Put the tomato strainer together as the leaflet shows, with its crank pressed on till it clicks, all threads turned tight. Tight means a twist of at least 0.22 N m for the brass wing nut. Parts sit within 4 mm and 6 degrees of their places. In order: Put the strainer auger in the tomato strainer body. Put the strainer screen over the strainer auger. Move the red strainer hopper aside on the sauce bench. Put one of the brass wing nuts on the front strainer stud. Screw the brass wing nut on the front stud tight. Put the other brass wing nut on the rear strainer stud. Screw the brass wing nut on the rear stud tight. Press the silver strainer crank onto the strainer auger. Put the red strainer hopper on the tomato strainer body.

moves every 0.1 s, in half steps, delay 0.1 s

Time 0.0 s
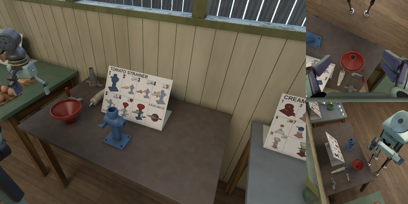C538 R366627423500600500400500504120e286598397

hold
B504500495
B513498481
B524496463
B533494449
B538493442
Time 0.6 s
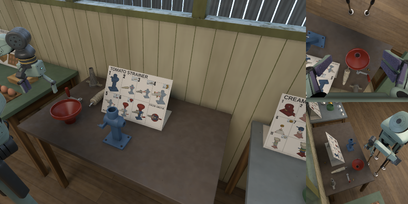C538 R377626429500600500401500511120e292598405

B538494443
B534495449
B524496463
B512498481
hold
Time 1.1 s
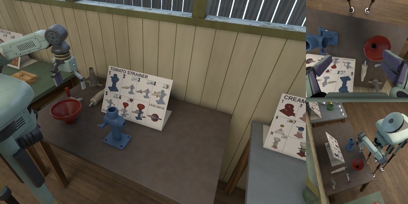C538 R405627439500600500404500529120e319598433

hold
hold
hold
hold
R500500503500498500500
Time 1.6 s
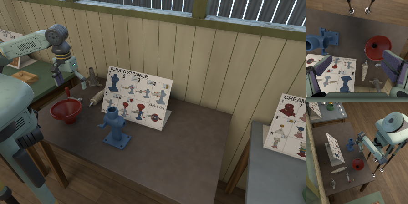C538 R404627439500600500404500529120e320598433

R501504516499486502500
R503510531497474500500
R504516547496458502500
R505520559495446504460
R506524568495438504460e517500514
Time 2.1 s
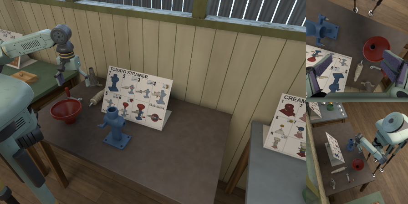C538 R405629447499600497400499505120e321596433

R507526571497436505460e520510524
R506528572495436507460e523520533
R506526568495440507460e523512526
R505522555498450506467e520500514
R504516539501462506500
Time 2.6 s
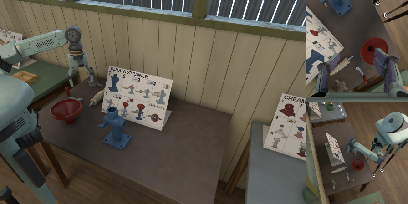C538 R407636466497599490414492450084e327598439

R505514535499466504500
R503514534499468504500e513510516
R503514534499470504500e513522524
R505516535499468504500e515516520
R503516534499468504500
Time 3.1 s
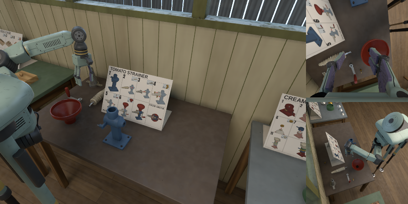C538 R407640475495599487435487425065e331599443

R504516537498466506500
R504522549499456509500
R506528561499444512500
R506534568499436512500
R506534568498438513500
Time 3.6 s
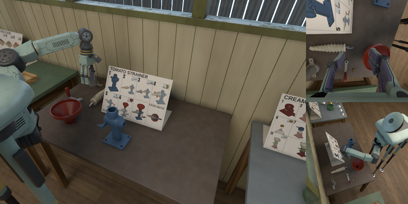C538 R409646489494598483474481405065e338600447

R505536567500438514500
R506538565501438516500
R505540562500438517500
R507542563500436517500
R508546562500438517500
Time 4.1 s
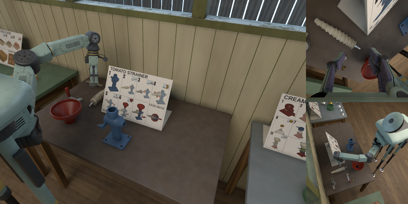C538 R410657507492597476534480408065e352604454

R506550558501438520500
R505554555502438521500e570534522
R504556549502440521500e569538517
R504558539502442521500e563544515
R504558529502448518500
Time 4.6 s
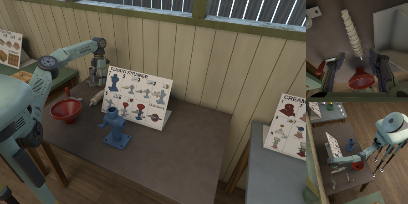C538 R411671521489595470582491443065e371614461

R502546518502462514500
R500532510500474510500
R501516506501486506500
hold
hold
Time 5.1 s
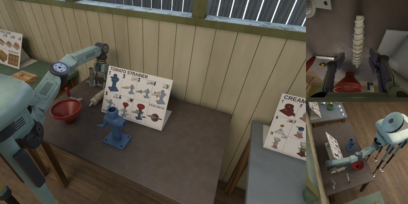C538 R412680525489594467594500467065e380623463

hold
hold
R501520498500502500500
R503540495500504500500
R503550495500504500500
R502548497501504498500
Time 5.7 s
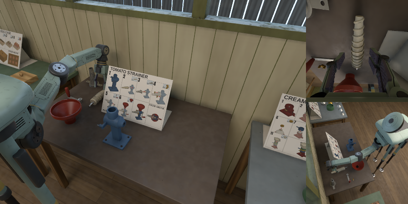C538 R412684524488594468594500466065e379625464

R501544498
R500538500
R500534500
R500530500
R500518500
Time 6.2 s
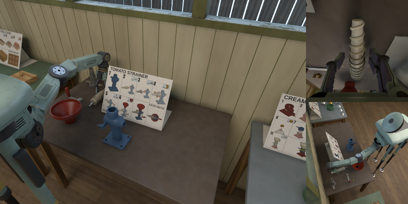C538 R412695524488594468593500464065e377629464

hold
hold
R499498502500500500460
R500500500500500500460
R500500500500500500460
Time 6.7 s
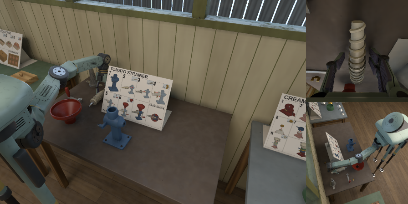C538 R412697524488594468593500464064e377630465

R500500500500500500460
R500500500500500500460
R500500500500500500490
R500500500500500500490
R500500500500500500490
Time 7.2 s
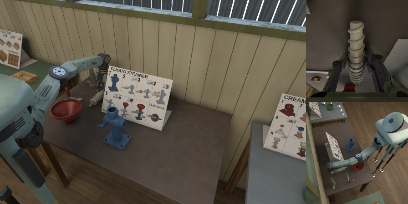C538 R412697524488594468593500464046e377630465

hold
hold
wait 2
R500476500
R500450500500496500500
R500424497503488500500
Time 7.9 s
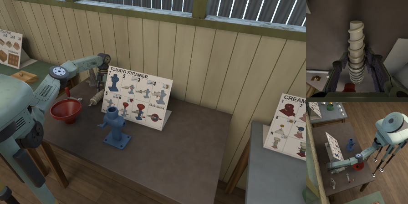C538 R412696524488594468593500464045e377629464

R500410493504478501500
R499390484504468501500
R497378473504460501500
R494376457506456499500
R492388445504458501500e438412459
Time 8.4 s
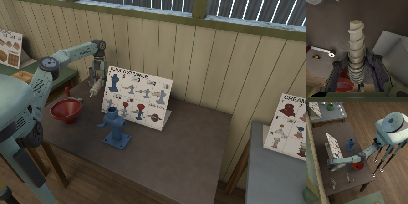C538 R412670521495596471599501487045e369614461

R493418451503468500500
R496452463500480500500e466466476
R497470469498484499500e466490489
R497470469498486499500e465496490
R495468469498486499500e465498490
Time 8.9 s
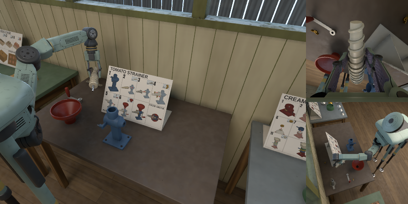C538 R411651509503597474599501514045e355599453

R495468469500486500500e466498489
R494474467500486500500e464502489
R496478463498484499500e461506490
R495480462498484499500e462508491
R495480462498486499500e465510490
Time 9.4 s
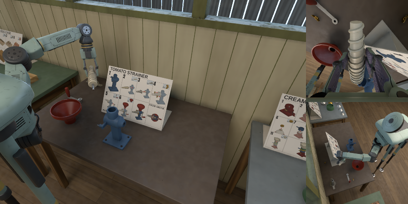C538 R409643500507597476596500528045e345599449

R495478462498486499500e465512490
R495478462498486499500e467502484
R494484459498486499500e467502484
R495490458498486499500e466512489
R494492459498486499500e468508487
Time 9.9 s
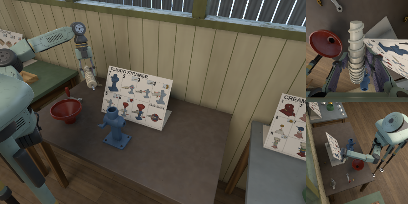C538 R408638490511597478591499541045e335600445

R494492459498486499500e469500481
R495490458498486499500e470506484
R494492457498484499500e469516488
R493496458497484498500e469512485
R494502459497486498500
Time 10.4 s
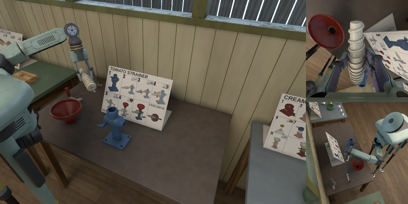C538 R407636478515597480584499554045e326602441

R495504458498486499500
R495504458498486499500
R493504458497486498500e472516485
R493508454497484498500e468530490
R491532430495472497500e449530469
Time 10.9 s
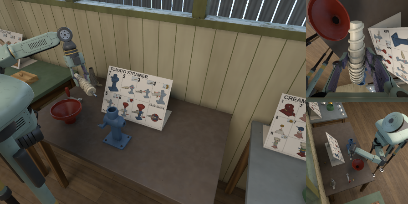C538 R405638467519596481576498565045e318603435

R487556410495462497500e434520441
R487574418493460495500e436524438
R492584438492462494500
R496572468493472495500
R497554483495482497500
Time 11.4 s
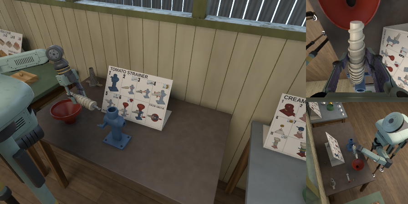C538 R403654447528595485551499586045e304610422

R499526494
hold
R500498500500498500500
hold
hold
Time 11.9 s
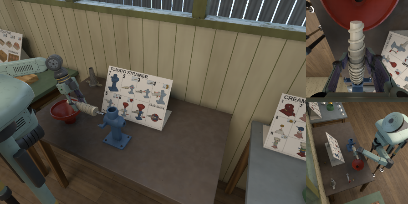C538 R403661445530594486544500590045e301611420

R510520497500502497500
R520536492498502496500
R539528483
R552510475
R553500474
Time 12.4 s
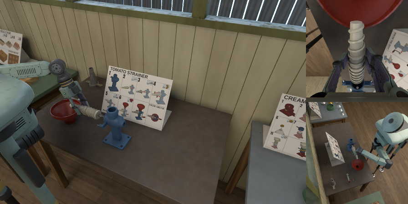C538 R407667443531594484544500590045e303612423

R546498476e530486531
R533498484e523492523
R521498491e515496513
R519498491e516494511
R522498489e517492514
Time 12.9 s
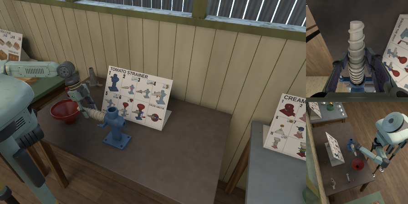C538 R418667438531594485544500590045e310608430

R533500481e527488521
R539500479e534484524
R543498477e539484528
R540498477e539500535
R537500479e536518540
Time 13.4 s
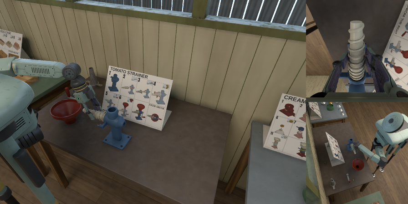C538 R427667434532594485543500590045e318604435

R530500482e530514531
R523500484e525504520
R517500490
R514500490
R511500491
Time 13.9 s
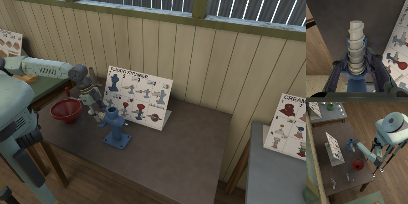C538 R435666431531594485543500590045e325605442

R507500493
hold
hold
R500498500500500500500
hold
hold
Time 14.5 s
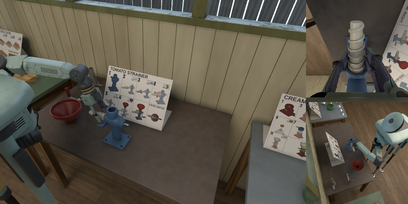C538 R436666430531594485543500590045e327604443

hold
R500498500
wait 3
R500500500500500500519
R502502497
R505502493498500499500
hold
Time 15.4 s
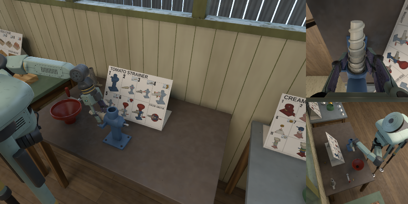C538 R436666430531594486544500590051e327603443

hold
hold
hold
hold
R490476503
R479450509501502498500
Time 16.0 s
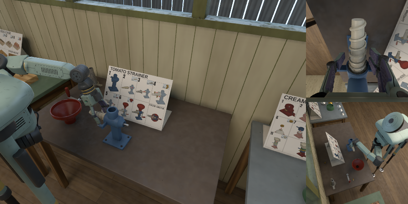C538 R436666429531594485544500590064e327604443

R468436514504510498500
R462438515510520497500
R457450516518536495500e466530489
R451468517525552496500
R450480529528558495500
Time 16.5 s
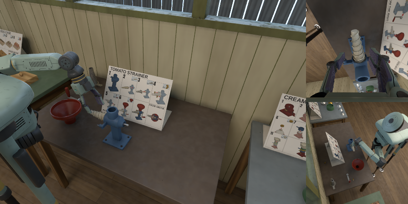C538 R427651433532594488560489579064e319607438

R452488537529560496503
R455492544529560496500
R457494551528562498500
R460496553529560501500
R462498554532560500500
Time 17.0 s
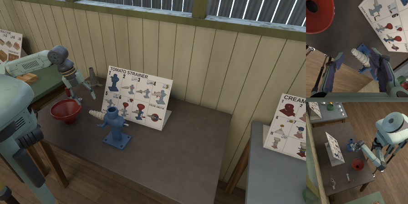C538 R414648444531595496591471529067e311621437

R464500555529558501500e495550507
R465500556529560503500e494546505
R467502557529560503500e486512488
R467502557529558503500e484506484
R468502556530558506500e488502486
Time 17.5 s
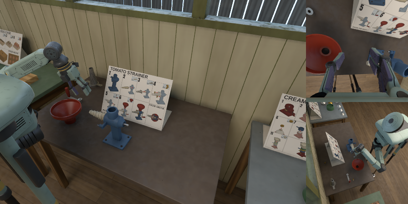C538 R404648459531595505591472469067e308631437

R470504557530558506500e486502485
R471504558530558506500e491510491
R470504560529558508500e495516497
R470506560529558511500e491498489
R473506559529558511500e491496489
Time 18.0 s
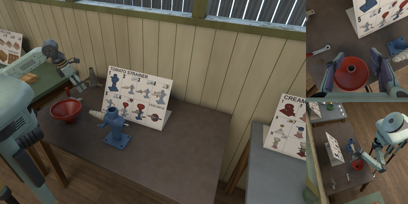C538 R396649475530595514560492420067e306634434

R474504558529558511500e497512498
R475508560530558513500e503526507
R477508560530556513500e504524508
R477508560530558516500
R477510560529558518500
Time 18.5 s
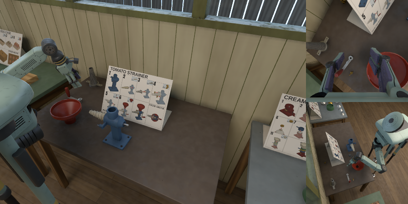C538 R389651491529593523510521403067e305637434

R479512561529558518500
R481510562529556518500
R482510563528556520500
R484512562528556520500
R486514561529556521500
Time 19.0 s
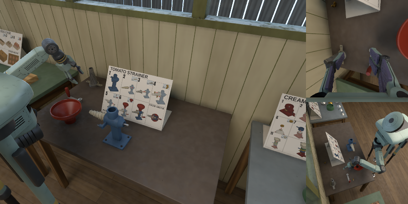C538 R383654508527591531455541421067e307640436

R486514561528556522500
R488514562527556524500
R492518563529554525500
R495518563529554525500
R496520561528554527500
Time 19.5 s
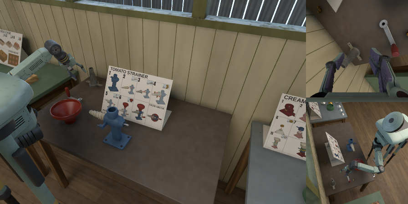C538 R380658525526588540415541467067e309642439

R499522560527552528500e519508518
R504522561528552530500
R507524559527552528500
R511522554527550528500
R513522548523544526500
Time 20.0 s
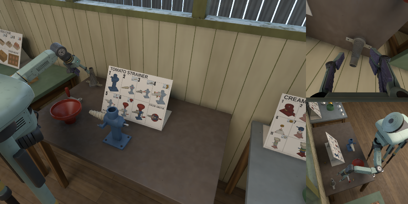C538 R380664542526584548404517521067e314644443

R512518535518532520500
R508512523514522515500
R504506512507512507500
hold
hold
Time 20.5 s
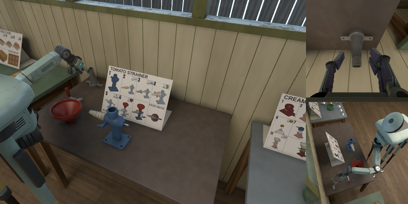C538 R382668549525582552410500544067e318644446

hold
hold
R507520515
R515542530
R521560539500498500500
R520560541
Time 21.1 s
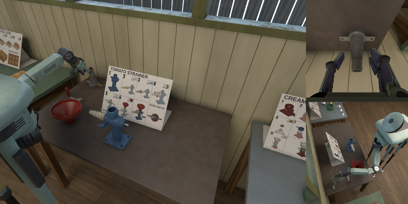C538 R384674553525582551410500543067e320646448

R517552534
R513542526
R511534522
R509528519
R505518511
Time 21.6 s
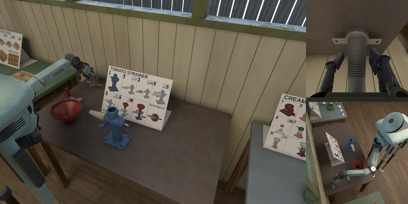C538 R388686561525582552410500543067e328651452

hold
hold
R500500500500500500460
R500500500500500500460
R500500500500500500460
R500500500500500500460
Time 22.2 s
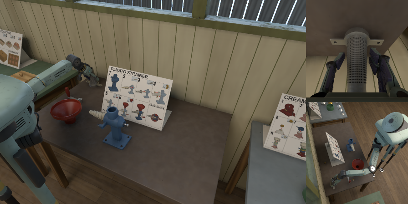C538 R389688562525582552410500543063e329652453

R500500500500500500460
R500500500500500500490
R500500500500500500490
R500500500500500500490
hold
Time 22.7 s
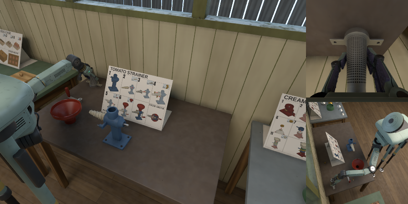C538 R389688562525582552410500543050e329652453

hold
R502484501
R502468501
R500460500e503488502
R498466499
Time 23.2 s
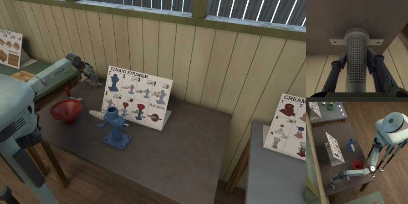C538 R389685563525582552410500543050e329650453

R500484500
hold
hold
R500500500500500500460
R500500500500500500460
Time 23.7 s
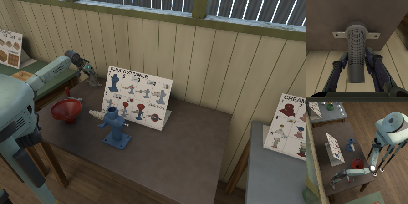C538 R389680562525582552410500543043e330649454

R500500500500500500490 B499500500
R500500500500500500490 B490501500
R500500500500500500490 B475503500
B461505500
B454506500
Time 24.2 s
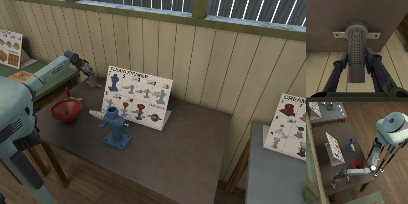C538 R387680559525582552410500543042e328648450

B458505500
B468504500
B486502500
R502504501
hold
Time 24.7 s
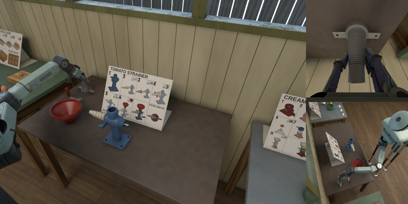C538 R379680540525582552410500543042e320649432

R500500500
hold
hold
hold
R500500500500500500525
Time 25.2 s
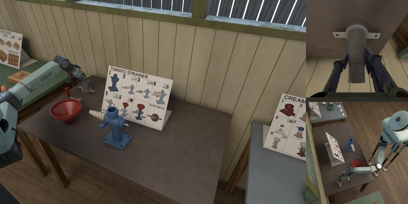C538 R380680542525582552410500543042e320649433

hold
hold
hold
hold
hold
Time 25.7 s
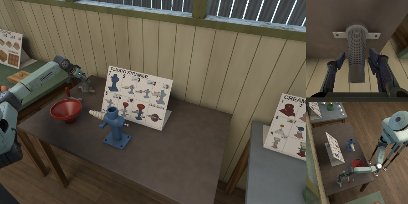C538 R380680542525582552410500543067e320649433

hold
hold
R500516500
R502532501500502500500
R502538501500504500500
R500530503
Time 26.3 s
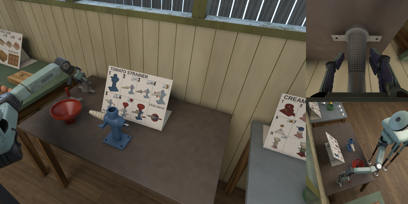C538 R380685542525582552410500544068e320650433

R500518500
R500506500
hold
R500500500500500500460
R500500500500500500460
R500500500500500500460
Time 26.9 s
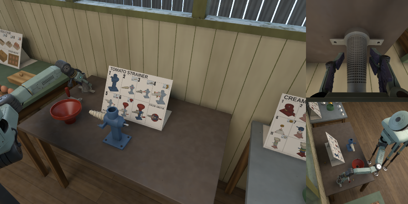C538 R380688542525582552410500544067e320652432

R500500500500500500460
R500500500500500500460
R500500500500500500490
R500500500500500500490
R500500500500500500490
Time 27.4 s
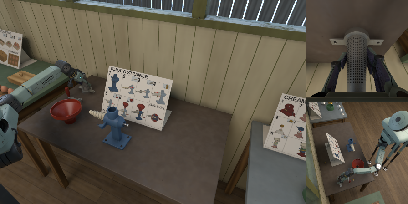C538 R380688542525582552410500544050e320652432

hold
hold
hold
hold
R500476500498500499500
R500452500497498498500
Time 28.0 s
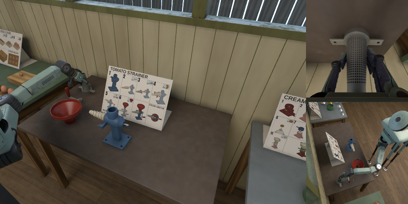C538 R380688542525582551410500544050e320652432

R501428496490494490500
R502416487482486480500
R503400471473478472500
R506392453465474466500
R509396431460470462500
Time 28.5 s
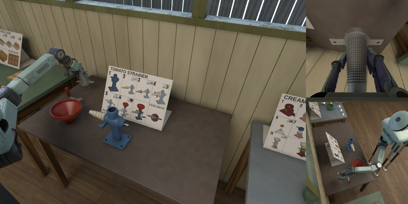C538 R380666537534584542407522531050e322643434

R512412413456470465500
R514428400454472468500e474490484
R515442391452472471500e471504482
R517458382451472473500e461514475
R517472378448472476500
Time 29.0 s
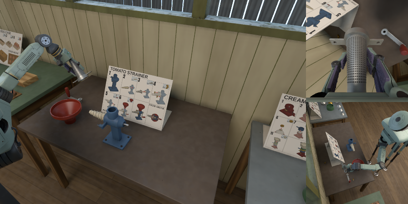C538 R384645511551583520417554489049e316637430

R518484376446472479500
R520496375445474481500
R521510373444476483500
R521520376443476484500
R525536378439476489500
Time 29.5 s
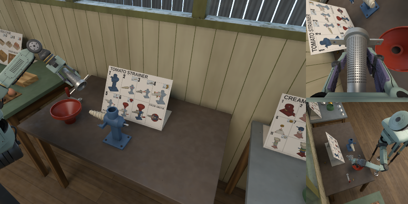C538 R390643478564576495436551443049e305645422

R524550385438478491500
R526568401439480494500e476566461
R528580415442482496500e483570461
R530580436448486498500e495564472
R535570454458490500500
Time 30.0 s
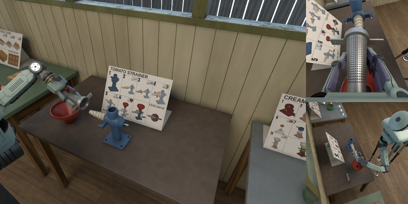C538 R397660451572563471453514413049e297662412

R544546465474494502500
R553516469
R558502470
R558500473498500499500
R560500471
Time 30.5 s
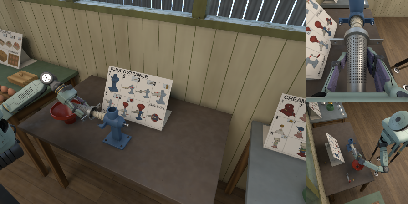C538 R411668442573558464456500410050e300669412

R557500471
R550498474
R540498482
R522500489
R508500496
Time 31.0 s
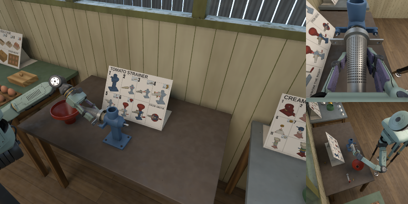C538 R424668435573558464456499410050e305668418

hold
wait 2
R500498500
R504498498
R510498497
R512498496
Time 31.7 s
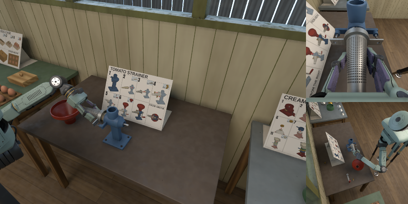C538 R425668435574557464456499410050e306668418

R511498495
R511498495
R511498495
R511500495499500502500
R509500494
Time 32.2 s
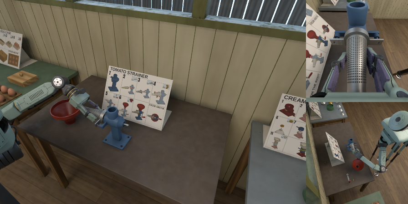C538 R428667434573558464456499410050e308667420

R509500494
R509498494
R511498495
R511498495
R508500496
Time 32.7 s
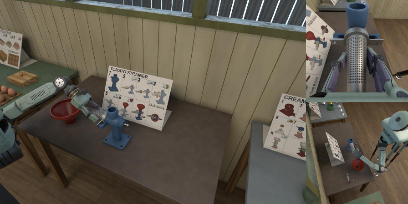C538 R431668432573558464457499410050e309667421

hold
hold
R500500500
hold
hold
hold
R500500500
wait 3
R500500500500500500517
R503500500
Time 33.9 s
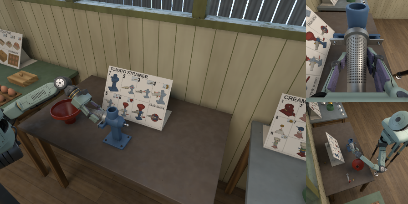C538 R431668432573558464456499410050e309667422

hold
R503500500
hold
hold
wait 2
R481486509
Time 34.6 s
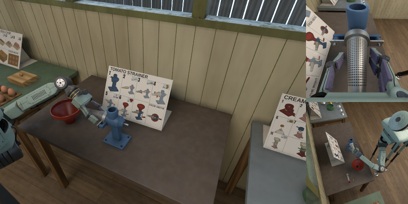C538 R432668432573558464456499410067e310667422

R463470518
R447458526
R442454530502500501500
R438452530507502505500
R430452527512504514460
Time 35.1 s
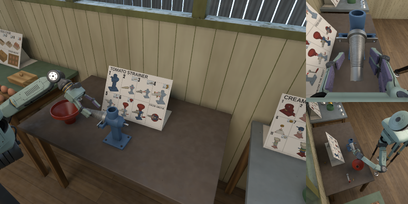C538 R421659437573558464457499410067e305663419

R410460524523510526500
R391474519532514537500
R381492517536516542500
R375504515537518545500e463420462
R377516512536520547500e455394439
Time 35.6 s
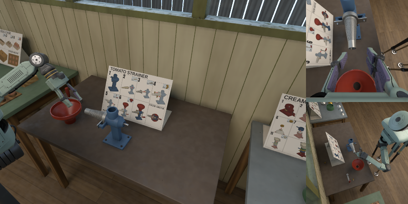C538 R395651443552582475448508415047e297645415

R377526509533522550500e452368415
R388536507528520547500e466392420
R408542506523518540500e479446446
R439544506517514531500e490480473
R466538503511510522500e495494489
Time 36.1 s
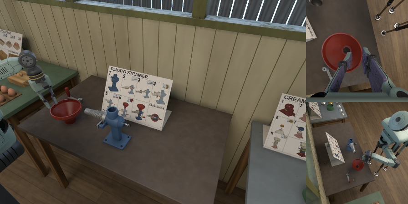C538 R365659445511599495430504429027e287621397

R486522500508504513500
R497508500
hold
hold
R500520500497500500500
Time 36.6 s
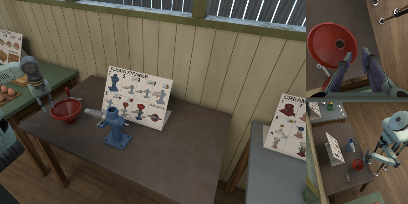C538 R360664446501600501427501432027e287620395

R500540500
R500546500
R500542500500502500500
R501540498
R501534498
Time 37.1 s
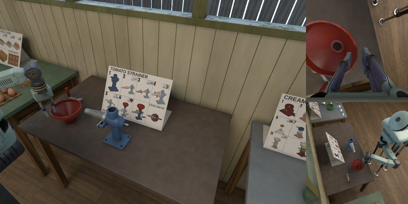C538 R360673446500600499427500432027e286625396

R500520500
hold
hold
R500500500500500500473
hold
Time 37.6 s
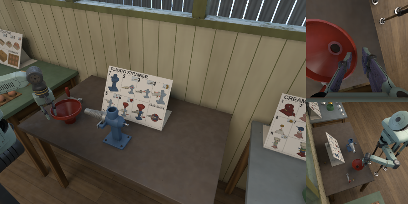C538 R360678446500600499426500432027e285627396

hold
hold
hold
hold
hold
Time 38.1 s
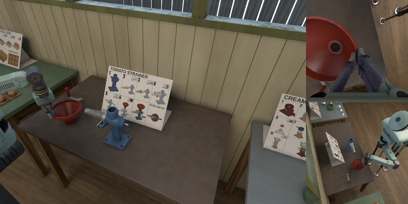C538 R360678446500600499426500432003e285627396

hold
hold
hold
R500478500
R500456503
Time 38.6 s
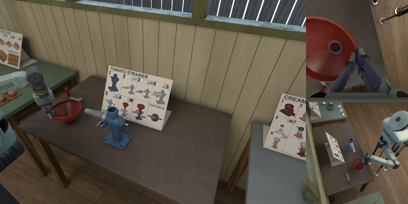C538 R360678446500600499426500432002e285627396

R507442517
R516438536
R530448565
R540462589
R549476605
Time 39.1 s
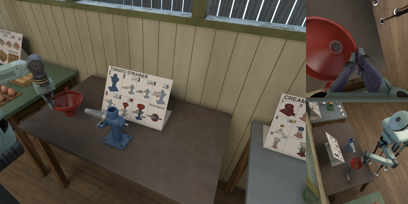C538 R363664454500600499426499432002e291620403

R549486608
R549492608
R549498608
R549506608503502500500
R547514607
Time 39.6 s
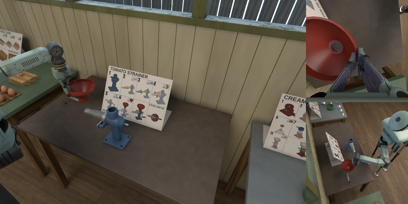C538 R377660483500600498426498432002e312617424

R543522596
R537530582
R526534557
R515532535
R504520515
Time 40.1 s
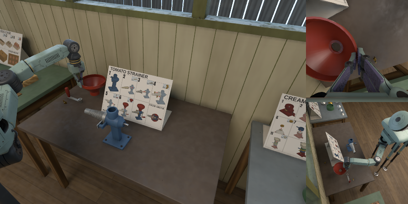C538 R387666506500600497426498433002e333621436

R499506504
hold
hold
R498514503502502497500
R495528507503502495500
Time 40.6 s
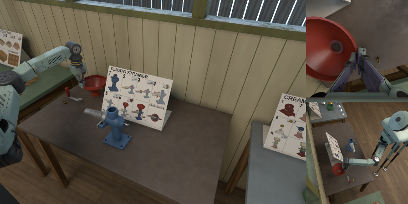C538 R388669508500600499426499433002e334622437

R495532507503502495500
R498524503505502496500
R499516502
R499512502
R500510500
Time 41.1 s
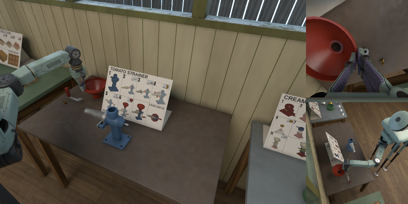C538 R387676509502600502425503434002e331626437

R500510500
R500506500
hold
hold
R500502500500500500520
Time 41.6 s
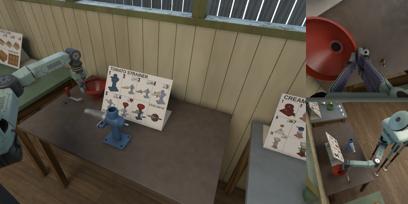C538 R387678509502600502425503434002e330627437

hold
hold
hold
hold
hold
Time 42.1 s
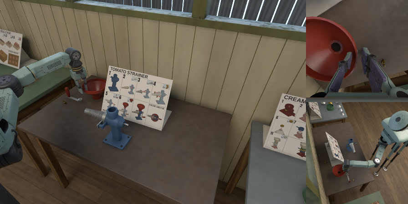C538 R387678509502600502425503434026e330627437

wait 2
R500478500
R500456500
R498442499
R496442499
R482444497500496500500
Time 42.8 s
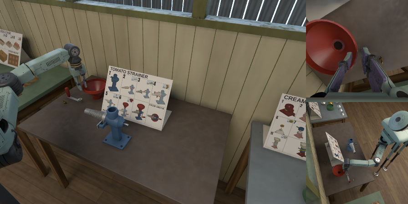C538 R387670509503600502425503434026e331624436

R466454493499492502497
R435488488499486502500
R410524486499482502500
R398554482497480500500
R405564482497480500500
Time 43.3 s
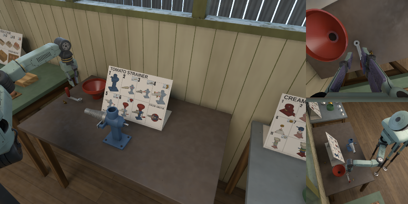C538 R373664506501600502431502427023e323620432

R418568484499480502500
R436564490499484502500
R459558493499488502500
R479542495499492502500
R491524499
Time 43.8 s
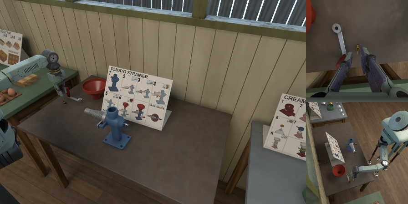C538 R354681503500600501444501417023e309628424

R497506500500498500500
hold
hold
R500516500500502500500
R499534502
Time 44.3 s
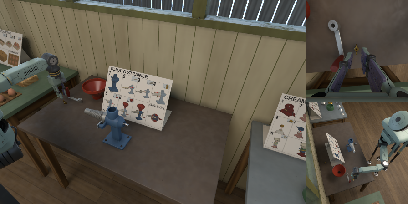C538 R352684502500600500446500416023e308629424

R499542502500502500500
R502540501
R502536501
R500532500
R500518500
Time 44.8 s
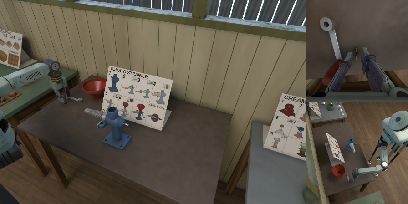C538 R352694503500600500444500417023e308634424

hold
hold
R500500500500500500477
hold
hold
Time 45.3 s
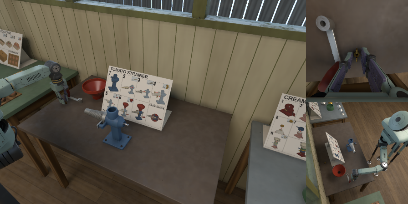C538 R353696503500600500445500417022e307635424

hold
hold
hold
hold
hold
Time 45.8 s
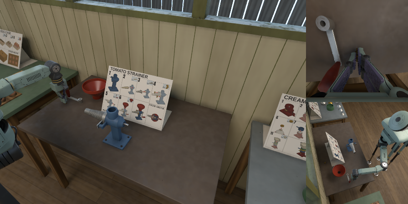C538 R352696503500600500445500417003e307635424

hold
hold
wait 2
R501476498
R500450497498496499500
R498430489496484492500
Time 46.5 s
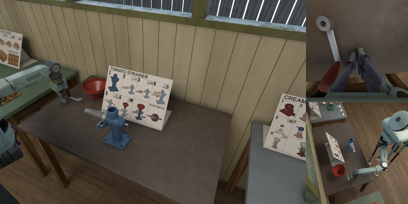C538 R353695503500600500445500417003e307635424

R498422482490472486500
R500410468485460480500
R503404453480450476500
R509404442477446474500
R515408433474446474500
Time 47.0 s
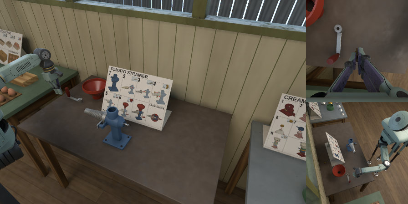C538 R353672496515599493471498404003e304627420

R523418426470448477500
R530424419466448479500
R534436414463450479500
R539444410461452480500
R545450405458452480500
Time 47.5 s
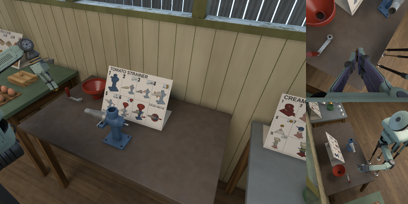C538 R359651475541589482517473405003e295622409

R549458402455454483500
R553468403453458484500e467494445
R558476404451460483500e470496445
R562484402450460484500
R565494404446462487500
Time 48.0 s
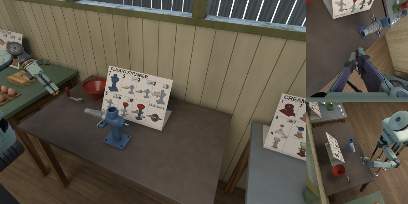C538 R373640450564572472544436437003e286620394

R570504407443466487500
R574514412443468487500
R576526424445472488500e487516474
R579536433442476489500
R580552449438478491500
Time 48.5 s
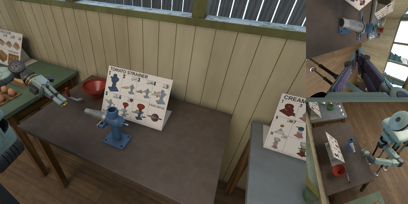C538 R392642426581547464547412492003e281623383

R580564466438480491500
R571568489444484493500
R560568505447486495500
R542554513461490497500
R531540512474494499500
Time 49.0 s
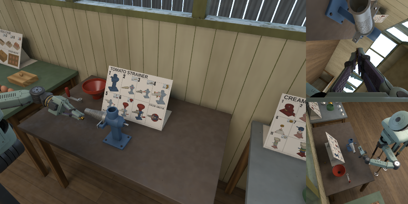C538 R412658419589519460538420546003e283636393

R514520508487496501500
hold
R500502500500500500500
hold
R503502500500500497500
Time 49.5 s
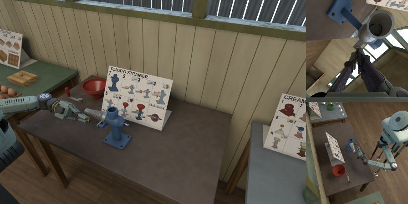C538 R416663421591513460536426557003e285641397

R515508496495500489500
R530514492491502484500
R537516492491500484500
R533512491495500489500
R525506488497500493500
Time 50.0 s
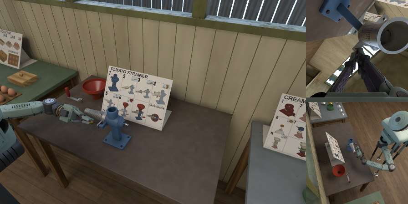C538 R421666420591503459529426560003e287651401

R519502491
R512500494
R510500497
R508500496
R508498496
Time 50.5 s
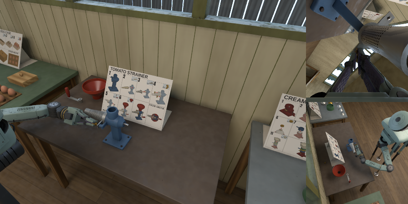C538 R426667418591499459527425561003e290655403

hold
hold
R503498500536498484500
R503498500573500468500
R503498500586500460500
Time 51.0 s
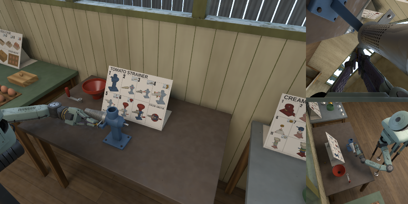C538 R427667417591500459523418553003e290658403

R503498500588498459500
R503498500588498459500
R503498500588498459500
R503500500588498459500e521568478
R503500500588500459500
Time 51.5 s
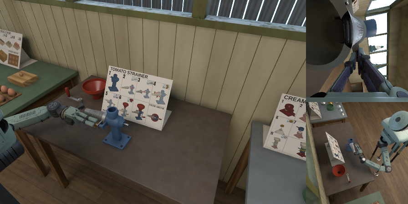C538 R427667417591501459490404475003e293676398

R503498500588500459500
R503498500589500460500
R503500500586500460500
R503500500581500464500
R502500501553500476500
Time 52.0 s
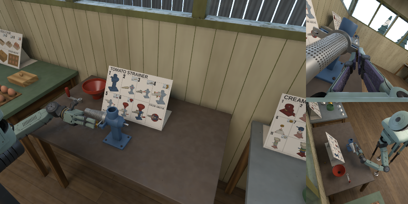C538 R427667417591500460463461416003e301694392

R499500502
hold
hold
R499500502502500501534
hold
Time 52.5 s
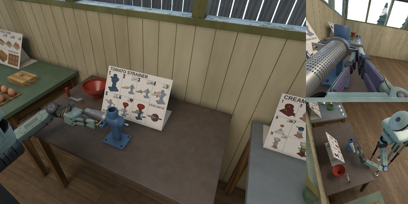C538 R427667417591500459460485410003e304699390

hold
R500500500500500500500
hold
hold
hold
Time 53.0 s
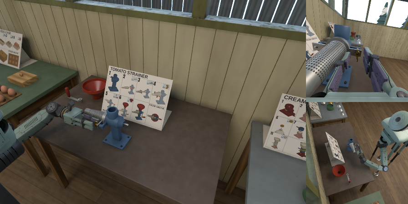C538 R427667417591501459460485410039e304699391

hold
R500500497508502503500
R501502496518504510500
R500502493525506513500
R500504493528506515500
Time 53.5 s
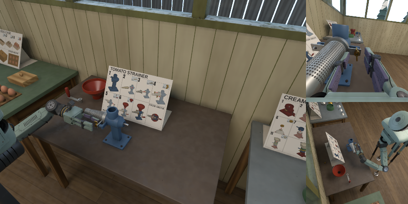C538 R427667417590509458459491409040e303696393

R500492493524504512500
R499474492511502505500
R495466487
R489472478
R483484469500500500500
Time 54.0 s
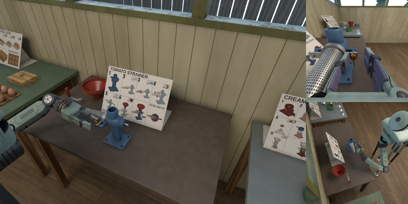C538 R426662414588520458457500410040e300687400

R481502465
R484520467
R489536480
R489534502
R482518526
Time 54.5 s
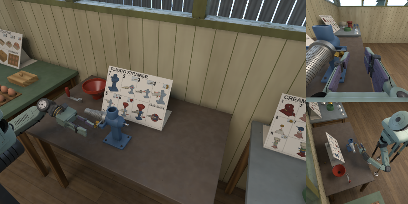C538 R422666407588520458457500410040e297689391

R489508544
R509506546
R527504534
R538498512
R529484496
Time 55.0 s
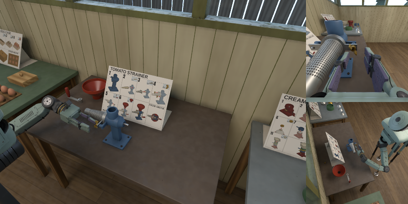C538 R424668416588520457456500410040e300690396

R513468492
R496464488
R487472476
R484486467
R482502463
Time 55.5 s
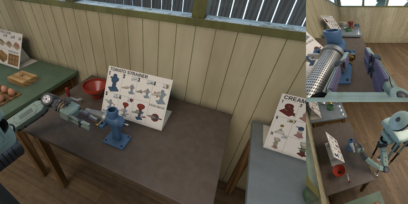C538 R425661412588521458457500410040e300686399

R484520467
R489536480
R489536502
R482518526
R487508542
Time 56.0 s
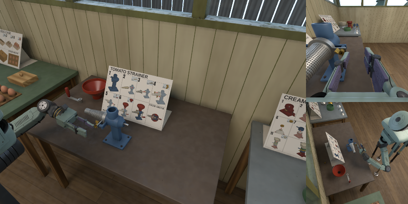C538 R422667408588520458457500410040e297691390

R509504546
R527502534
R537498514
R529486496
R514470490e501478520
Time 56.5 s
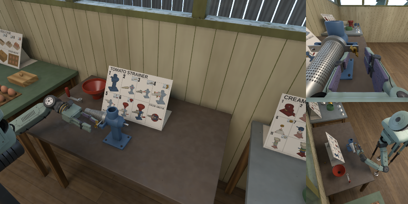C538 R426667416588520457456500410040e301690397

R498464486
R489472478
R485486470
R482502463
R484520467
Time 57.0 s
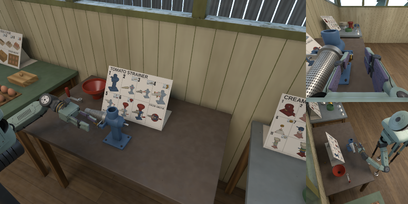C538 R425661410588521458457500410040e299686398

R488536479
R488534504
R482520526
R490508542
R509504546
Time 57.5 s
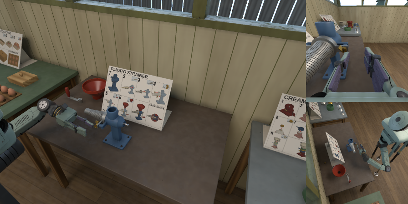C538 R421667411588520458457500410040e297691390

R527502534
R535498512
R529486496
R513470492
R498464486
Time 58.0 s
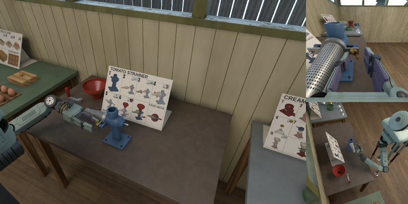C538 R427666415588521457456500410040e301689399

R487470476
R483486469
R484504464
R484520467
R489536480
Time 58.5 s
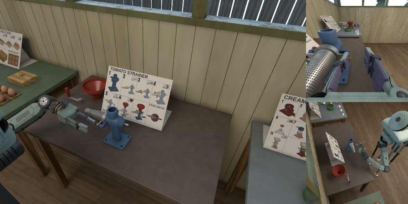C538 R424662408588520458457500410040e298687396

R489534502
R483520525
R489508544
R508506547
R527504534
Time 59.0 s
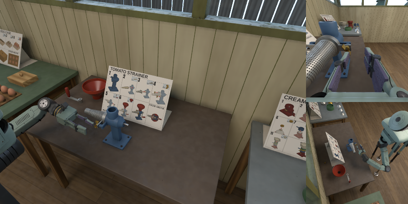C538 R421668413588520458457500410040e298691391

R536498511
R529486496
R513470492
R496464488
R489470478
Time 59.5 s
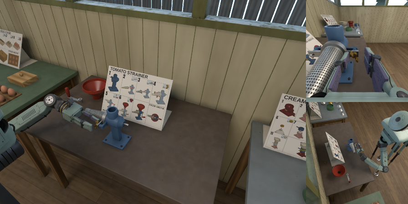C538 R427664415588521457456500410040e301688400

R484484467
R482502463
R483522469
R489536480
R489534502
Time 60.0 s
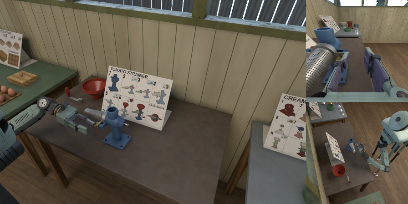C538 R423664407588520458457501410040e298689394

R483520525
R481506533
R490500518
hold
hold
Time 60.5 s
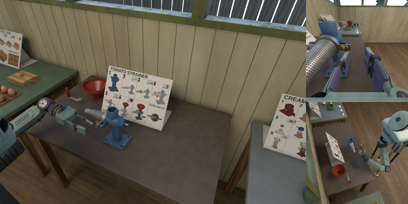C538 R420667411588520457456500410040e298691390

hold
R512502521
R525504537
R534502524
R536494501e511488532
R520478492
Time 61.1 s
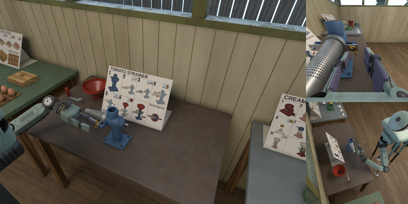C538 R425668416588520457456500410040e301690397

R504466491
R493468483
R486476471
R483494466
R481510465
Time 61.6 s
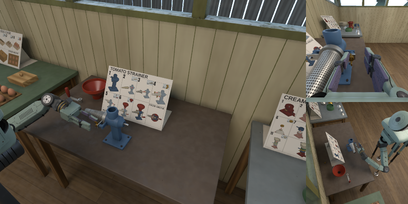C538 R426661412588521458457500410040e299686399

R487528474
R491538489
R485530514
R480514535
R498504545
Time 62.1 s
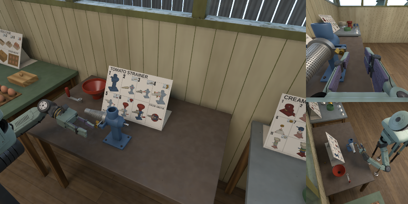C538 R422667408588520458457500410040e297691390

R519504543
R533502523
R535494502
R522476493
R506464492
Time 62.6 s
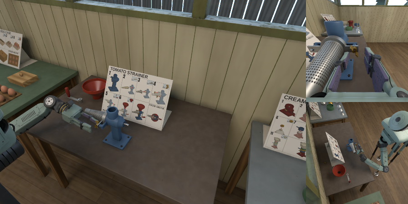C538 R427667416588520457456500410040e301689398

R493466483
R486478471
R482494463
R482512463
R487528474
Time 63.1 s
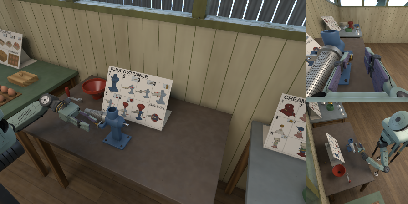C538 R425661410588521458457500410040e299687397

R490538490
R485528514
R481512533497500500479
R490502532485498504500
R502500518472496505500
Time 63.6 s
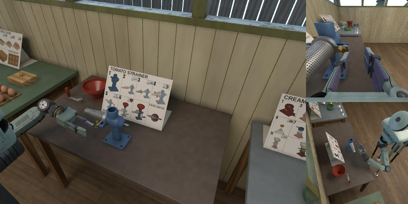C538 R421667410588520458457500410040e298691390

R508500513467496506500
R510498514465496505500
R507498515467494506500
R507498515467494506500
R508498513466494503500
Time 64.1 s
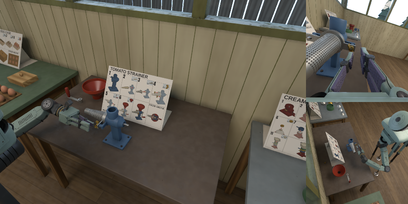C538 R422667414589511456461471413019e298691392

R508500513466494503500
R508500513467494506500
R508500513469496505500
R512498504482498502500
R516500494493498500500
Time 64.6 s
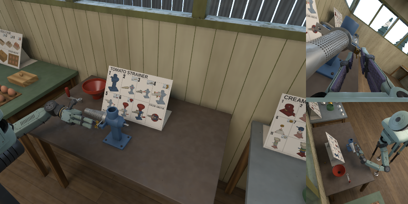C538 R424667418591502459467444424019e298691392

R517500490
R513500492
R508500496
hold
R506500495500502500481
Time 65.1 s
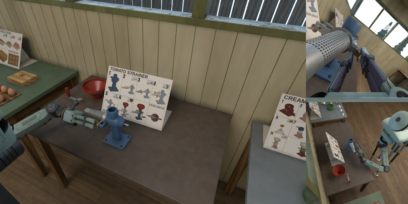C538 R427667417592500460468441426019e299691393

hold
hold
hold
hold
hold
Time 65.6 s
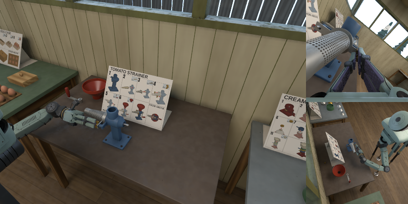C538 R427666417592500460468441426004e299691393

hold
hold
hold
hold
R505502496524502490500
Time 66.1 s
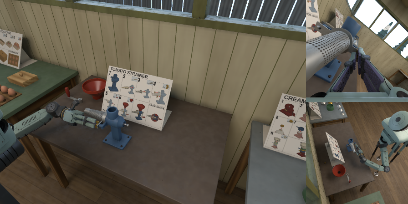C538 R427666417592500460468441426003e299691393

R505502496547502479500
R507502497556504476500
R500500500500500500500
hold
hold
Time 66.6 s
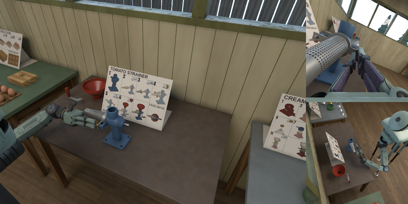C538 R427666417592498462465456418003e302697390

hold
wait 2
R502500501504500498500
R502500501510500497500
hold
hold
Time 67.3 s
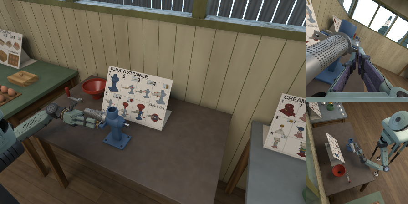C538 R427666417592498461464458417003e302696390

hold
R500500500506500499500
R500500500507500497500
R502500501506500499500
hold
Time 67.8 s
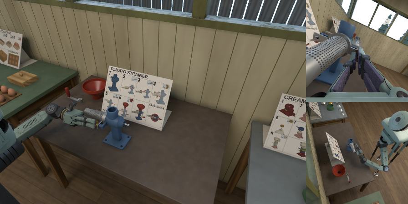C538 R427666417592498461464462415003e302697390

hold
R502500501506500499500
R500500500510500497500
hold
hold
hold
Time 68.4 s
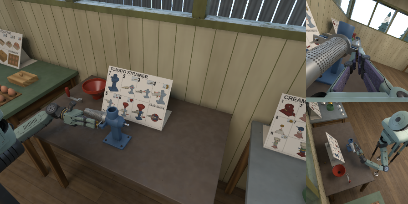C538 R427666417592498461463466413003e303698389

R502500501506500499500
R502500501508500499500
hold
R502500501503500500500
hold
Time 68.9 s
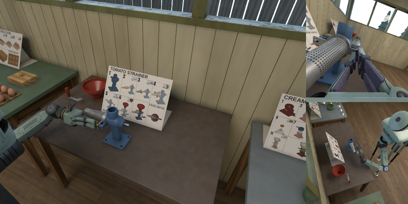C538 R427666417592498461463470412003e303698389

hold
R502500501504498498500
R502500501507498497500
R502500501506500499500
R502500501503500500500
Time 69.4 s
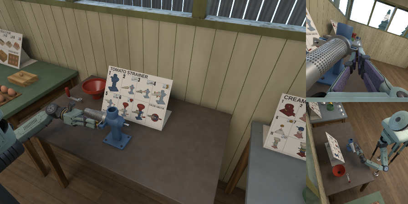C538 R427666417592498461462473411003e303699389

hold
hold
R502500501506498499500
R502500501508498499500
R502500501507500497500
R502500501503500500500
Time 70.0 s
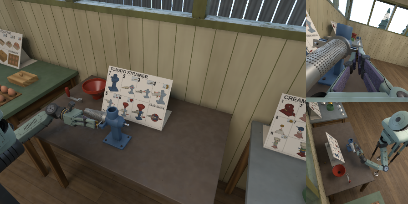C538 R427666417592498462463476410003e304700389

hold
hold
R502502501526502491500
R502502501549504483500
R502502501558502480500
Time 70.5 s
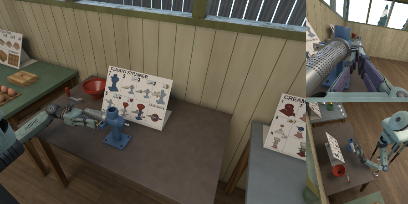C538 R427666417592498460460490409003e305701389

R503502500560500476500
R502502501559500475500
R502502501558500477500
R502502501559498475500
R502502501559498475500
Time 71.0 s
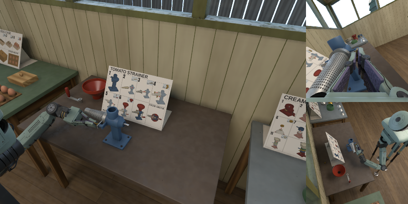C538 R427666417591499459464547419003e313709387

R502502501560500476500
R502502501558498477500
R503500502559498475500
R503500502557498474500
R503500502558498473500
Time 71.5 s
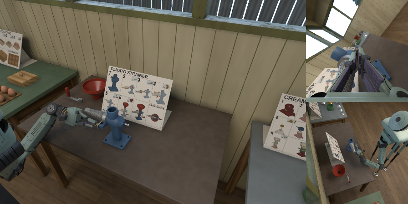C538 R427667417591500459481588457003e321715384

R503500502557498474500
R503500502560498474500e521512495
R503500502557498474500
R503500502544498479500
R500500500489500505500
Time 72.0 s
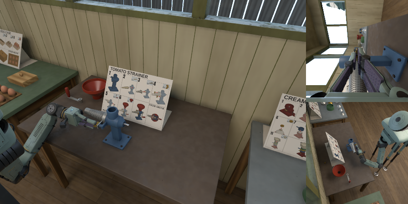C538 R427667417591500459502600505003e327719383

hold
hold
hold
hold
R500500500497500500516
hold
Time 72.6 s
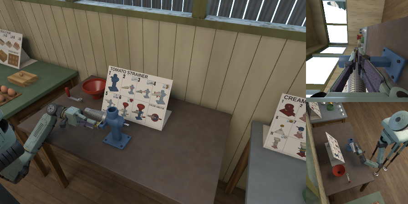C538 R427667417591500459499600498003e327719383

hold
hold
hold
hold
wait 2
R481500509502500501500
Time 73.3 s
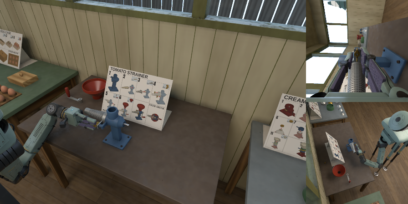C538 R427667417591500459499600497022e327719383

R464496516502500504503
R456478513505500513500
R457454506509500521500
R473424500509500516500
R493402500504500505500e458424573
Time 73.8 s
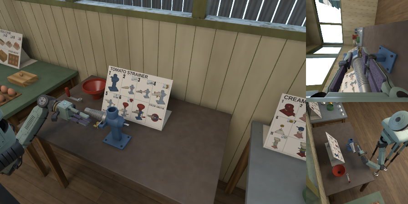C538 R417660419591512459488599502025e318711389

R500390500e469420576
R500392500e480424567
R500398500e487430557
R502412501e492438546
R502434501
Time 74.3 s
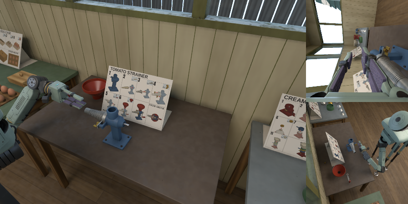C538 R417632419590514459486599504025e309690408

R500454500
R499476502
hold
R502500501
hold
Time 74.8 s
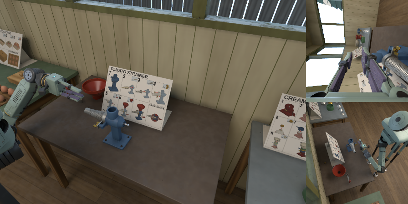C538 R417624419590513459487599503025e309682413

hold
B506503498
B517508493
B529514488
B540520484
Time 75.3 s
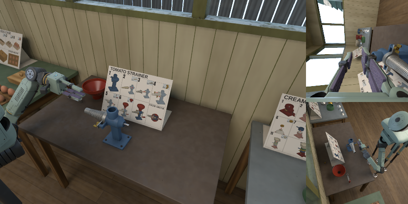C538 R418623423590513458487599503025e309682417

B548524482
B553526479
B557527478
B557527477
B553525479
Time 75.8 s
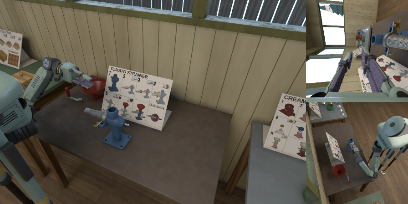C538 R423624448587513452487599504025e314682448

B549523480
B540520484
B532516487
B520510492
B509504496
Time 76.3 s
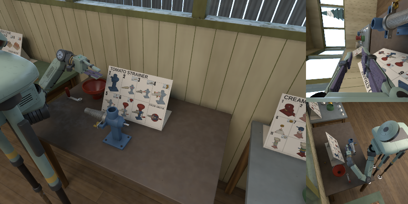C538 R428624468583513446488599505025e320682477

hold
hold
hold
hold
hold
hold
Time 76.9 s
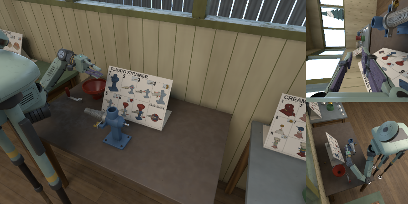C538 R429624468583513446488599505025e321682479

R502476504501500508500
R506452512503498517500
R516432526506498523500
R525420544507498532500
R541424568509496536500e539332552
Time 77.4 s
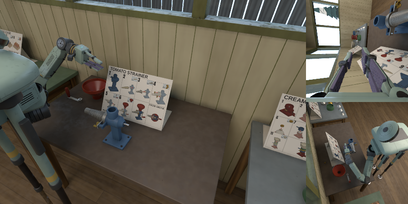C538 R431612473581526447474596508025e321667487

R552444583509494536500
R560472599508492537500
R561502604508490537500
R560528606509490536500e577414512
R558548602511490537500
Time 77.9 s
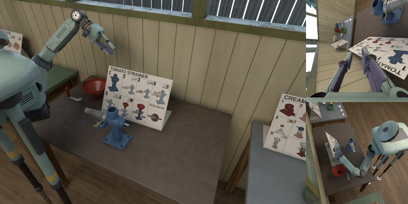C538 R446603497569557454442580512025e338629497

R554570594514488536500
R549584583514486536500
R542598576514486536500
R536608567515486535500
R529616557515486535500
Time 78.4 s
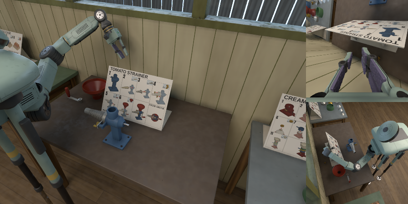C538 R459623520549581467417555512025e358617499

R524618549515486535500
R518622540517486534500
R514628532517486534500
R509630526519486533500
R508628520519486533500e532518500
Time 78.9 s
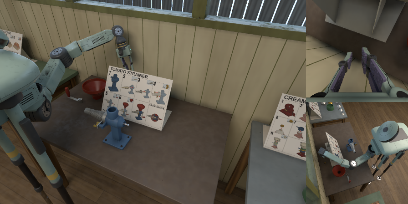C538 R464655531524596484403525506025e371619500

R505618513517486529500e532516500
R501604508516488526500
R499582504513490519500
R500556500510494514500
R497524500
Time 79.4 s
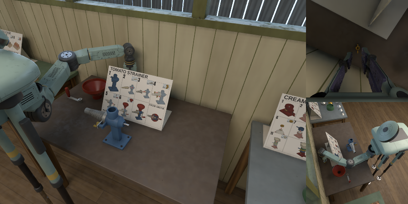C538 R465682534502600499400502497025e380624500

R500508500
hold
hold
hold
Re502474494
Re505448486
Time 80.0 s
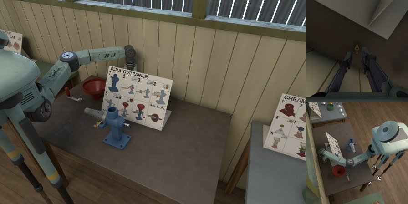C538 R465684534500600500400500497025e381625500

Re511438481
Re514444480
Re516444477
R500500500e520448475
Re521452473
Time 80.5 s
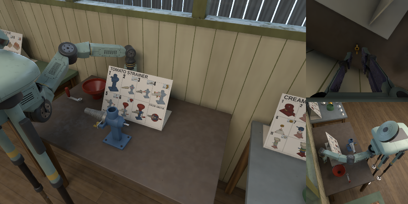C538 R465684534500600500400500497025e384610495

Re524456473
Re527458472
Re522468476
hold
hold
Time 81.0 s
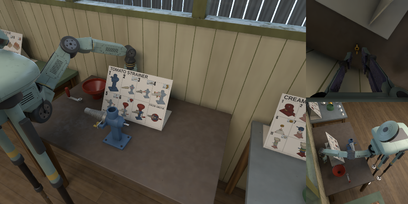C538 R465684534500600500400500497025e391599488

hold
R500516500500488500500
R499532502500480500500e495524514
R499542502499482502500e491536520
R499542502500488500500e491534520
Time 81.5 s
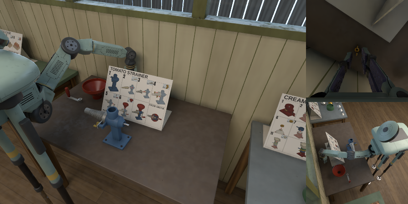C538 R465689534500600500401500488025e391601489

R501538498e492532519
R501532498e490532518
R500520500500500500500e495520511
Re498506503
hold
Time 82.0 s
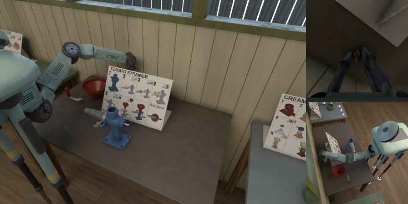C538 R465697534500600500401500484025e389609494

R500500500500500500475
R500500500
hold
hold
hold
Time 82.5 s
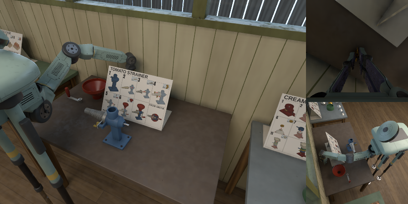C538 R465697534500600500401500484006e389609494

hold
hold
hold
hold
hold
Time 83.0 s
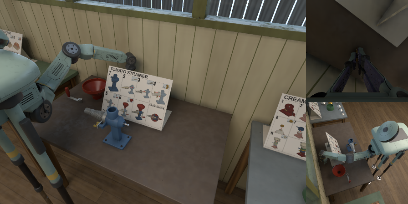C538 R465697534500600500401500484003e389609494

R500476500e493496500
R500452500e486496502
R500430500e479500505
R500418497e477506508
R498400496e480508508
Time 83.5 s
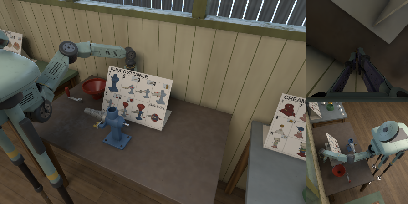C538 R465685534500600500401500484003e386608494

R496382495e488506506
R494378491e497492498
R494382488
R495402487
R495426487
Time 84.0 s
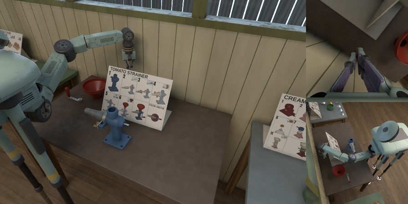C538 R463654532500600500401500484003e382606494

R496438488
R495440487
R493442483
R489440478e495486494
R487444476e493490495
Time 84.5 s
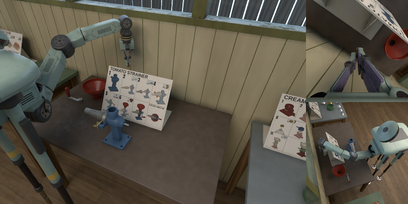C538 R462637528500600500401500484003e383598490

R487446476
R486456471
R484464464
R481468465e478490497
R482470463e482498502
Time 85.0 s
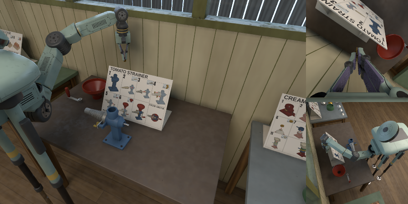C538 R458624520500600500401500484003e379593488

R482474463e480496501
R484480467e480492498
R489488478
hold
hold
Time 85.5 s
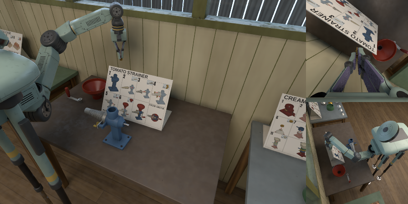C538 R454619512500600500401500484003e374592487

hold
B499500499
B494499492
B484497479
R500498497502500501500 B473496464
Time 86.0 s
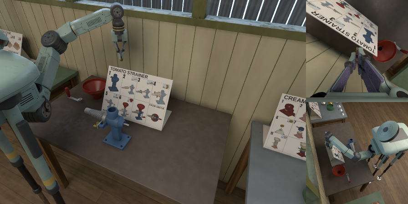C538 R456619509500600499401500485003e375592486

B463495450
B455494440
R501498498 B451494435
B449494430
B450494432
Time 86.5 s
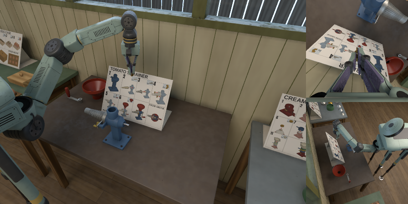C538 R476619460499600500400499507003e391592458

B455495438
B460495444
B469496457
B478497470
B489499485
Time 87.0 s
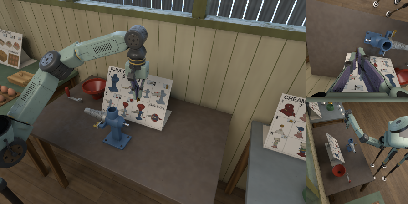C538 R485619410499600501404499527003e403592423

hold
hold
hold
hold
hold
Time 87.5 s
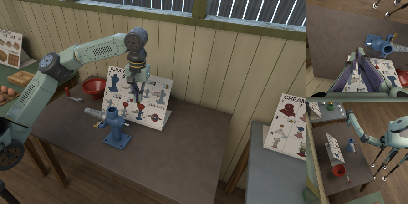C538 R486619407500600500404499528003e403592419

hold
hold
R496500502498494499500
R494502505498488496500
R493504507498486496500
R491504506496482495500e487514518
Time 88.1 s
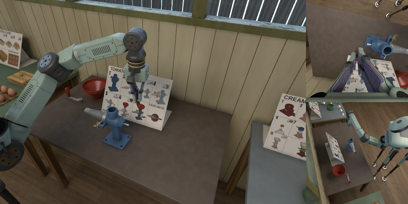C538 R485619407501600500403501524003e402592420

R484506513493468493500e474524530
R475510522488452489500
R471512524486444488500
R470512523485442487500e441530542
R468512524482440487500e439538542
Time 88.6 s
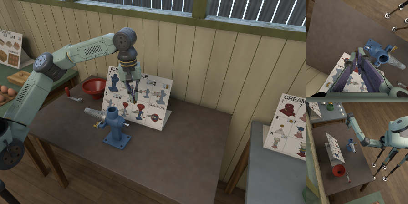C538 R480621411510599494401510489003e391595428

R469514527478440489500
R467514526477438491500
R468514524477440491500
R471514524474444492500e442542527
R470514525470442494500e443550526
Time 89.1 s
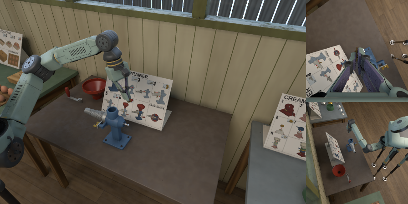C538 R471625418526595486424512436003e373602436

R469516527469442495500e439540518
R470514523469446495500
R470514523468446497500
R470516525465446498500
R470516525462448498500
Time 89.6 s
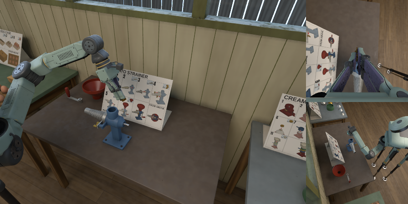C538 R463629425541588478468491406003e355613440

R470516525461448500500
R468516524461450500500
R470516523458452500500
R471518524457452502500
R470518525456454503500
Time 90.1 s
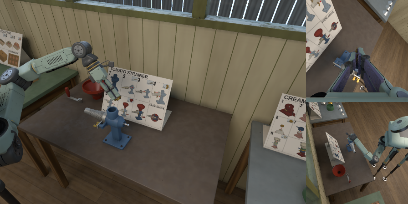C538 R455634431555578470514457411003e338621439

R470518525453456504500
R471518524452458503500
R472518522453460504500
R471520524452460506500
R471520524448462508500
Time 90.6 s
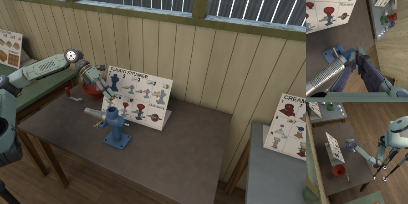C538 R447639438567565464545426450003e324629436

R472522522447464507500
R474522523447466507500
R472524522445468508500
R474524523445470508500
R475526522445472508500
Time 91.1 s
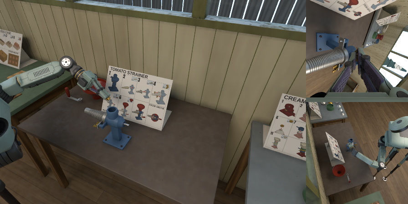C538 R439645444576550459558419509003e314637431

R476526520444474510500
R479528519443476511500
R480530518441478510500
R484532516441480510500
R487536515441482510500
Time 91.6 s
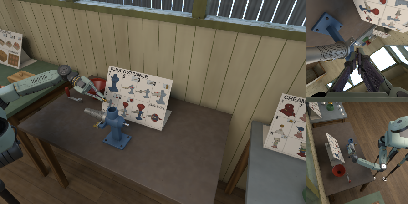C538 R433652449583534456556445562003e308644426

R490538510439484511500
R495538507441488510500
R500534503450490509500
R503526500463494508500
R503518500474496506500
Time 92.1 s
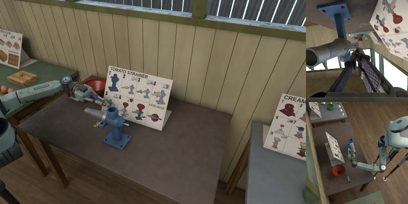C538 R431662452587517454548491587003e306651424

R502508501488498504500
R500502500494498501500
hold
hold
Re500488503
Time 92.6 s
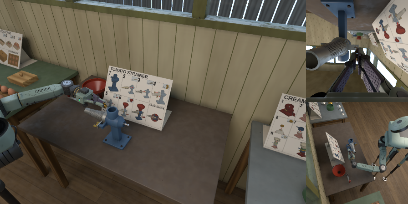C538 R431664452588513454546504589003e306653424

Re501460506
Re501438506
R500500500
hold
Re520398509
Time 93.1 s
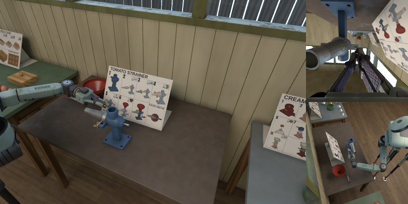C538 R431664452588513454546503589003e307644425

Re532364513
Re534392507
Re533428506
Re537430504
Re541434504
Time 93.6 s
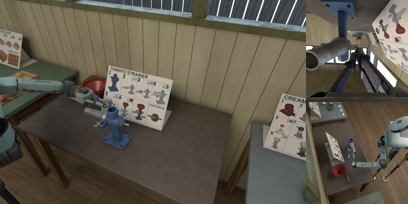C538 R431664452588513454546503589003e313621427

hold
Re512484501
hold
hold
hold
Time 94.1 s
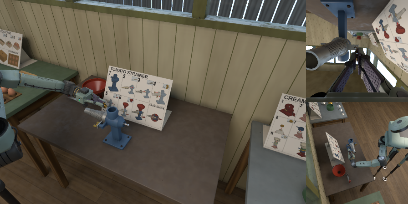C538 R431664452588513454546503589003e319611428

R512508489496500492500e487542508
R525514478491500484500e482572515
R530514477491500481500e490568515
R529510479494500488500e499546512
R523504484
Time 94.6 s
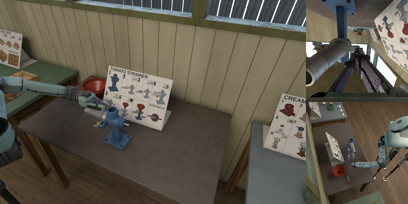C538 R436666448588503453547503588003e317622430

R517500490
R512500494
R509500494501500498500
R508500496
R510500497
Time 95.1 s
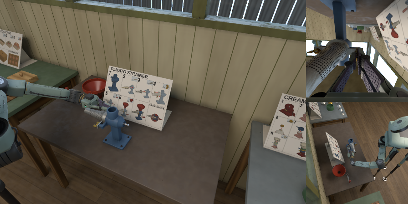C538 R440667446588500453547503588003e318625431

hold
hold
R505500496
R504500498
R503500500
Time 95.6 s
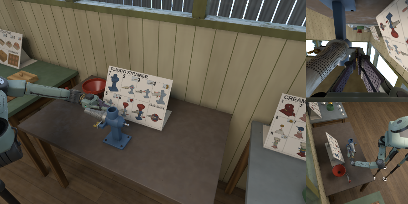C538 R440667446588500453547503588003e318626431

hold
R504500498
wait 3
R505500496
hold
R504500498
R506500499
hold
R504498498
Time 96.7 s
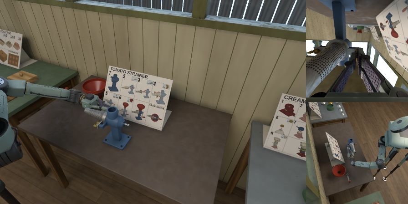C538 R440667446588500453547503588003e318626431

R503498495
hold
R502500494
hold
R505502493
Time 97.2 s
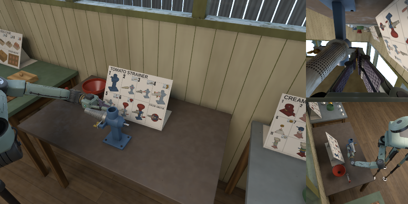C538 R440667446589500454546503589003e318626431

R503502495
R505504496
R506504499
hold
R506502502
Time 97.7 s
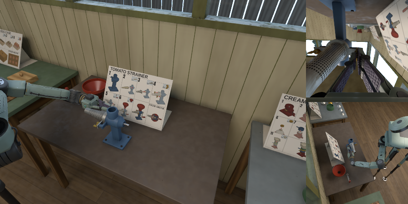C538 R440667446588500453547503588003e318626431

hold
R507498500
R506496499
hold
R503494495
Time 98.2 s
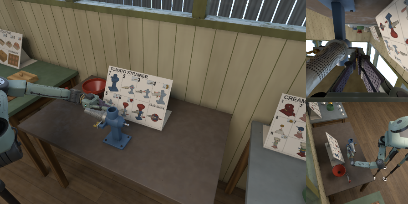C538 R440667446588500453547503588003e318626432

hold
R502496494
R503496492
R501498491
R501500491
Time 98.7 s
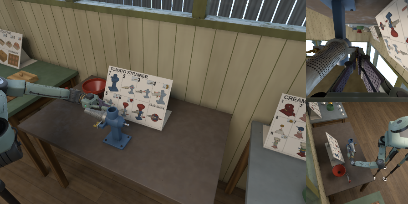C538 R440666446588500453547503588003e318625431

R501502498
R503500500
R503500500500500500500
R503500500500498500500
R503500500
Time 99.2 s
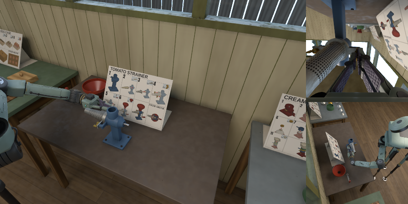C538 R441666445589500454546503589003e318626431

R506500499500498500500
hold
R507500497
hold
R504500498
hold
R505500496
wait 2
R506502499
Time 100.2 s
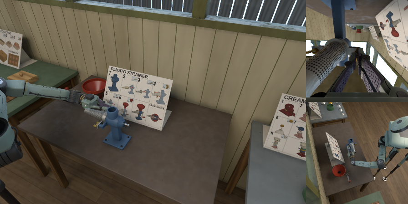C538 R441666445589500455545503589003e317626431

R506500499
R504498498
hold
R505498496
hold
R503500495
hold
hold
R505502493
R505504496
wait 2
R506504499
R507504500
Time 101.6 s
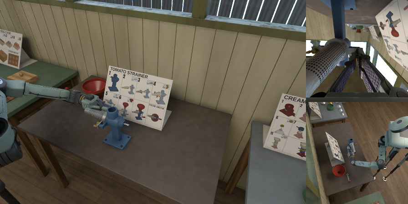C538 R441666445589500455545503589003e317626431

hold
R507502500
R506500502
hold
R506498502
R506496502
hold
R506494499
R500500500500500500500
hold
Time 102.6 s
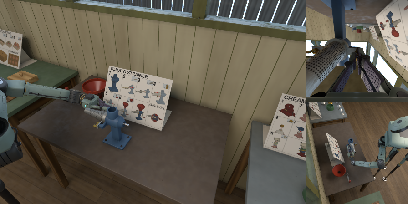C538 R441666445589500454546503589003e317626431

hold
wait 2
R503500500528502485500
R503500500555502470500
R501502498567502464500
R501502498569502461500
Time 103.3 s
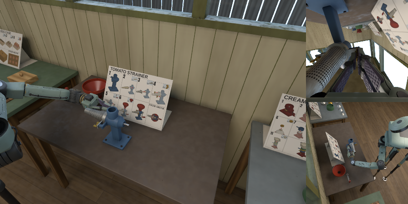C538 R441666445589501454545474585003e316629431

R501502498569500461500e488552496
R501502498568500462500
R503504500568500462500
R503504500565502463500
R503504500568502462500
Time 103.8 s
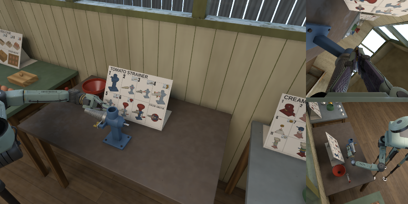C538 R441666445589501454526416548003e311642429

R503504500564502464500
R502504501538500478500
R499502502513500492500
hold
R499502502
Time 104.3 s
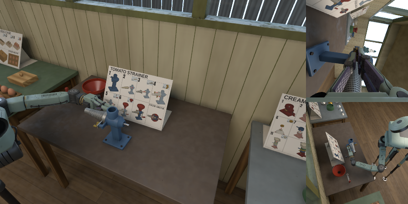C538 R441667445589500454507401513003e310653427

hold
hold
R499502502500500500534
hold
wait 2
R500500500
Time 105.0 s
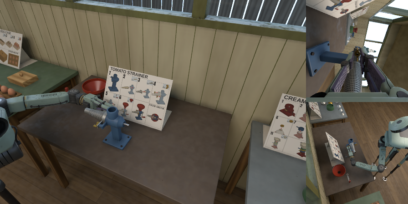C538 R440667445589500454507401513021e310653427

hold
hold
hold
R501498498508500503500
R503492495520500509500
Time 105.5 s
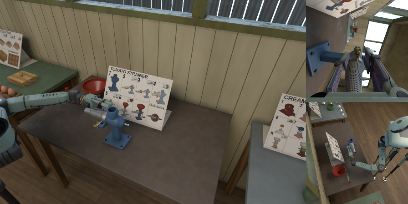C538 R441667445589500454507401513040e310653427

R506488492527498514500e498434503
R507488490528496515500
R508490503522498511500
R515490520511500505500
R518486530
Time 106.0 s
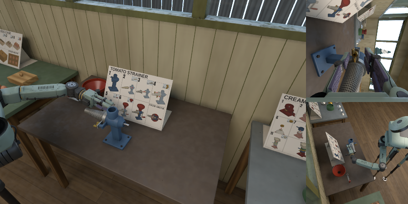C538 R442664444588519457517402492040e309639427

R513476526
R505466513
R497458498500498500500
R489462480
R481480467
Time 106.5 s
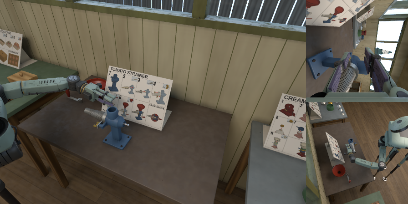C538 R444656448588520458518402491040e313635429

R475498473
R467514494e480502483
R471532507
R486546502
R507542493
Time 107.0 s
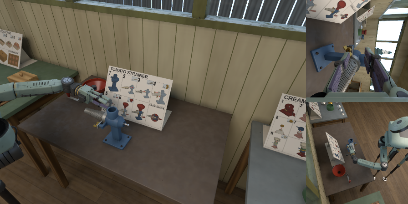C538 R438659445588520458518402491040e307634425

R525528488
R533510499
R527500521
R520488531
R512474528
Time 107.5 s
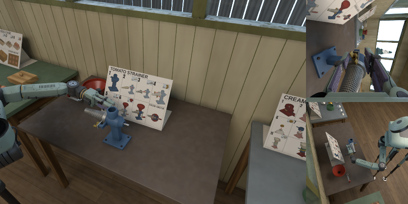C538 R444664446588520457518402491040e311638428

R505464513
R497458498
R489462480
R484478467
R477498474
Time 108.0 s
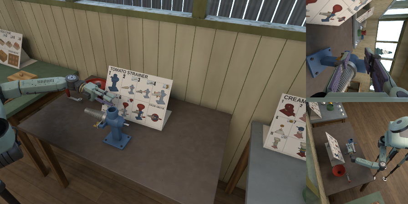C538 R443655446588521458518402491040e312633428

R467516494
R469534505
R486546502e492522497
R507542493e504516505
R527526490
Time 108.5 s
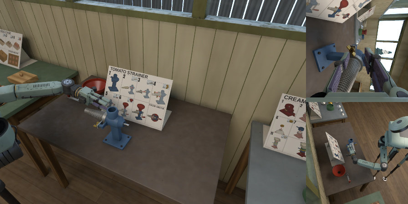C538 R438662444588520458518402491040e306636425

R532510500
R527498521
R518488530
R512474528
R506464512
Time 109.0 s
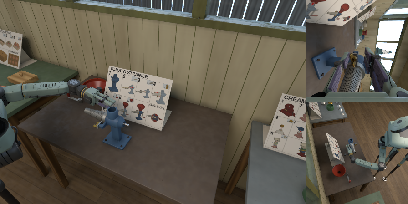C538 R444662448588520457518402491040e312638429

R500458497
R491464481
R483480469
R474498474
R466514493
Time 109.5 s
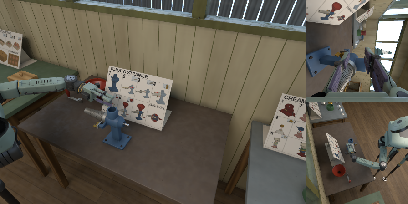C538 R442655445588520458518402491040e310633427

R472532505
R488544504
R507542493e504520505
R525526488e514510512
R532510500e525500517
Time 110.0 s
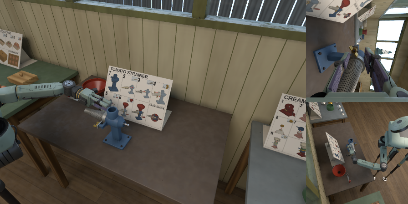C538 R439663444588520458518402491040e307638425

R525500520
R518486530
R513472526
R507464515
R500460497
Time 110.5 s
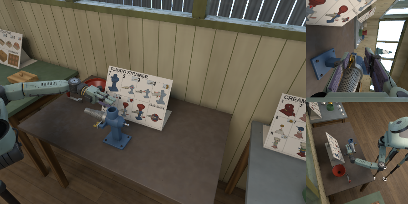C538 R445661449588521457519402491040e313637430

R489464480
R481478467
R474498474
R467516494
R472532505
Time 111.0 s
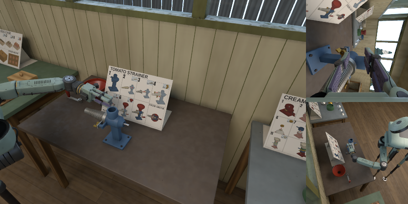C538 R441655444588520458518402491040e309633426

R486546502
R507542493
R526528491
R532510500
R527500521e527494521
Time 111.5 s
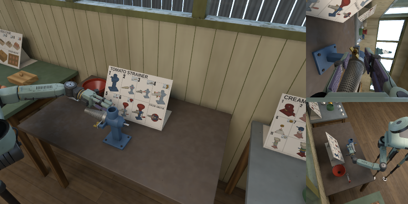C538 R441664443588520457518402491040e308639426

R518486530e525486517
R512474528
R507466515
R500458497
R489462480
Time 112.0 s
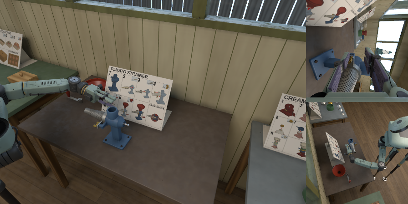C538 R445659449588521457519402491040e313636430

R481478467
R477498474
R467514494
R471520507
R484512509
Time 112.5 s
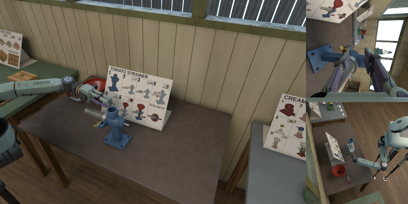C538 R439657444588520458518402491040e308633426

hold
hold
hold
R501524496
R503544492
R517536490
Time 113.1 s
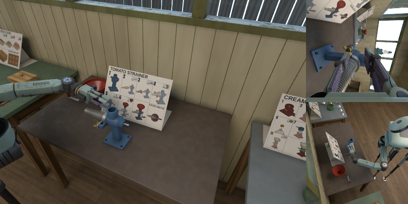C538 R438659445588520458518402491040e307636425

R532518493
R530504509
R521494529
R515480530
R511468520e518474510
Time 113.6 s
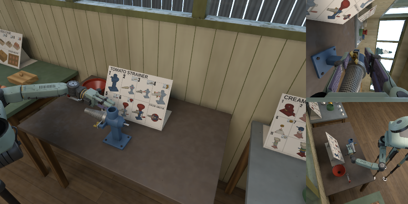C538 R444664446588520457518402491040e312639429

R502460504e503470500
R494458491
R486470475
R479488468
R471506482
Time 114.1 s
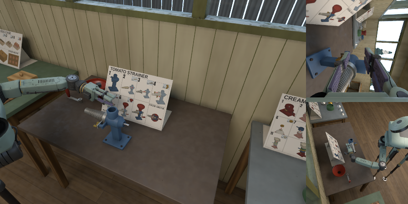C538 R444655446588521458519402491040e311633428

R466522500
R477542506
R496548499
R519536491
R530518492
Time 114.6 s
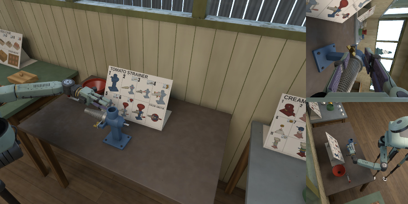C538 R438662444588520458518402491040e307637425

R530504509
R522494528
R515480530
R509468521
R502460504
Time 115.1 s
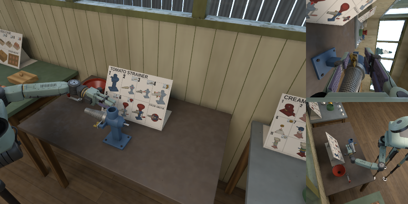C538 R445663448588520457518402491040e313638430

R495458489
R487470474e480476483
R479488468
R470506484
R466520503497500500479
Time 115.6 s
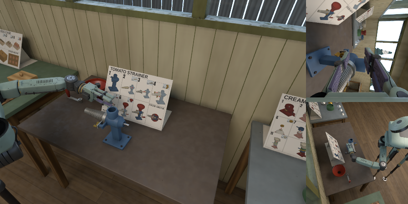C538 R443655444588520458518402491040e310632427

R478526511484500501500
R493520507472500505500
R500518503465500508500
R500518503465500508500
R500518503467500506500
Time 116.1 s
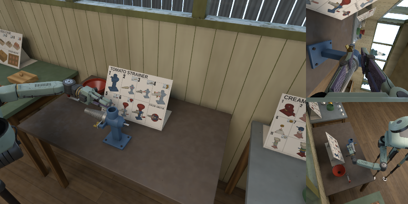C538 R438660445588515455521403508019e308637426

R500516503467498506500
R500518503467498506500
R500518503467498506500
R499518504467498506500
R502516504467498506500
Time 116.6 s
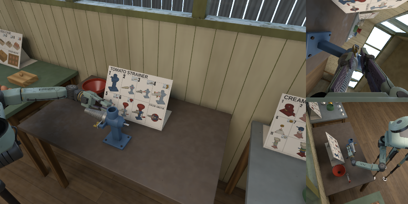C538 R438665446588505453526411539019e310642428

R508510499
R515502493494500501500
R516498491e510496507
R515500493e508496506
Re505496503
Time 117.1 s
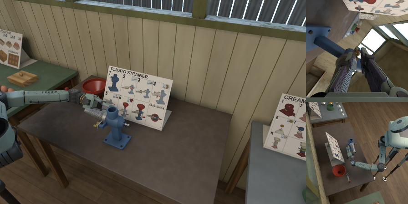C538 R441667446588500453528419552019e312644429

R501500498
hold
R500500500500500500481
hold
hold
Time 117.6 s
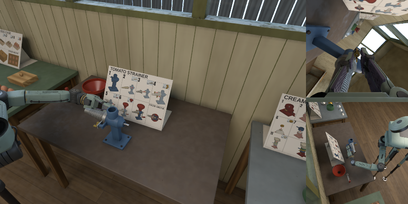C538 R442667445588500453528419552018e312643429

hold
hold
hold
hold
hold
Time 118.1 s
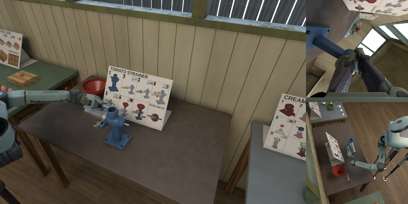C538 R442667445588500453528419552003e312643429

hold
hold
R500500500524500487500
R500500500547500474500
R500500500557500467500
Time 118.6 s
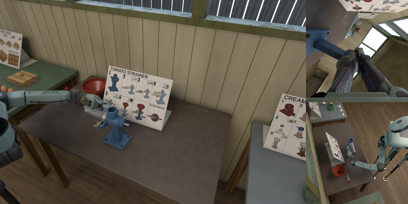C538 R442667445588501453522412541003e312645429

R500500500557500467500
R500500500556500469500
R500500500558500470500
R500500500556500469500e500538493
R500500500556500469500
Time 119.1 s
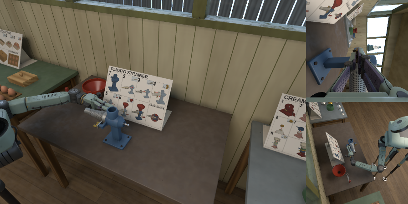C538 R442667445589501454495401488003e310657427

R500502500558500470500
R500502500559500468500
R500502500556500469500
R500502500556500469500
R500502500556500469500
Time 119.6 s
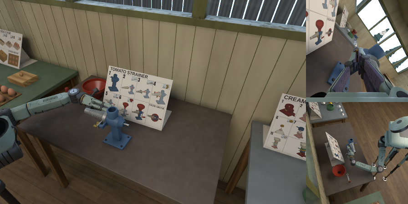C538 R442667445589501454469427439003e312668424

R502502501556500469500
R502502501557500467500
R502502501555500467500e512540486
R500502503556500469500
R500502503556498469500
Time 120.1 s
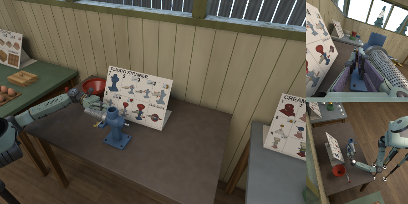C538 R442666445588501453454480413003e315679422

R500502503557498467500
R500502503557500467500
R500502503557500467500
R500502503555500467500e520534489
R502502504543500474500
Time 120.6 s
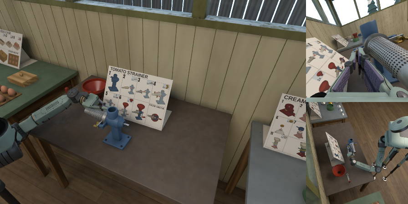C538 R442666445589501454457540419003e319689418

R502502504529500483500
R500500500497500500500
R500500500488500506500
hold
hold
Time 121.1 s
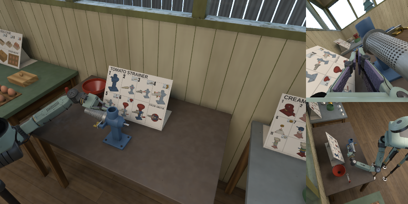C538 R442667444589500454460552424003e321692417

hold
R500500500496500502516
hold
R500500500499500502500
hold
hold
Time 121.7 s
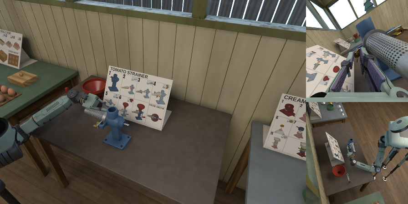C538 R442667445589500454460551424021e320691417

hold
R480500511
R460494523504500505500
R450476536515500518500
R453458543528502530524
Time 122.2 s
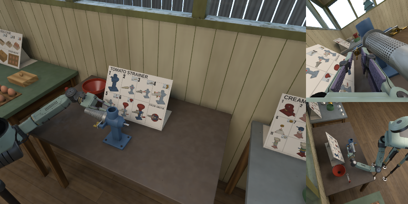C538 R437666447589502454459551424022e318690417

R444450551540506533500e473372549
R433452561551510531500e480370542
R427464569553512530500e493382534
R424474576553516530500e503396527
R425486579553520530500e513406524
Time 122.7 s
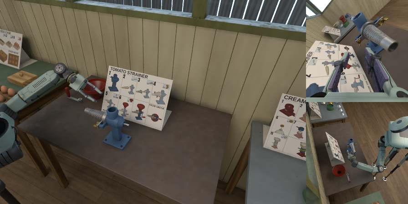C538 R421655462580543458440561449046e312660427

R424496581551522531500e516414519
R424506581547524533500e521424515
R424512581545526534500e527428517
R427520580542530534500
R427528580541532539500
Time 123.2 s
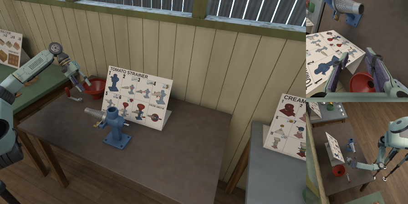C538 R400654483554579472416554492046e317638433

R429546577538534539500
R433554575536534540500
R443566560531532539500
R460570543526530536500
R476562527519524528500
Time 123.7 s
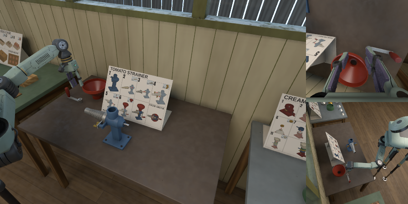C538 R382665503516598491407519532046e324629435

R487548515512516521500
R494528505508508510500
R500512500
R500504500502500501500
R500502500
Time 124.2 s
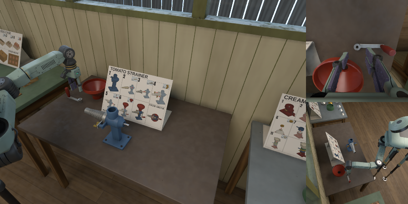C538 R378675507501600500411501545046e324630436

R500504500
R500524500
R500548500
R500564500499502502500
R500568500
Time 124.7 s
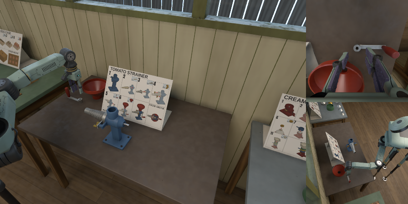C538 R378680507500600500411500545046e324633436

R500560500
R499548502
R500538500
R500534500
R500520500
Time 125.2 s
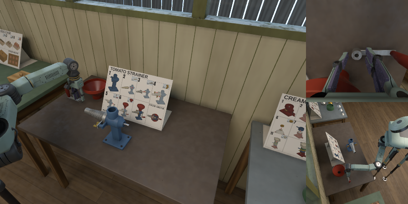C538 R378695507499600500411500546046e323640436

hold
hold
R500500500500500500460
R500500500500500500460
R500500500500500500460
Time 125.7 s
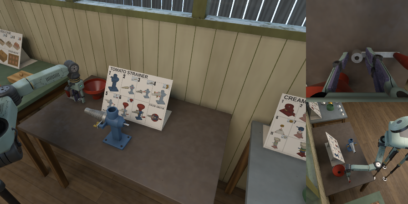C538 R378698507499600500411499546044e323641436

R500500500500500500460
R500500500500500500466
hold
hold
hold
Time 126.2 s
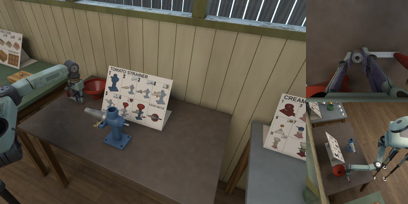C538 R378698507499600500411499546026e323641436

hold
hold
R500478500
R500450500
R500426500
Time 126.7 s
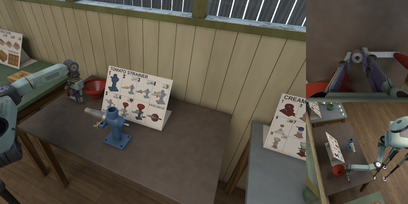C538 R378694507499600500411500546025e323640436

R500412500
R500390500
R500376500
R500380500
R500390500
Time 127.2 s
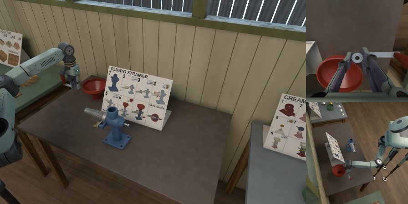C538 R378666507500600500411500546025e325627436

R502418501
R502444501
R500472500
hold
hold
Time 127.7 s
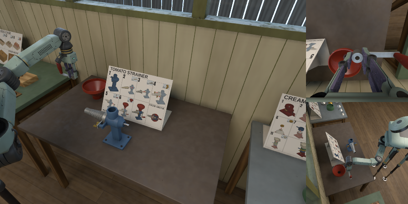C538 R378650507500600500411500546025e330617435

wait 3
B501499500
B502496499
B503493498
B504491498
B505489497
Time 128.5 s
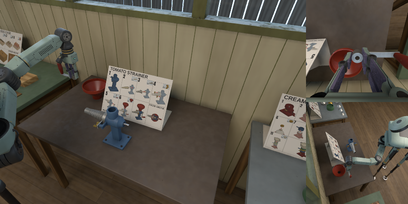C538 R380650506500600500411500546025e332617434

B506486496
B507483496
B508481496
B509478495
B511476494
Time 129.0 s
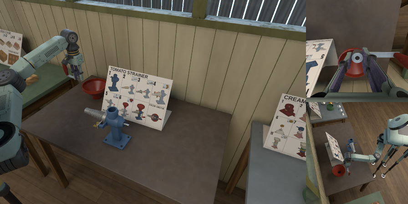C538 R390650501500600500412500547025e342617430

B512474493
B512472493
B513469492
B514468492
B515466491
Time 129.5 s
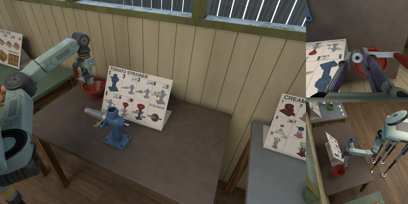C538 R409650492500600500413500550025e359617422

B516464491
B516462491
B517460490
B517459490
B518459490
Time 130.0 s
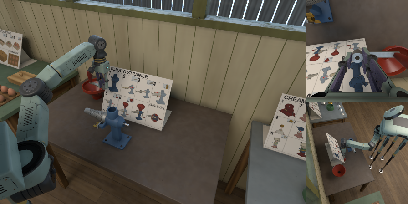C538 R434650478500600500415500553025e381617410

B518458489
B518457489
B519455489
B520456489
B520455488
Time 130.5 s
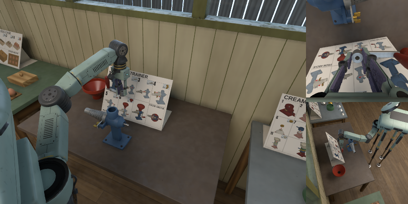C538 R463650461499600500417500556025e407617395

B520454488
B519454489
B520454489
B520454489
B520455488
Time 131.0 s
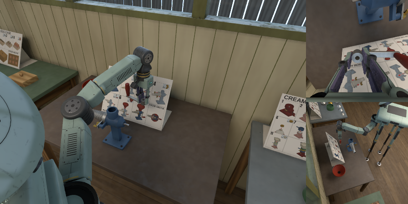C538 R492650441499600500420500560025e434617378

B519455488
B519455489
B519456490
B519457489
B518459489
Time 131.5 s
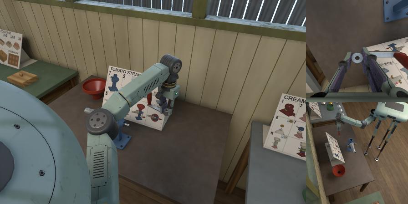C538 R521650421499600500422500563025e460617360

B517459490
B517460490
B516462491
B516464491
B515465491
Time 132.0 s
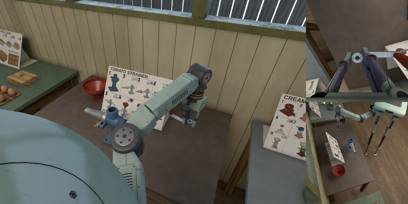C538 R546650402499600500425499566025e482617344

B514468492
B513469492
B513471493
B512473493
B511476494
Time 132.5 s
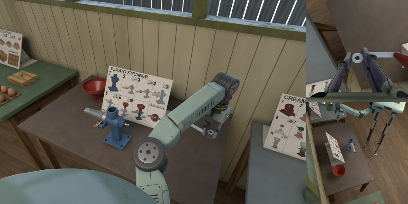C538 R565650385499600500427500568025e500617329

B510478494
B509480495
B507483496
B506485497
B505487497
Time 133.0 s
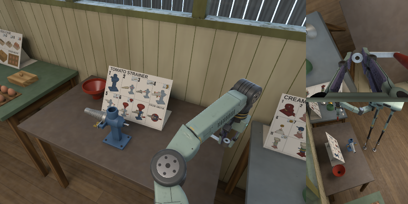C538 R578650374499600500428499570025e511617320

B504490497
B503493498
B502496499
B501498500
hold
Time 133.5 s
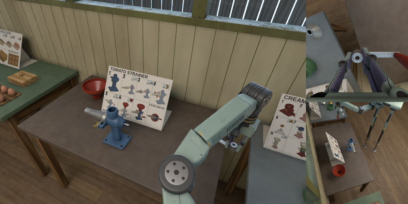C538 R583650370499600500429499570025e516617316

hold
hold
hold
R484502506504490508500
R464504514510476514500
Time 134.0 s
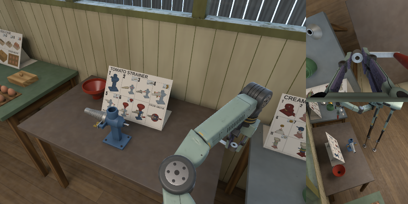C538 R582650370499600500428499570025e516617316

R443504521515464520500
R428506525519456525500
R421508530523450526500
R417508532528448527500
R419508531530450526500
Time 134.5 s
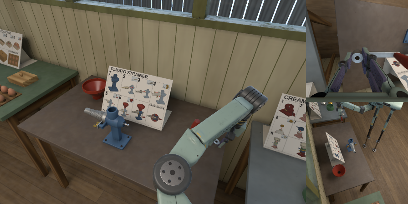C538 R565652376476596512410473535025e511613314

R419508531536450525500
R417510532540452523500
R417510532541454522500
R421508530542456520500
R421508530545460519500
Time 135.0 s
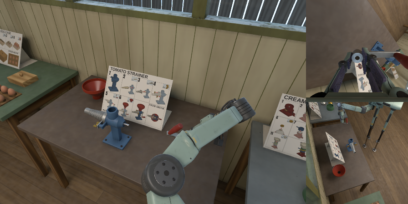C538 R542655385447581526415451479025e505610312

R418510530549462517500
R419510531552464517500
R419512531553466515500e480518501
R418512530556468515500e477522501
R419514531558472514500e477524501
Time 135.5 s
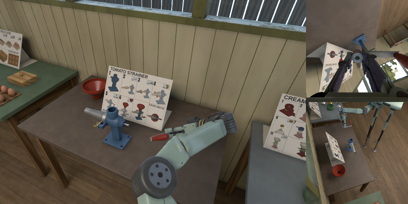C538 R519658393425555536439462431025e500612311

R422512531560476513500
R423514529561480511500
R423514529561484511500
R422520531561488511500e488530504
R423522529561490511500e495530507
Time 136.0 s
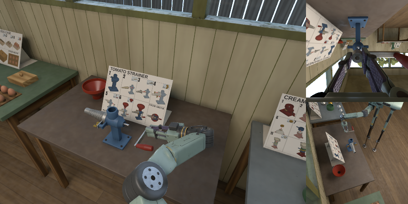C538 R498662402412524542457503410025e495619311

R433522526555494509500e497534508
R445520523544498507500
R453516521527498504500
R460506518512500501500
R479500509503500500500
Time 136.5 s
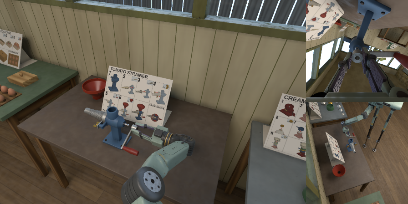C538 R482667408410500543460536416025e493628313

R493500503500500500500
R502502501
hold
hold
R496496502
R492496504499500502500
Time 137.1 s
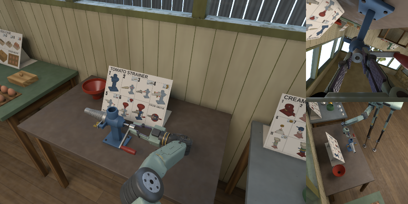C538 R480667409410500543460537416025e492628313

R489498505
R492500504
R493498503
R493498503
R489500505
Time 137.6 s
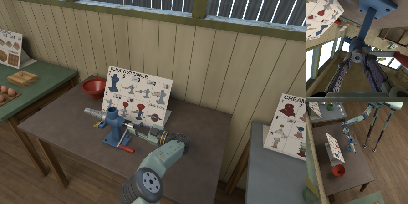C538 R478666410410500543460536416025e492628313

R488500506
R487500505
R487500505
R487500505
R488496506
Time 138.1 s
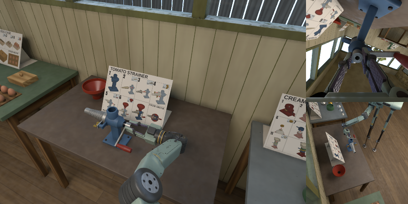C538 R475666412410500543460536416025e491629312

R493486503
R499478502504500498500
R499476502524500490500
R496478502547500482500e495496497
R493478503558500477500e498494499
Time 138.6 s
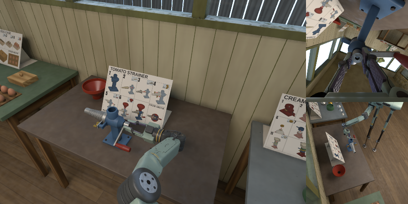C538 R473666412410503543462543418025e490628312

R492478504562500475500e496500499
R492478504562500475500e498494499
R492478504562500475500e498494499
R489478505562500478500e494504498
R488478506560498476500e500500500
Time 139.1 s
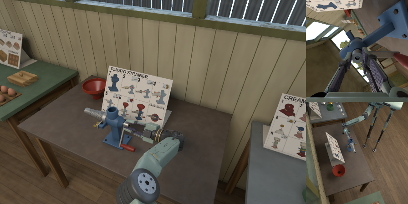C538 R472666413410503543480586452025e490629312

R489478505562498475500e500498500
R489480505560500476500e502494501
R495492504538500488500e508496503
R500502500517500497500e508500503
R507504497
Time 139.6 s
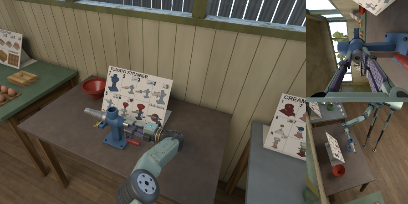C538 R472666413410503543501600496025e490629312

R511502495
R511500495
hold
hold
R500498500
hold
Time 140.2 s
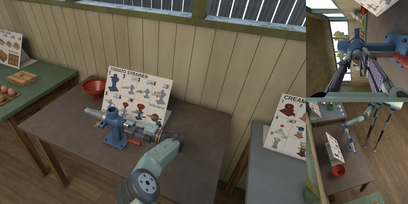C538 R473666412410501544501600499025e490629312

hold
hold
R500500500500500500500
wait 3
R501500498500500500525
R504500498
R507500497502500501500
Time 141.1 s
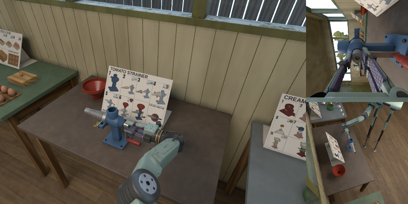C538 R473666412410501543501600499026e490629312

R506500499
hold
hold
hold
hold
R522500489
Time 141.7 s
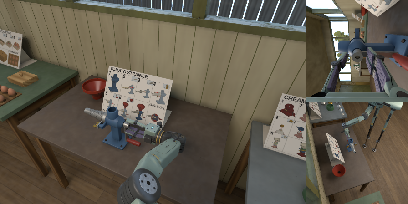C538 R474666412410501544500600499050e491629312

R545494478500500500476
R548468477
R537438482
R520402489
R507380497
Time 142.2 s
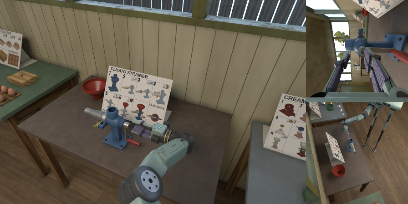C538 R483660408410501544500600499035e492624312

R500374500
R500388500e494454481
R500414500e488480486
R500442500e487498494
R500470500
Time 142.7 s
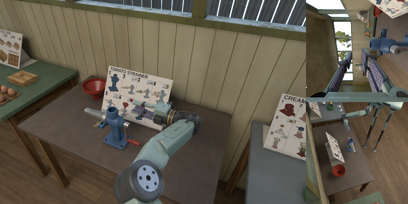C538 R484630407410501544501600499026e490610307

hold
hold
hold
hold
hold
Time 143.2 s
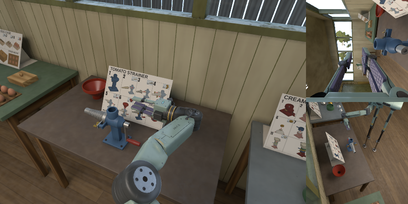C538 R484626407410501543501600499026e490610306

Re492516501
Re485530504
Re485530504
hold
hold
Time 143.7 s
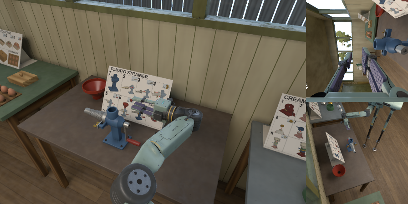C538 R484626407410501544501600499026e487614307

hold
B500501501
B502504507
B504509515
B506515523
B507521531
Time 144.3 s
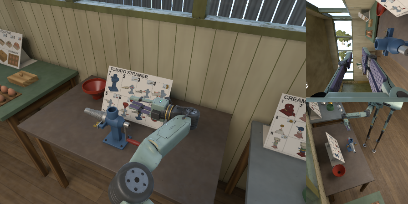C538 R479626409409501542500600500027e485615309

B509525538
B510529545
B511533551
B512536556
B513539560
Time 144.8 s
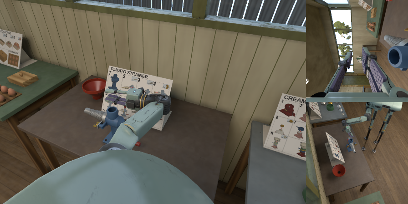C538 R448626423404501527501600500027e469615325

B514541563
B514543566
B514544567
B514544567
B514543565
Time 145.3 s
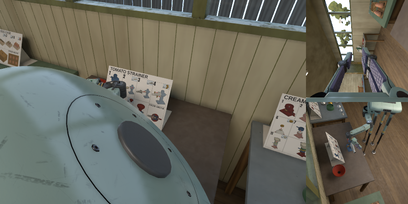C538 R394626435400501503501600500026e438615345

B514540562
B513539561
B512537557
B511534552
B511530546
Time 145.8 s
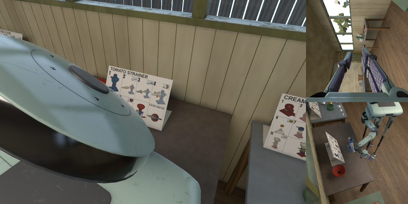C538 R341626434402501480501600500026e405615356

B509525540
B508520532
B506516524
B504510515
B502505508
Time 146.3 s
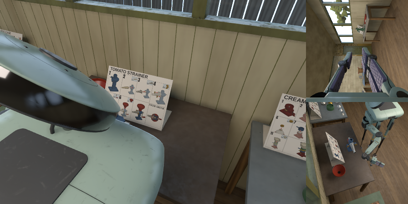C538 R310627427406501467501600500026e384615359

hold
hold
hold
hold
R521504515498502489500e510480510
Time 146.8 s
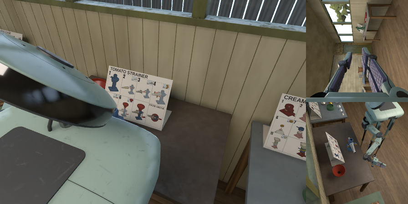C538 R308626426406501466501600500026e382615359

R545510534498506474500e517470517
R573514553496510461500
R587520564494512452500
R598524573493516447500
R601524576495518445500
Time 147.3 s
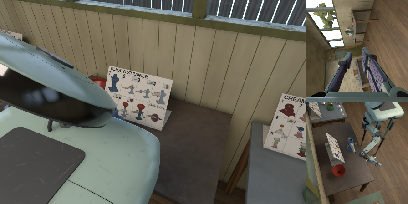C538 R322630437407525472527596496026e386610364

R604524575496520443500
R609526579497524442500
R607528577497526444500
R605530576501526447500
R607530577502530448500
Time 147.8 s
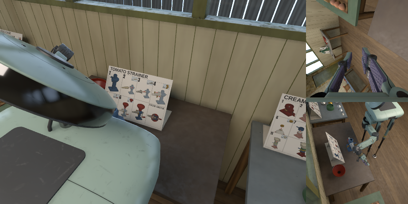C538 R350636458428568487569570482026e392610377

R604528575503532451500e523526548
R604530578507532449500
R602534577508532450500
R604534575511534454500
R605536576513536453500
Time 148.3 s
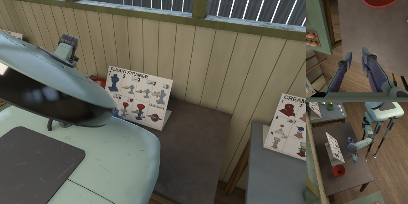C538 R379645479467594506586533461026e399617390

R602538574515536454500
R599542572517534455500
R591550566520532458500
R576554556521528463500
R555550541518522471500
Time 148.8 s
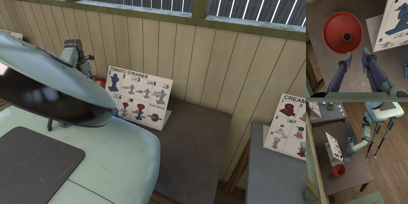C538 R407656499513596523576505436026e406627400

R533538526512516479500
R514520512508508489500
R504508505
hold
hold
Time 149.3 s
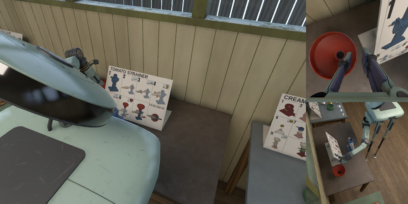C538 R415664505532590530568500427026e407636402

R498522499
R498542499
R499548502499500502500
R499542502
R500538500
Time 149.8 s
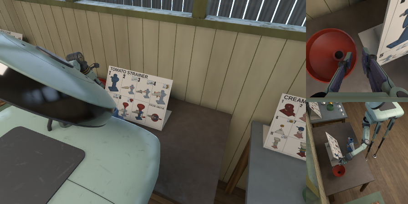C538 R415671506532590529568500427026e405640401

R500532500
R500520500
R500506500
hold
R500500500500500500473
hold
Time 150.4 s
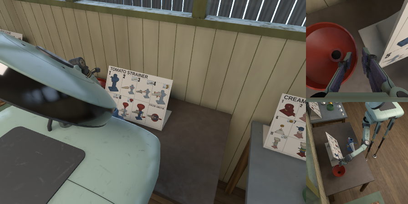C538 R415678506531590529568500427026e404643400

hold
hold
hold
hold
hold
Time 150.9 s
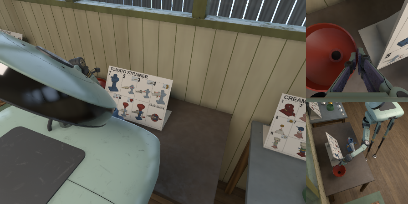C538 R415678506531590529568500427003e404643400

hold
hold
hold
hold
hold
R500476500
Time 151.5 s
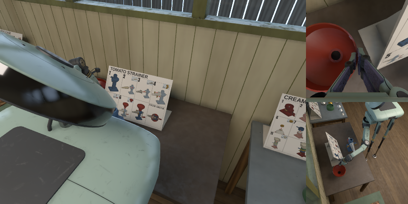C538 R415678506532590529568500427002e405643400

R500450500
R501424498502498501500
R501412496502496501500
R504392491502494501500
R509382484500492500500
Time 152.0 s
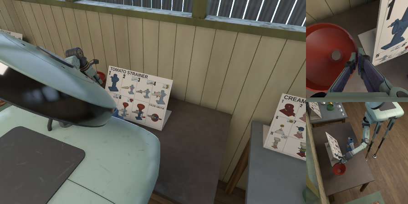C538 R416661505531590530570500428002e406635401

R514374476500492500500
R519376467500492503500
R524386456500494503500e497452483
R531388446500494500500
R536398438500492500500
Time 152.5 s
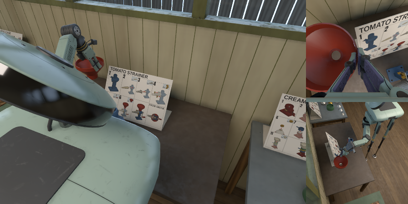C538 R421628496528591532575500434002e408619399

R541404428500492500500
R545414419500492500500
R549422412500492500500
R554434406500494500500
R556444400498494499500
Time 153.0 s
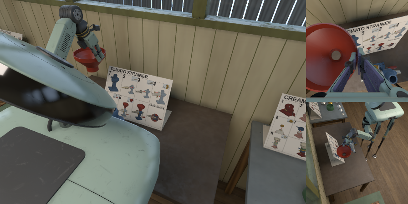C538 R433604475525591534580501440002e402609389

R557456398500492497500
R561466392500492500500e472470439
R563482390500494500500e473478444
R564492388498494499500e477494460
R563506390498492499500e480502466
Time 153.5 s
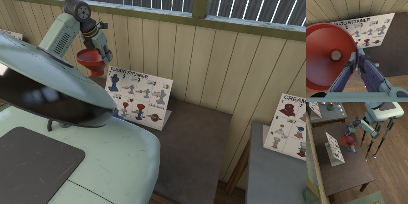C538 R450595446522590536584501447002e395603375

R560520390498492499500
R557536394498494499500e475502456
R553554403498494499500e476500451
R544572423498494499500
R533580443498494499500
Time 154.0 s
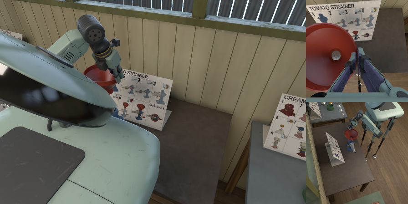C538 R465605419519590538588501453002e389603364

R520570465498496499500
R509550480500496500500
R504526491
R501506498500500500500
hold
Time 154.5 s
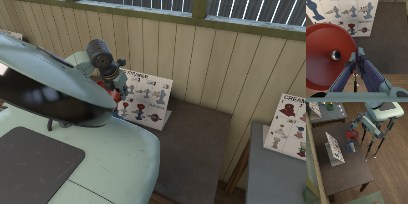C538 R469618412519590538590500457002e385608359

hold
R500500500
R500504500
R500508503
R500510503
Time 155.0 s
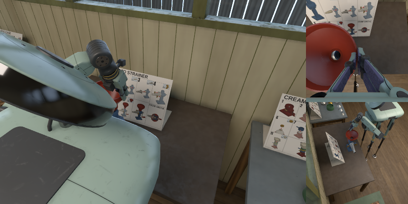C538 R469619412519591538590499456002e385608360

R503510502
R502510501
R502510501
R499510502
R500508500
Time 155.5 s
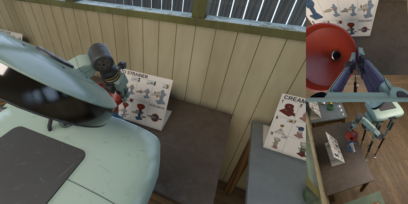C538 R470622412519591538590499456002e384609360

R500508500
R500510500
R500512500
R499512502
R499510502
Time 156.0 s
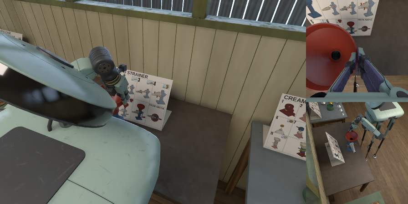C538 R470625412519591538590499457002e384611360

R500510500
R500512500
R500510500
R500508500
hold
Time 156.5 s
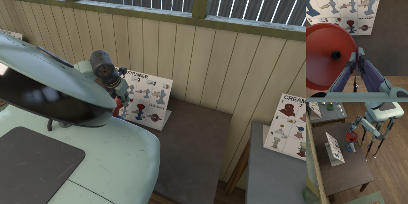C538 R470628412519591538590499457002e383613360

R500498500
hold
hold
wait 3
R500500500500500500520
hold
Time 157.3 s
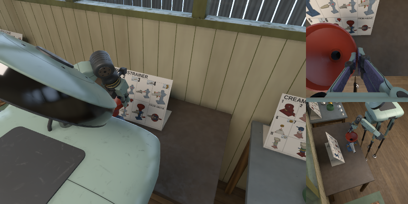C538 R470628412519591538590499456002e383613360

hold
hold
hold
hold
R498496499
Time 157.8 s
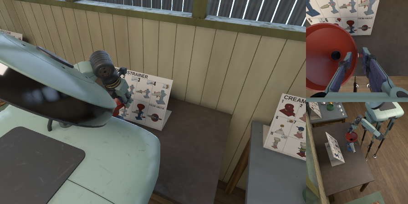C538 R470628412519591538590499456026e383613360

R496478492
R490458483
R488446475
R485442470500500500540
R477440457500500500540
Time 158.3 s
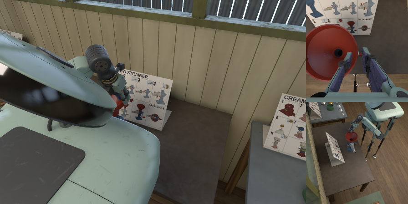C538 R468620409519591538590499456026e383610358

R470440442499500502540
R465440429499500502540e495482445
R464442423500500500534e494492457
R470452435e496504492
R478468455497500500500e501508520
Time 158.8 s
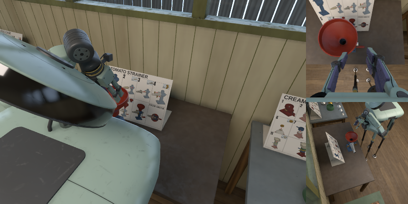C538 R460604393519590539590500456055e382606347

R488486479e502504518
hold
R500500500
hold
hold
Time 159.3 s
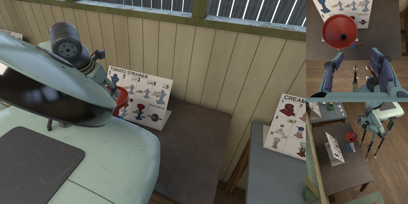C538 R457600387519591538590499456072e382607350

hold
hold
hold
hold
hold
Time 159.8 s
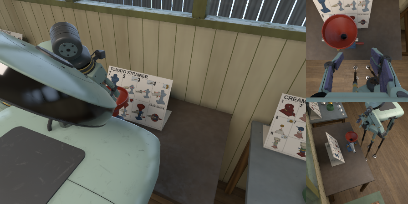C538 R457600387519591537590499456072e382607350

hold
hold
hold
hold
hold
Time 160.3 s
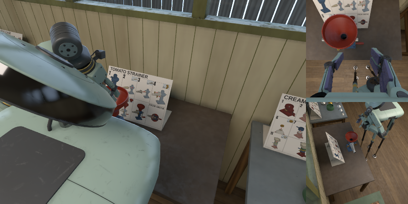C538 R457600387519591537590499456072e382607350

done
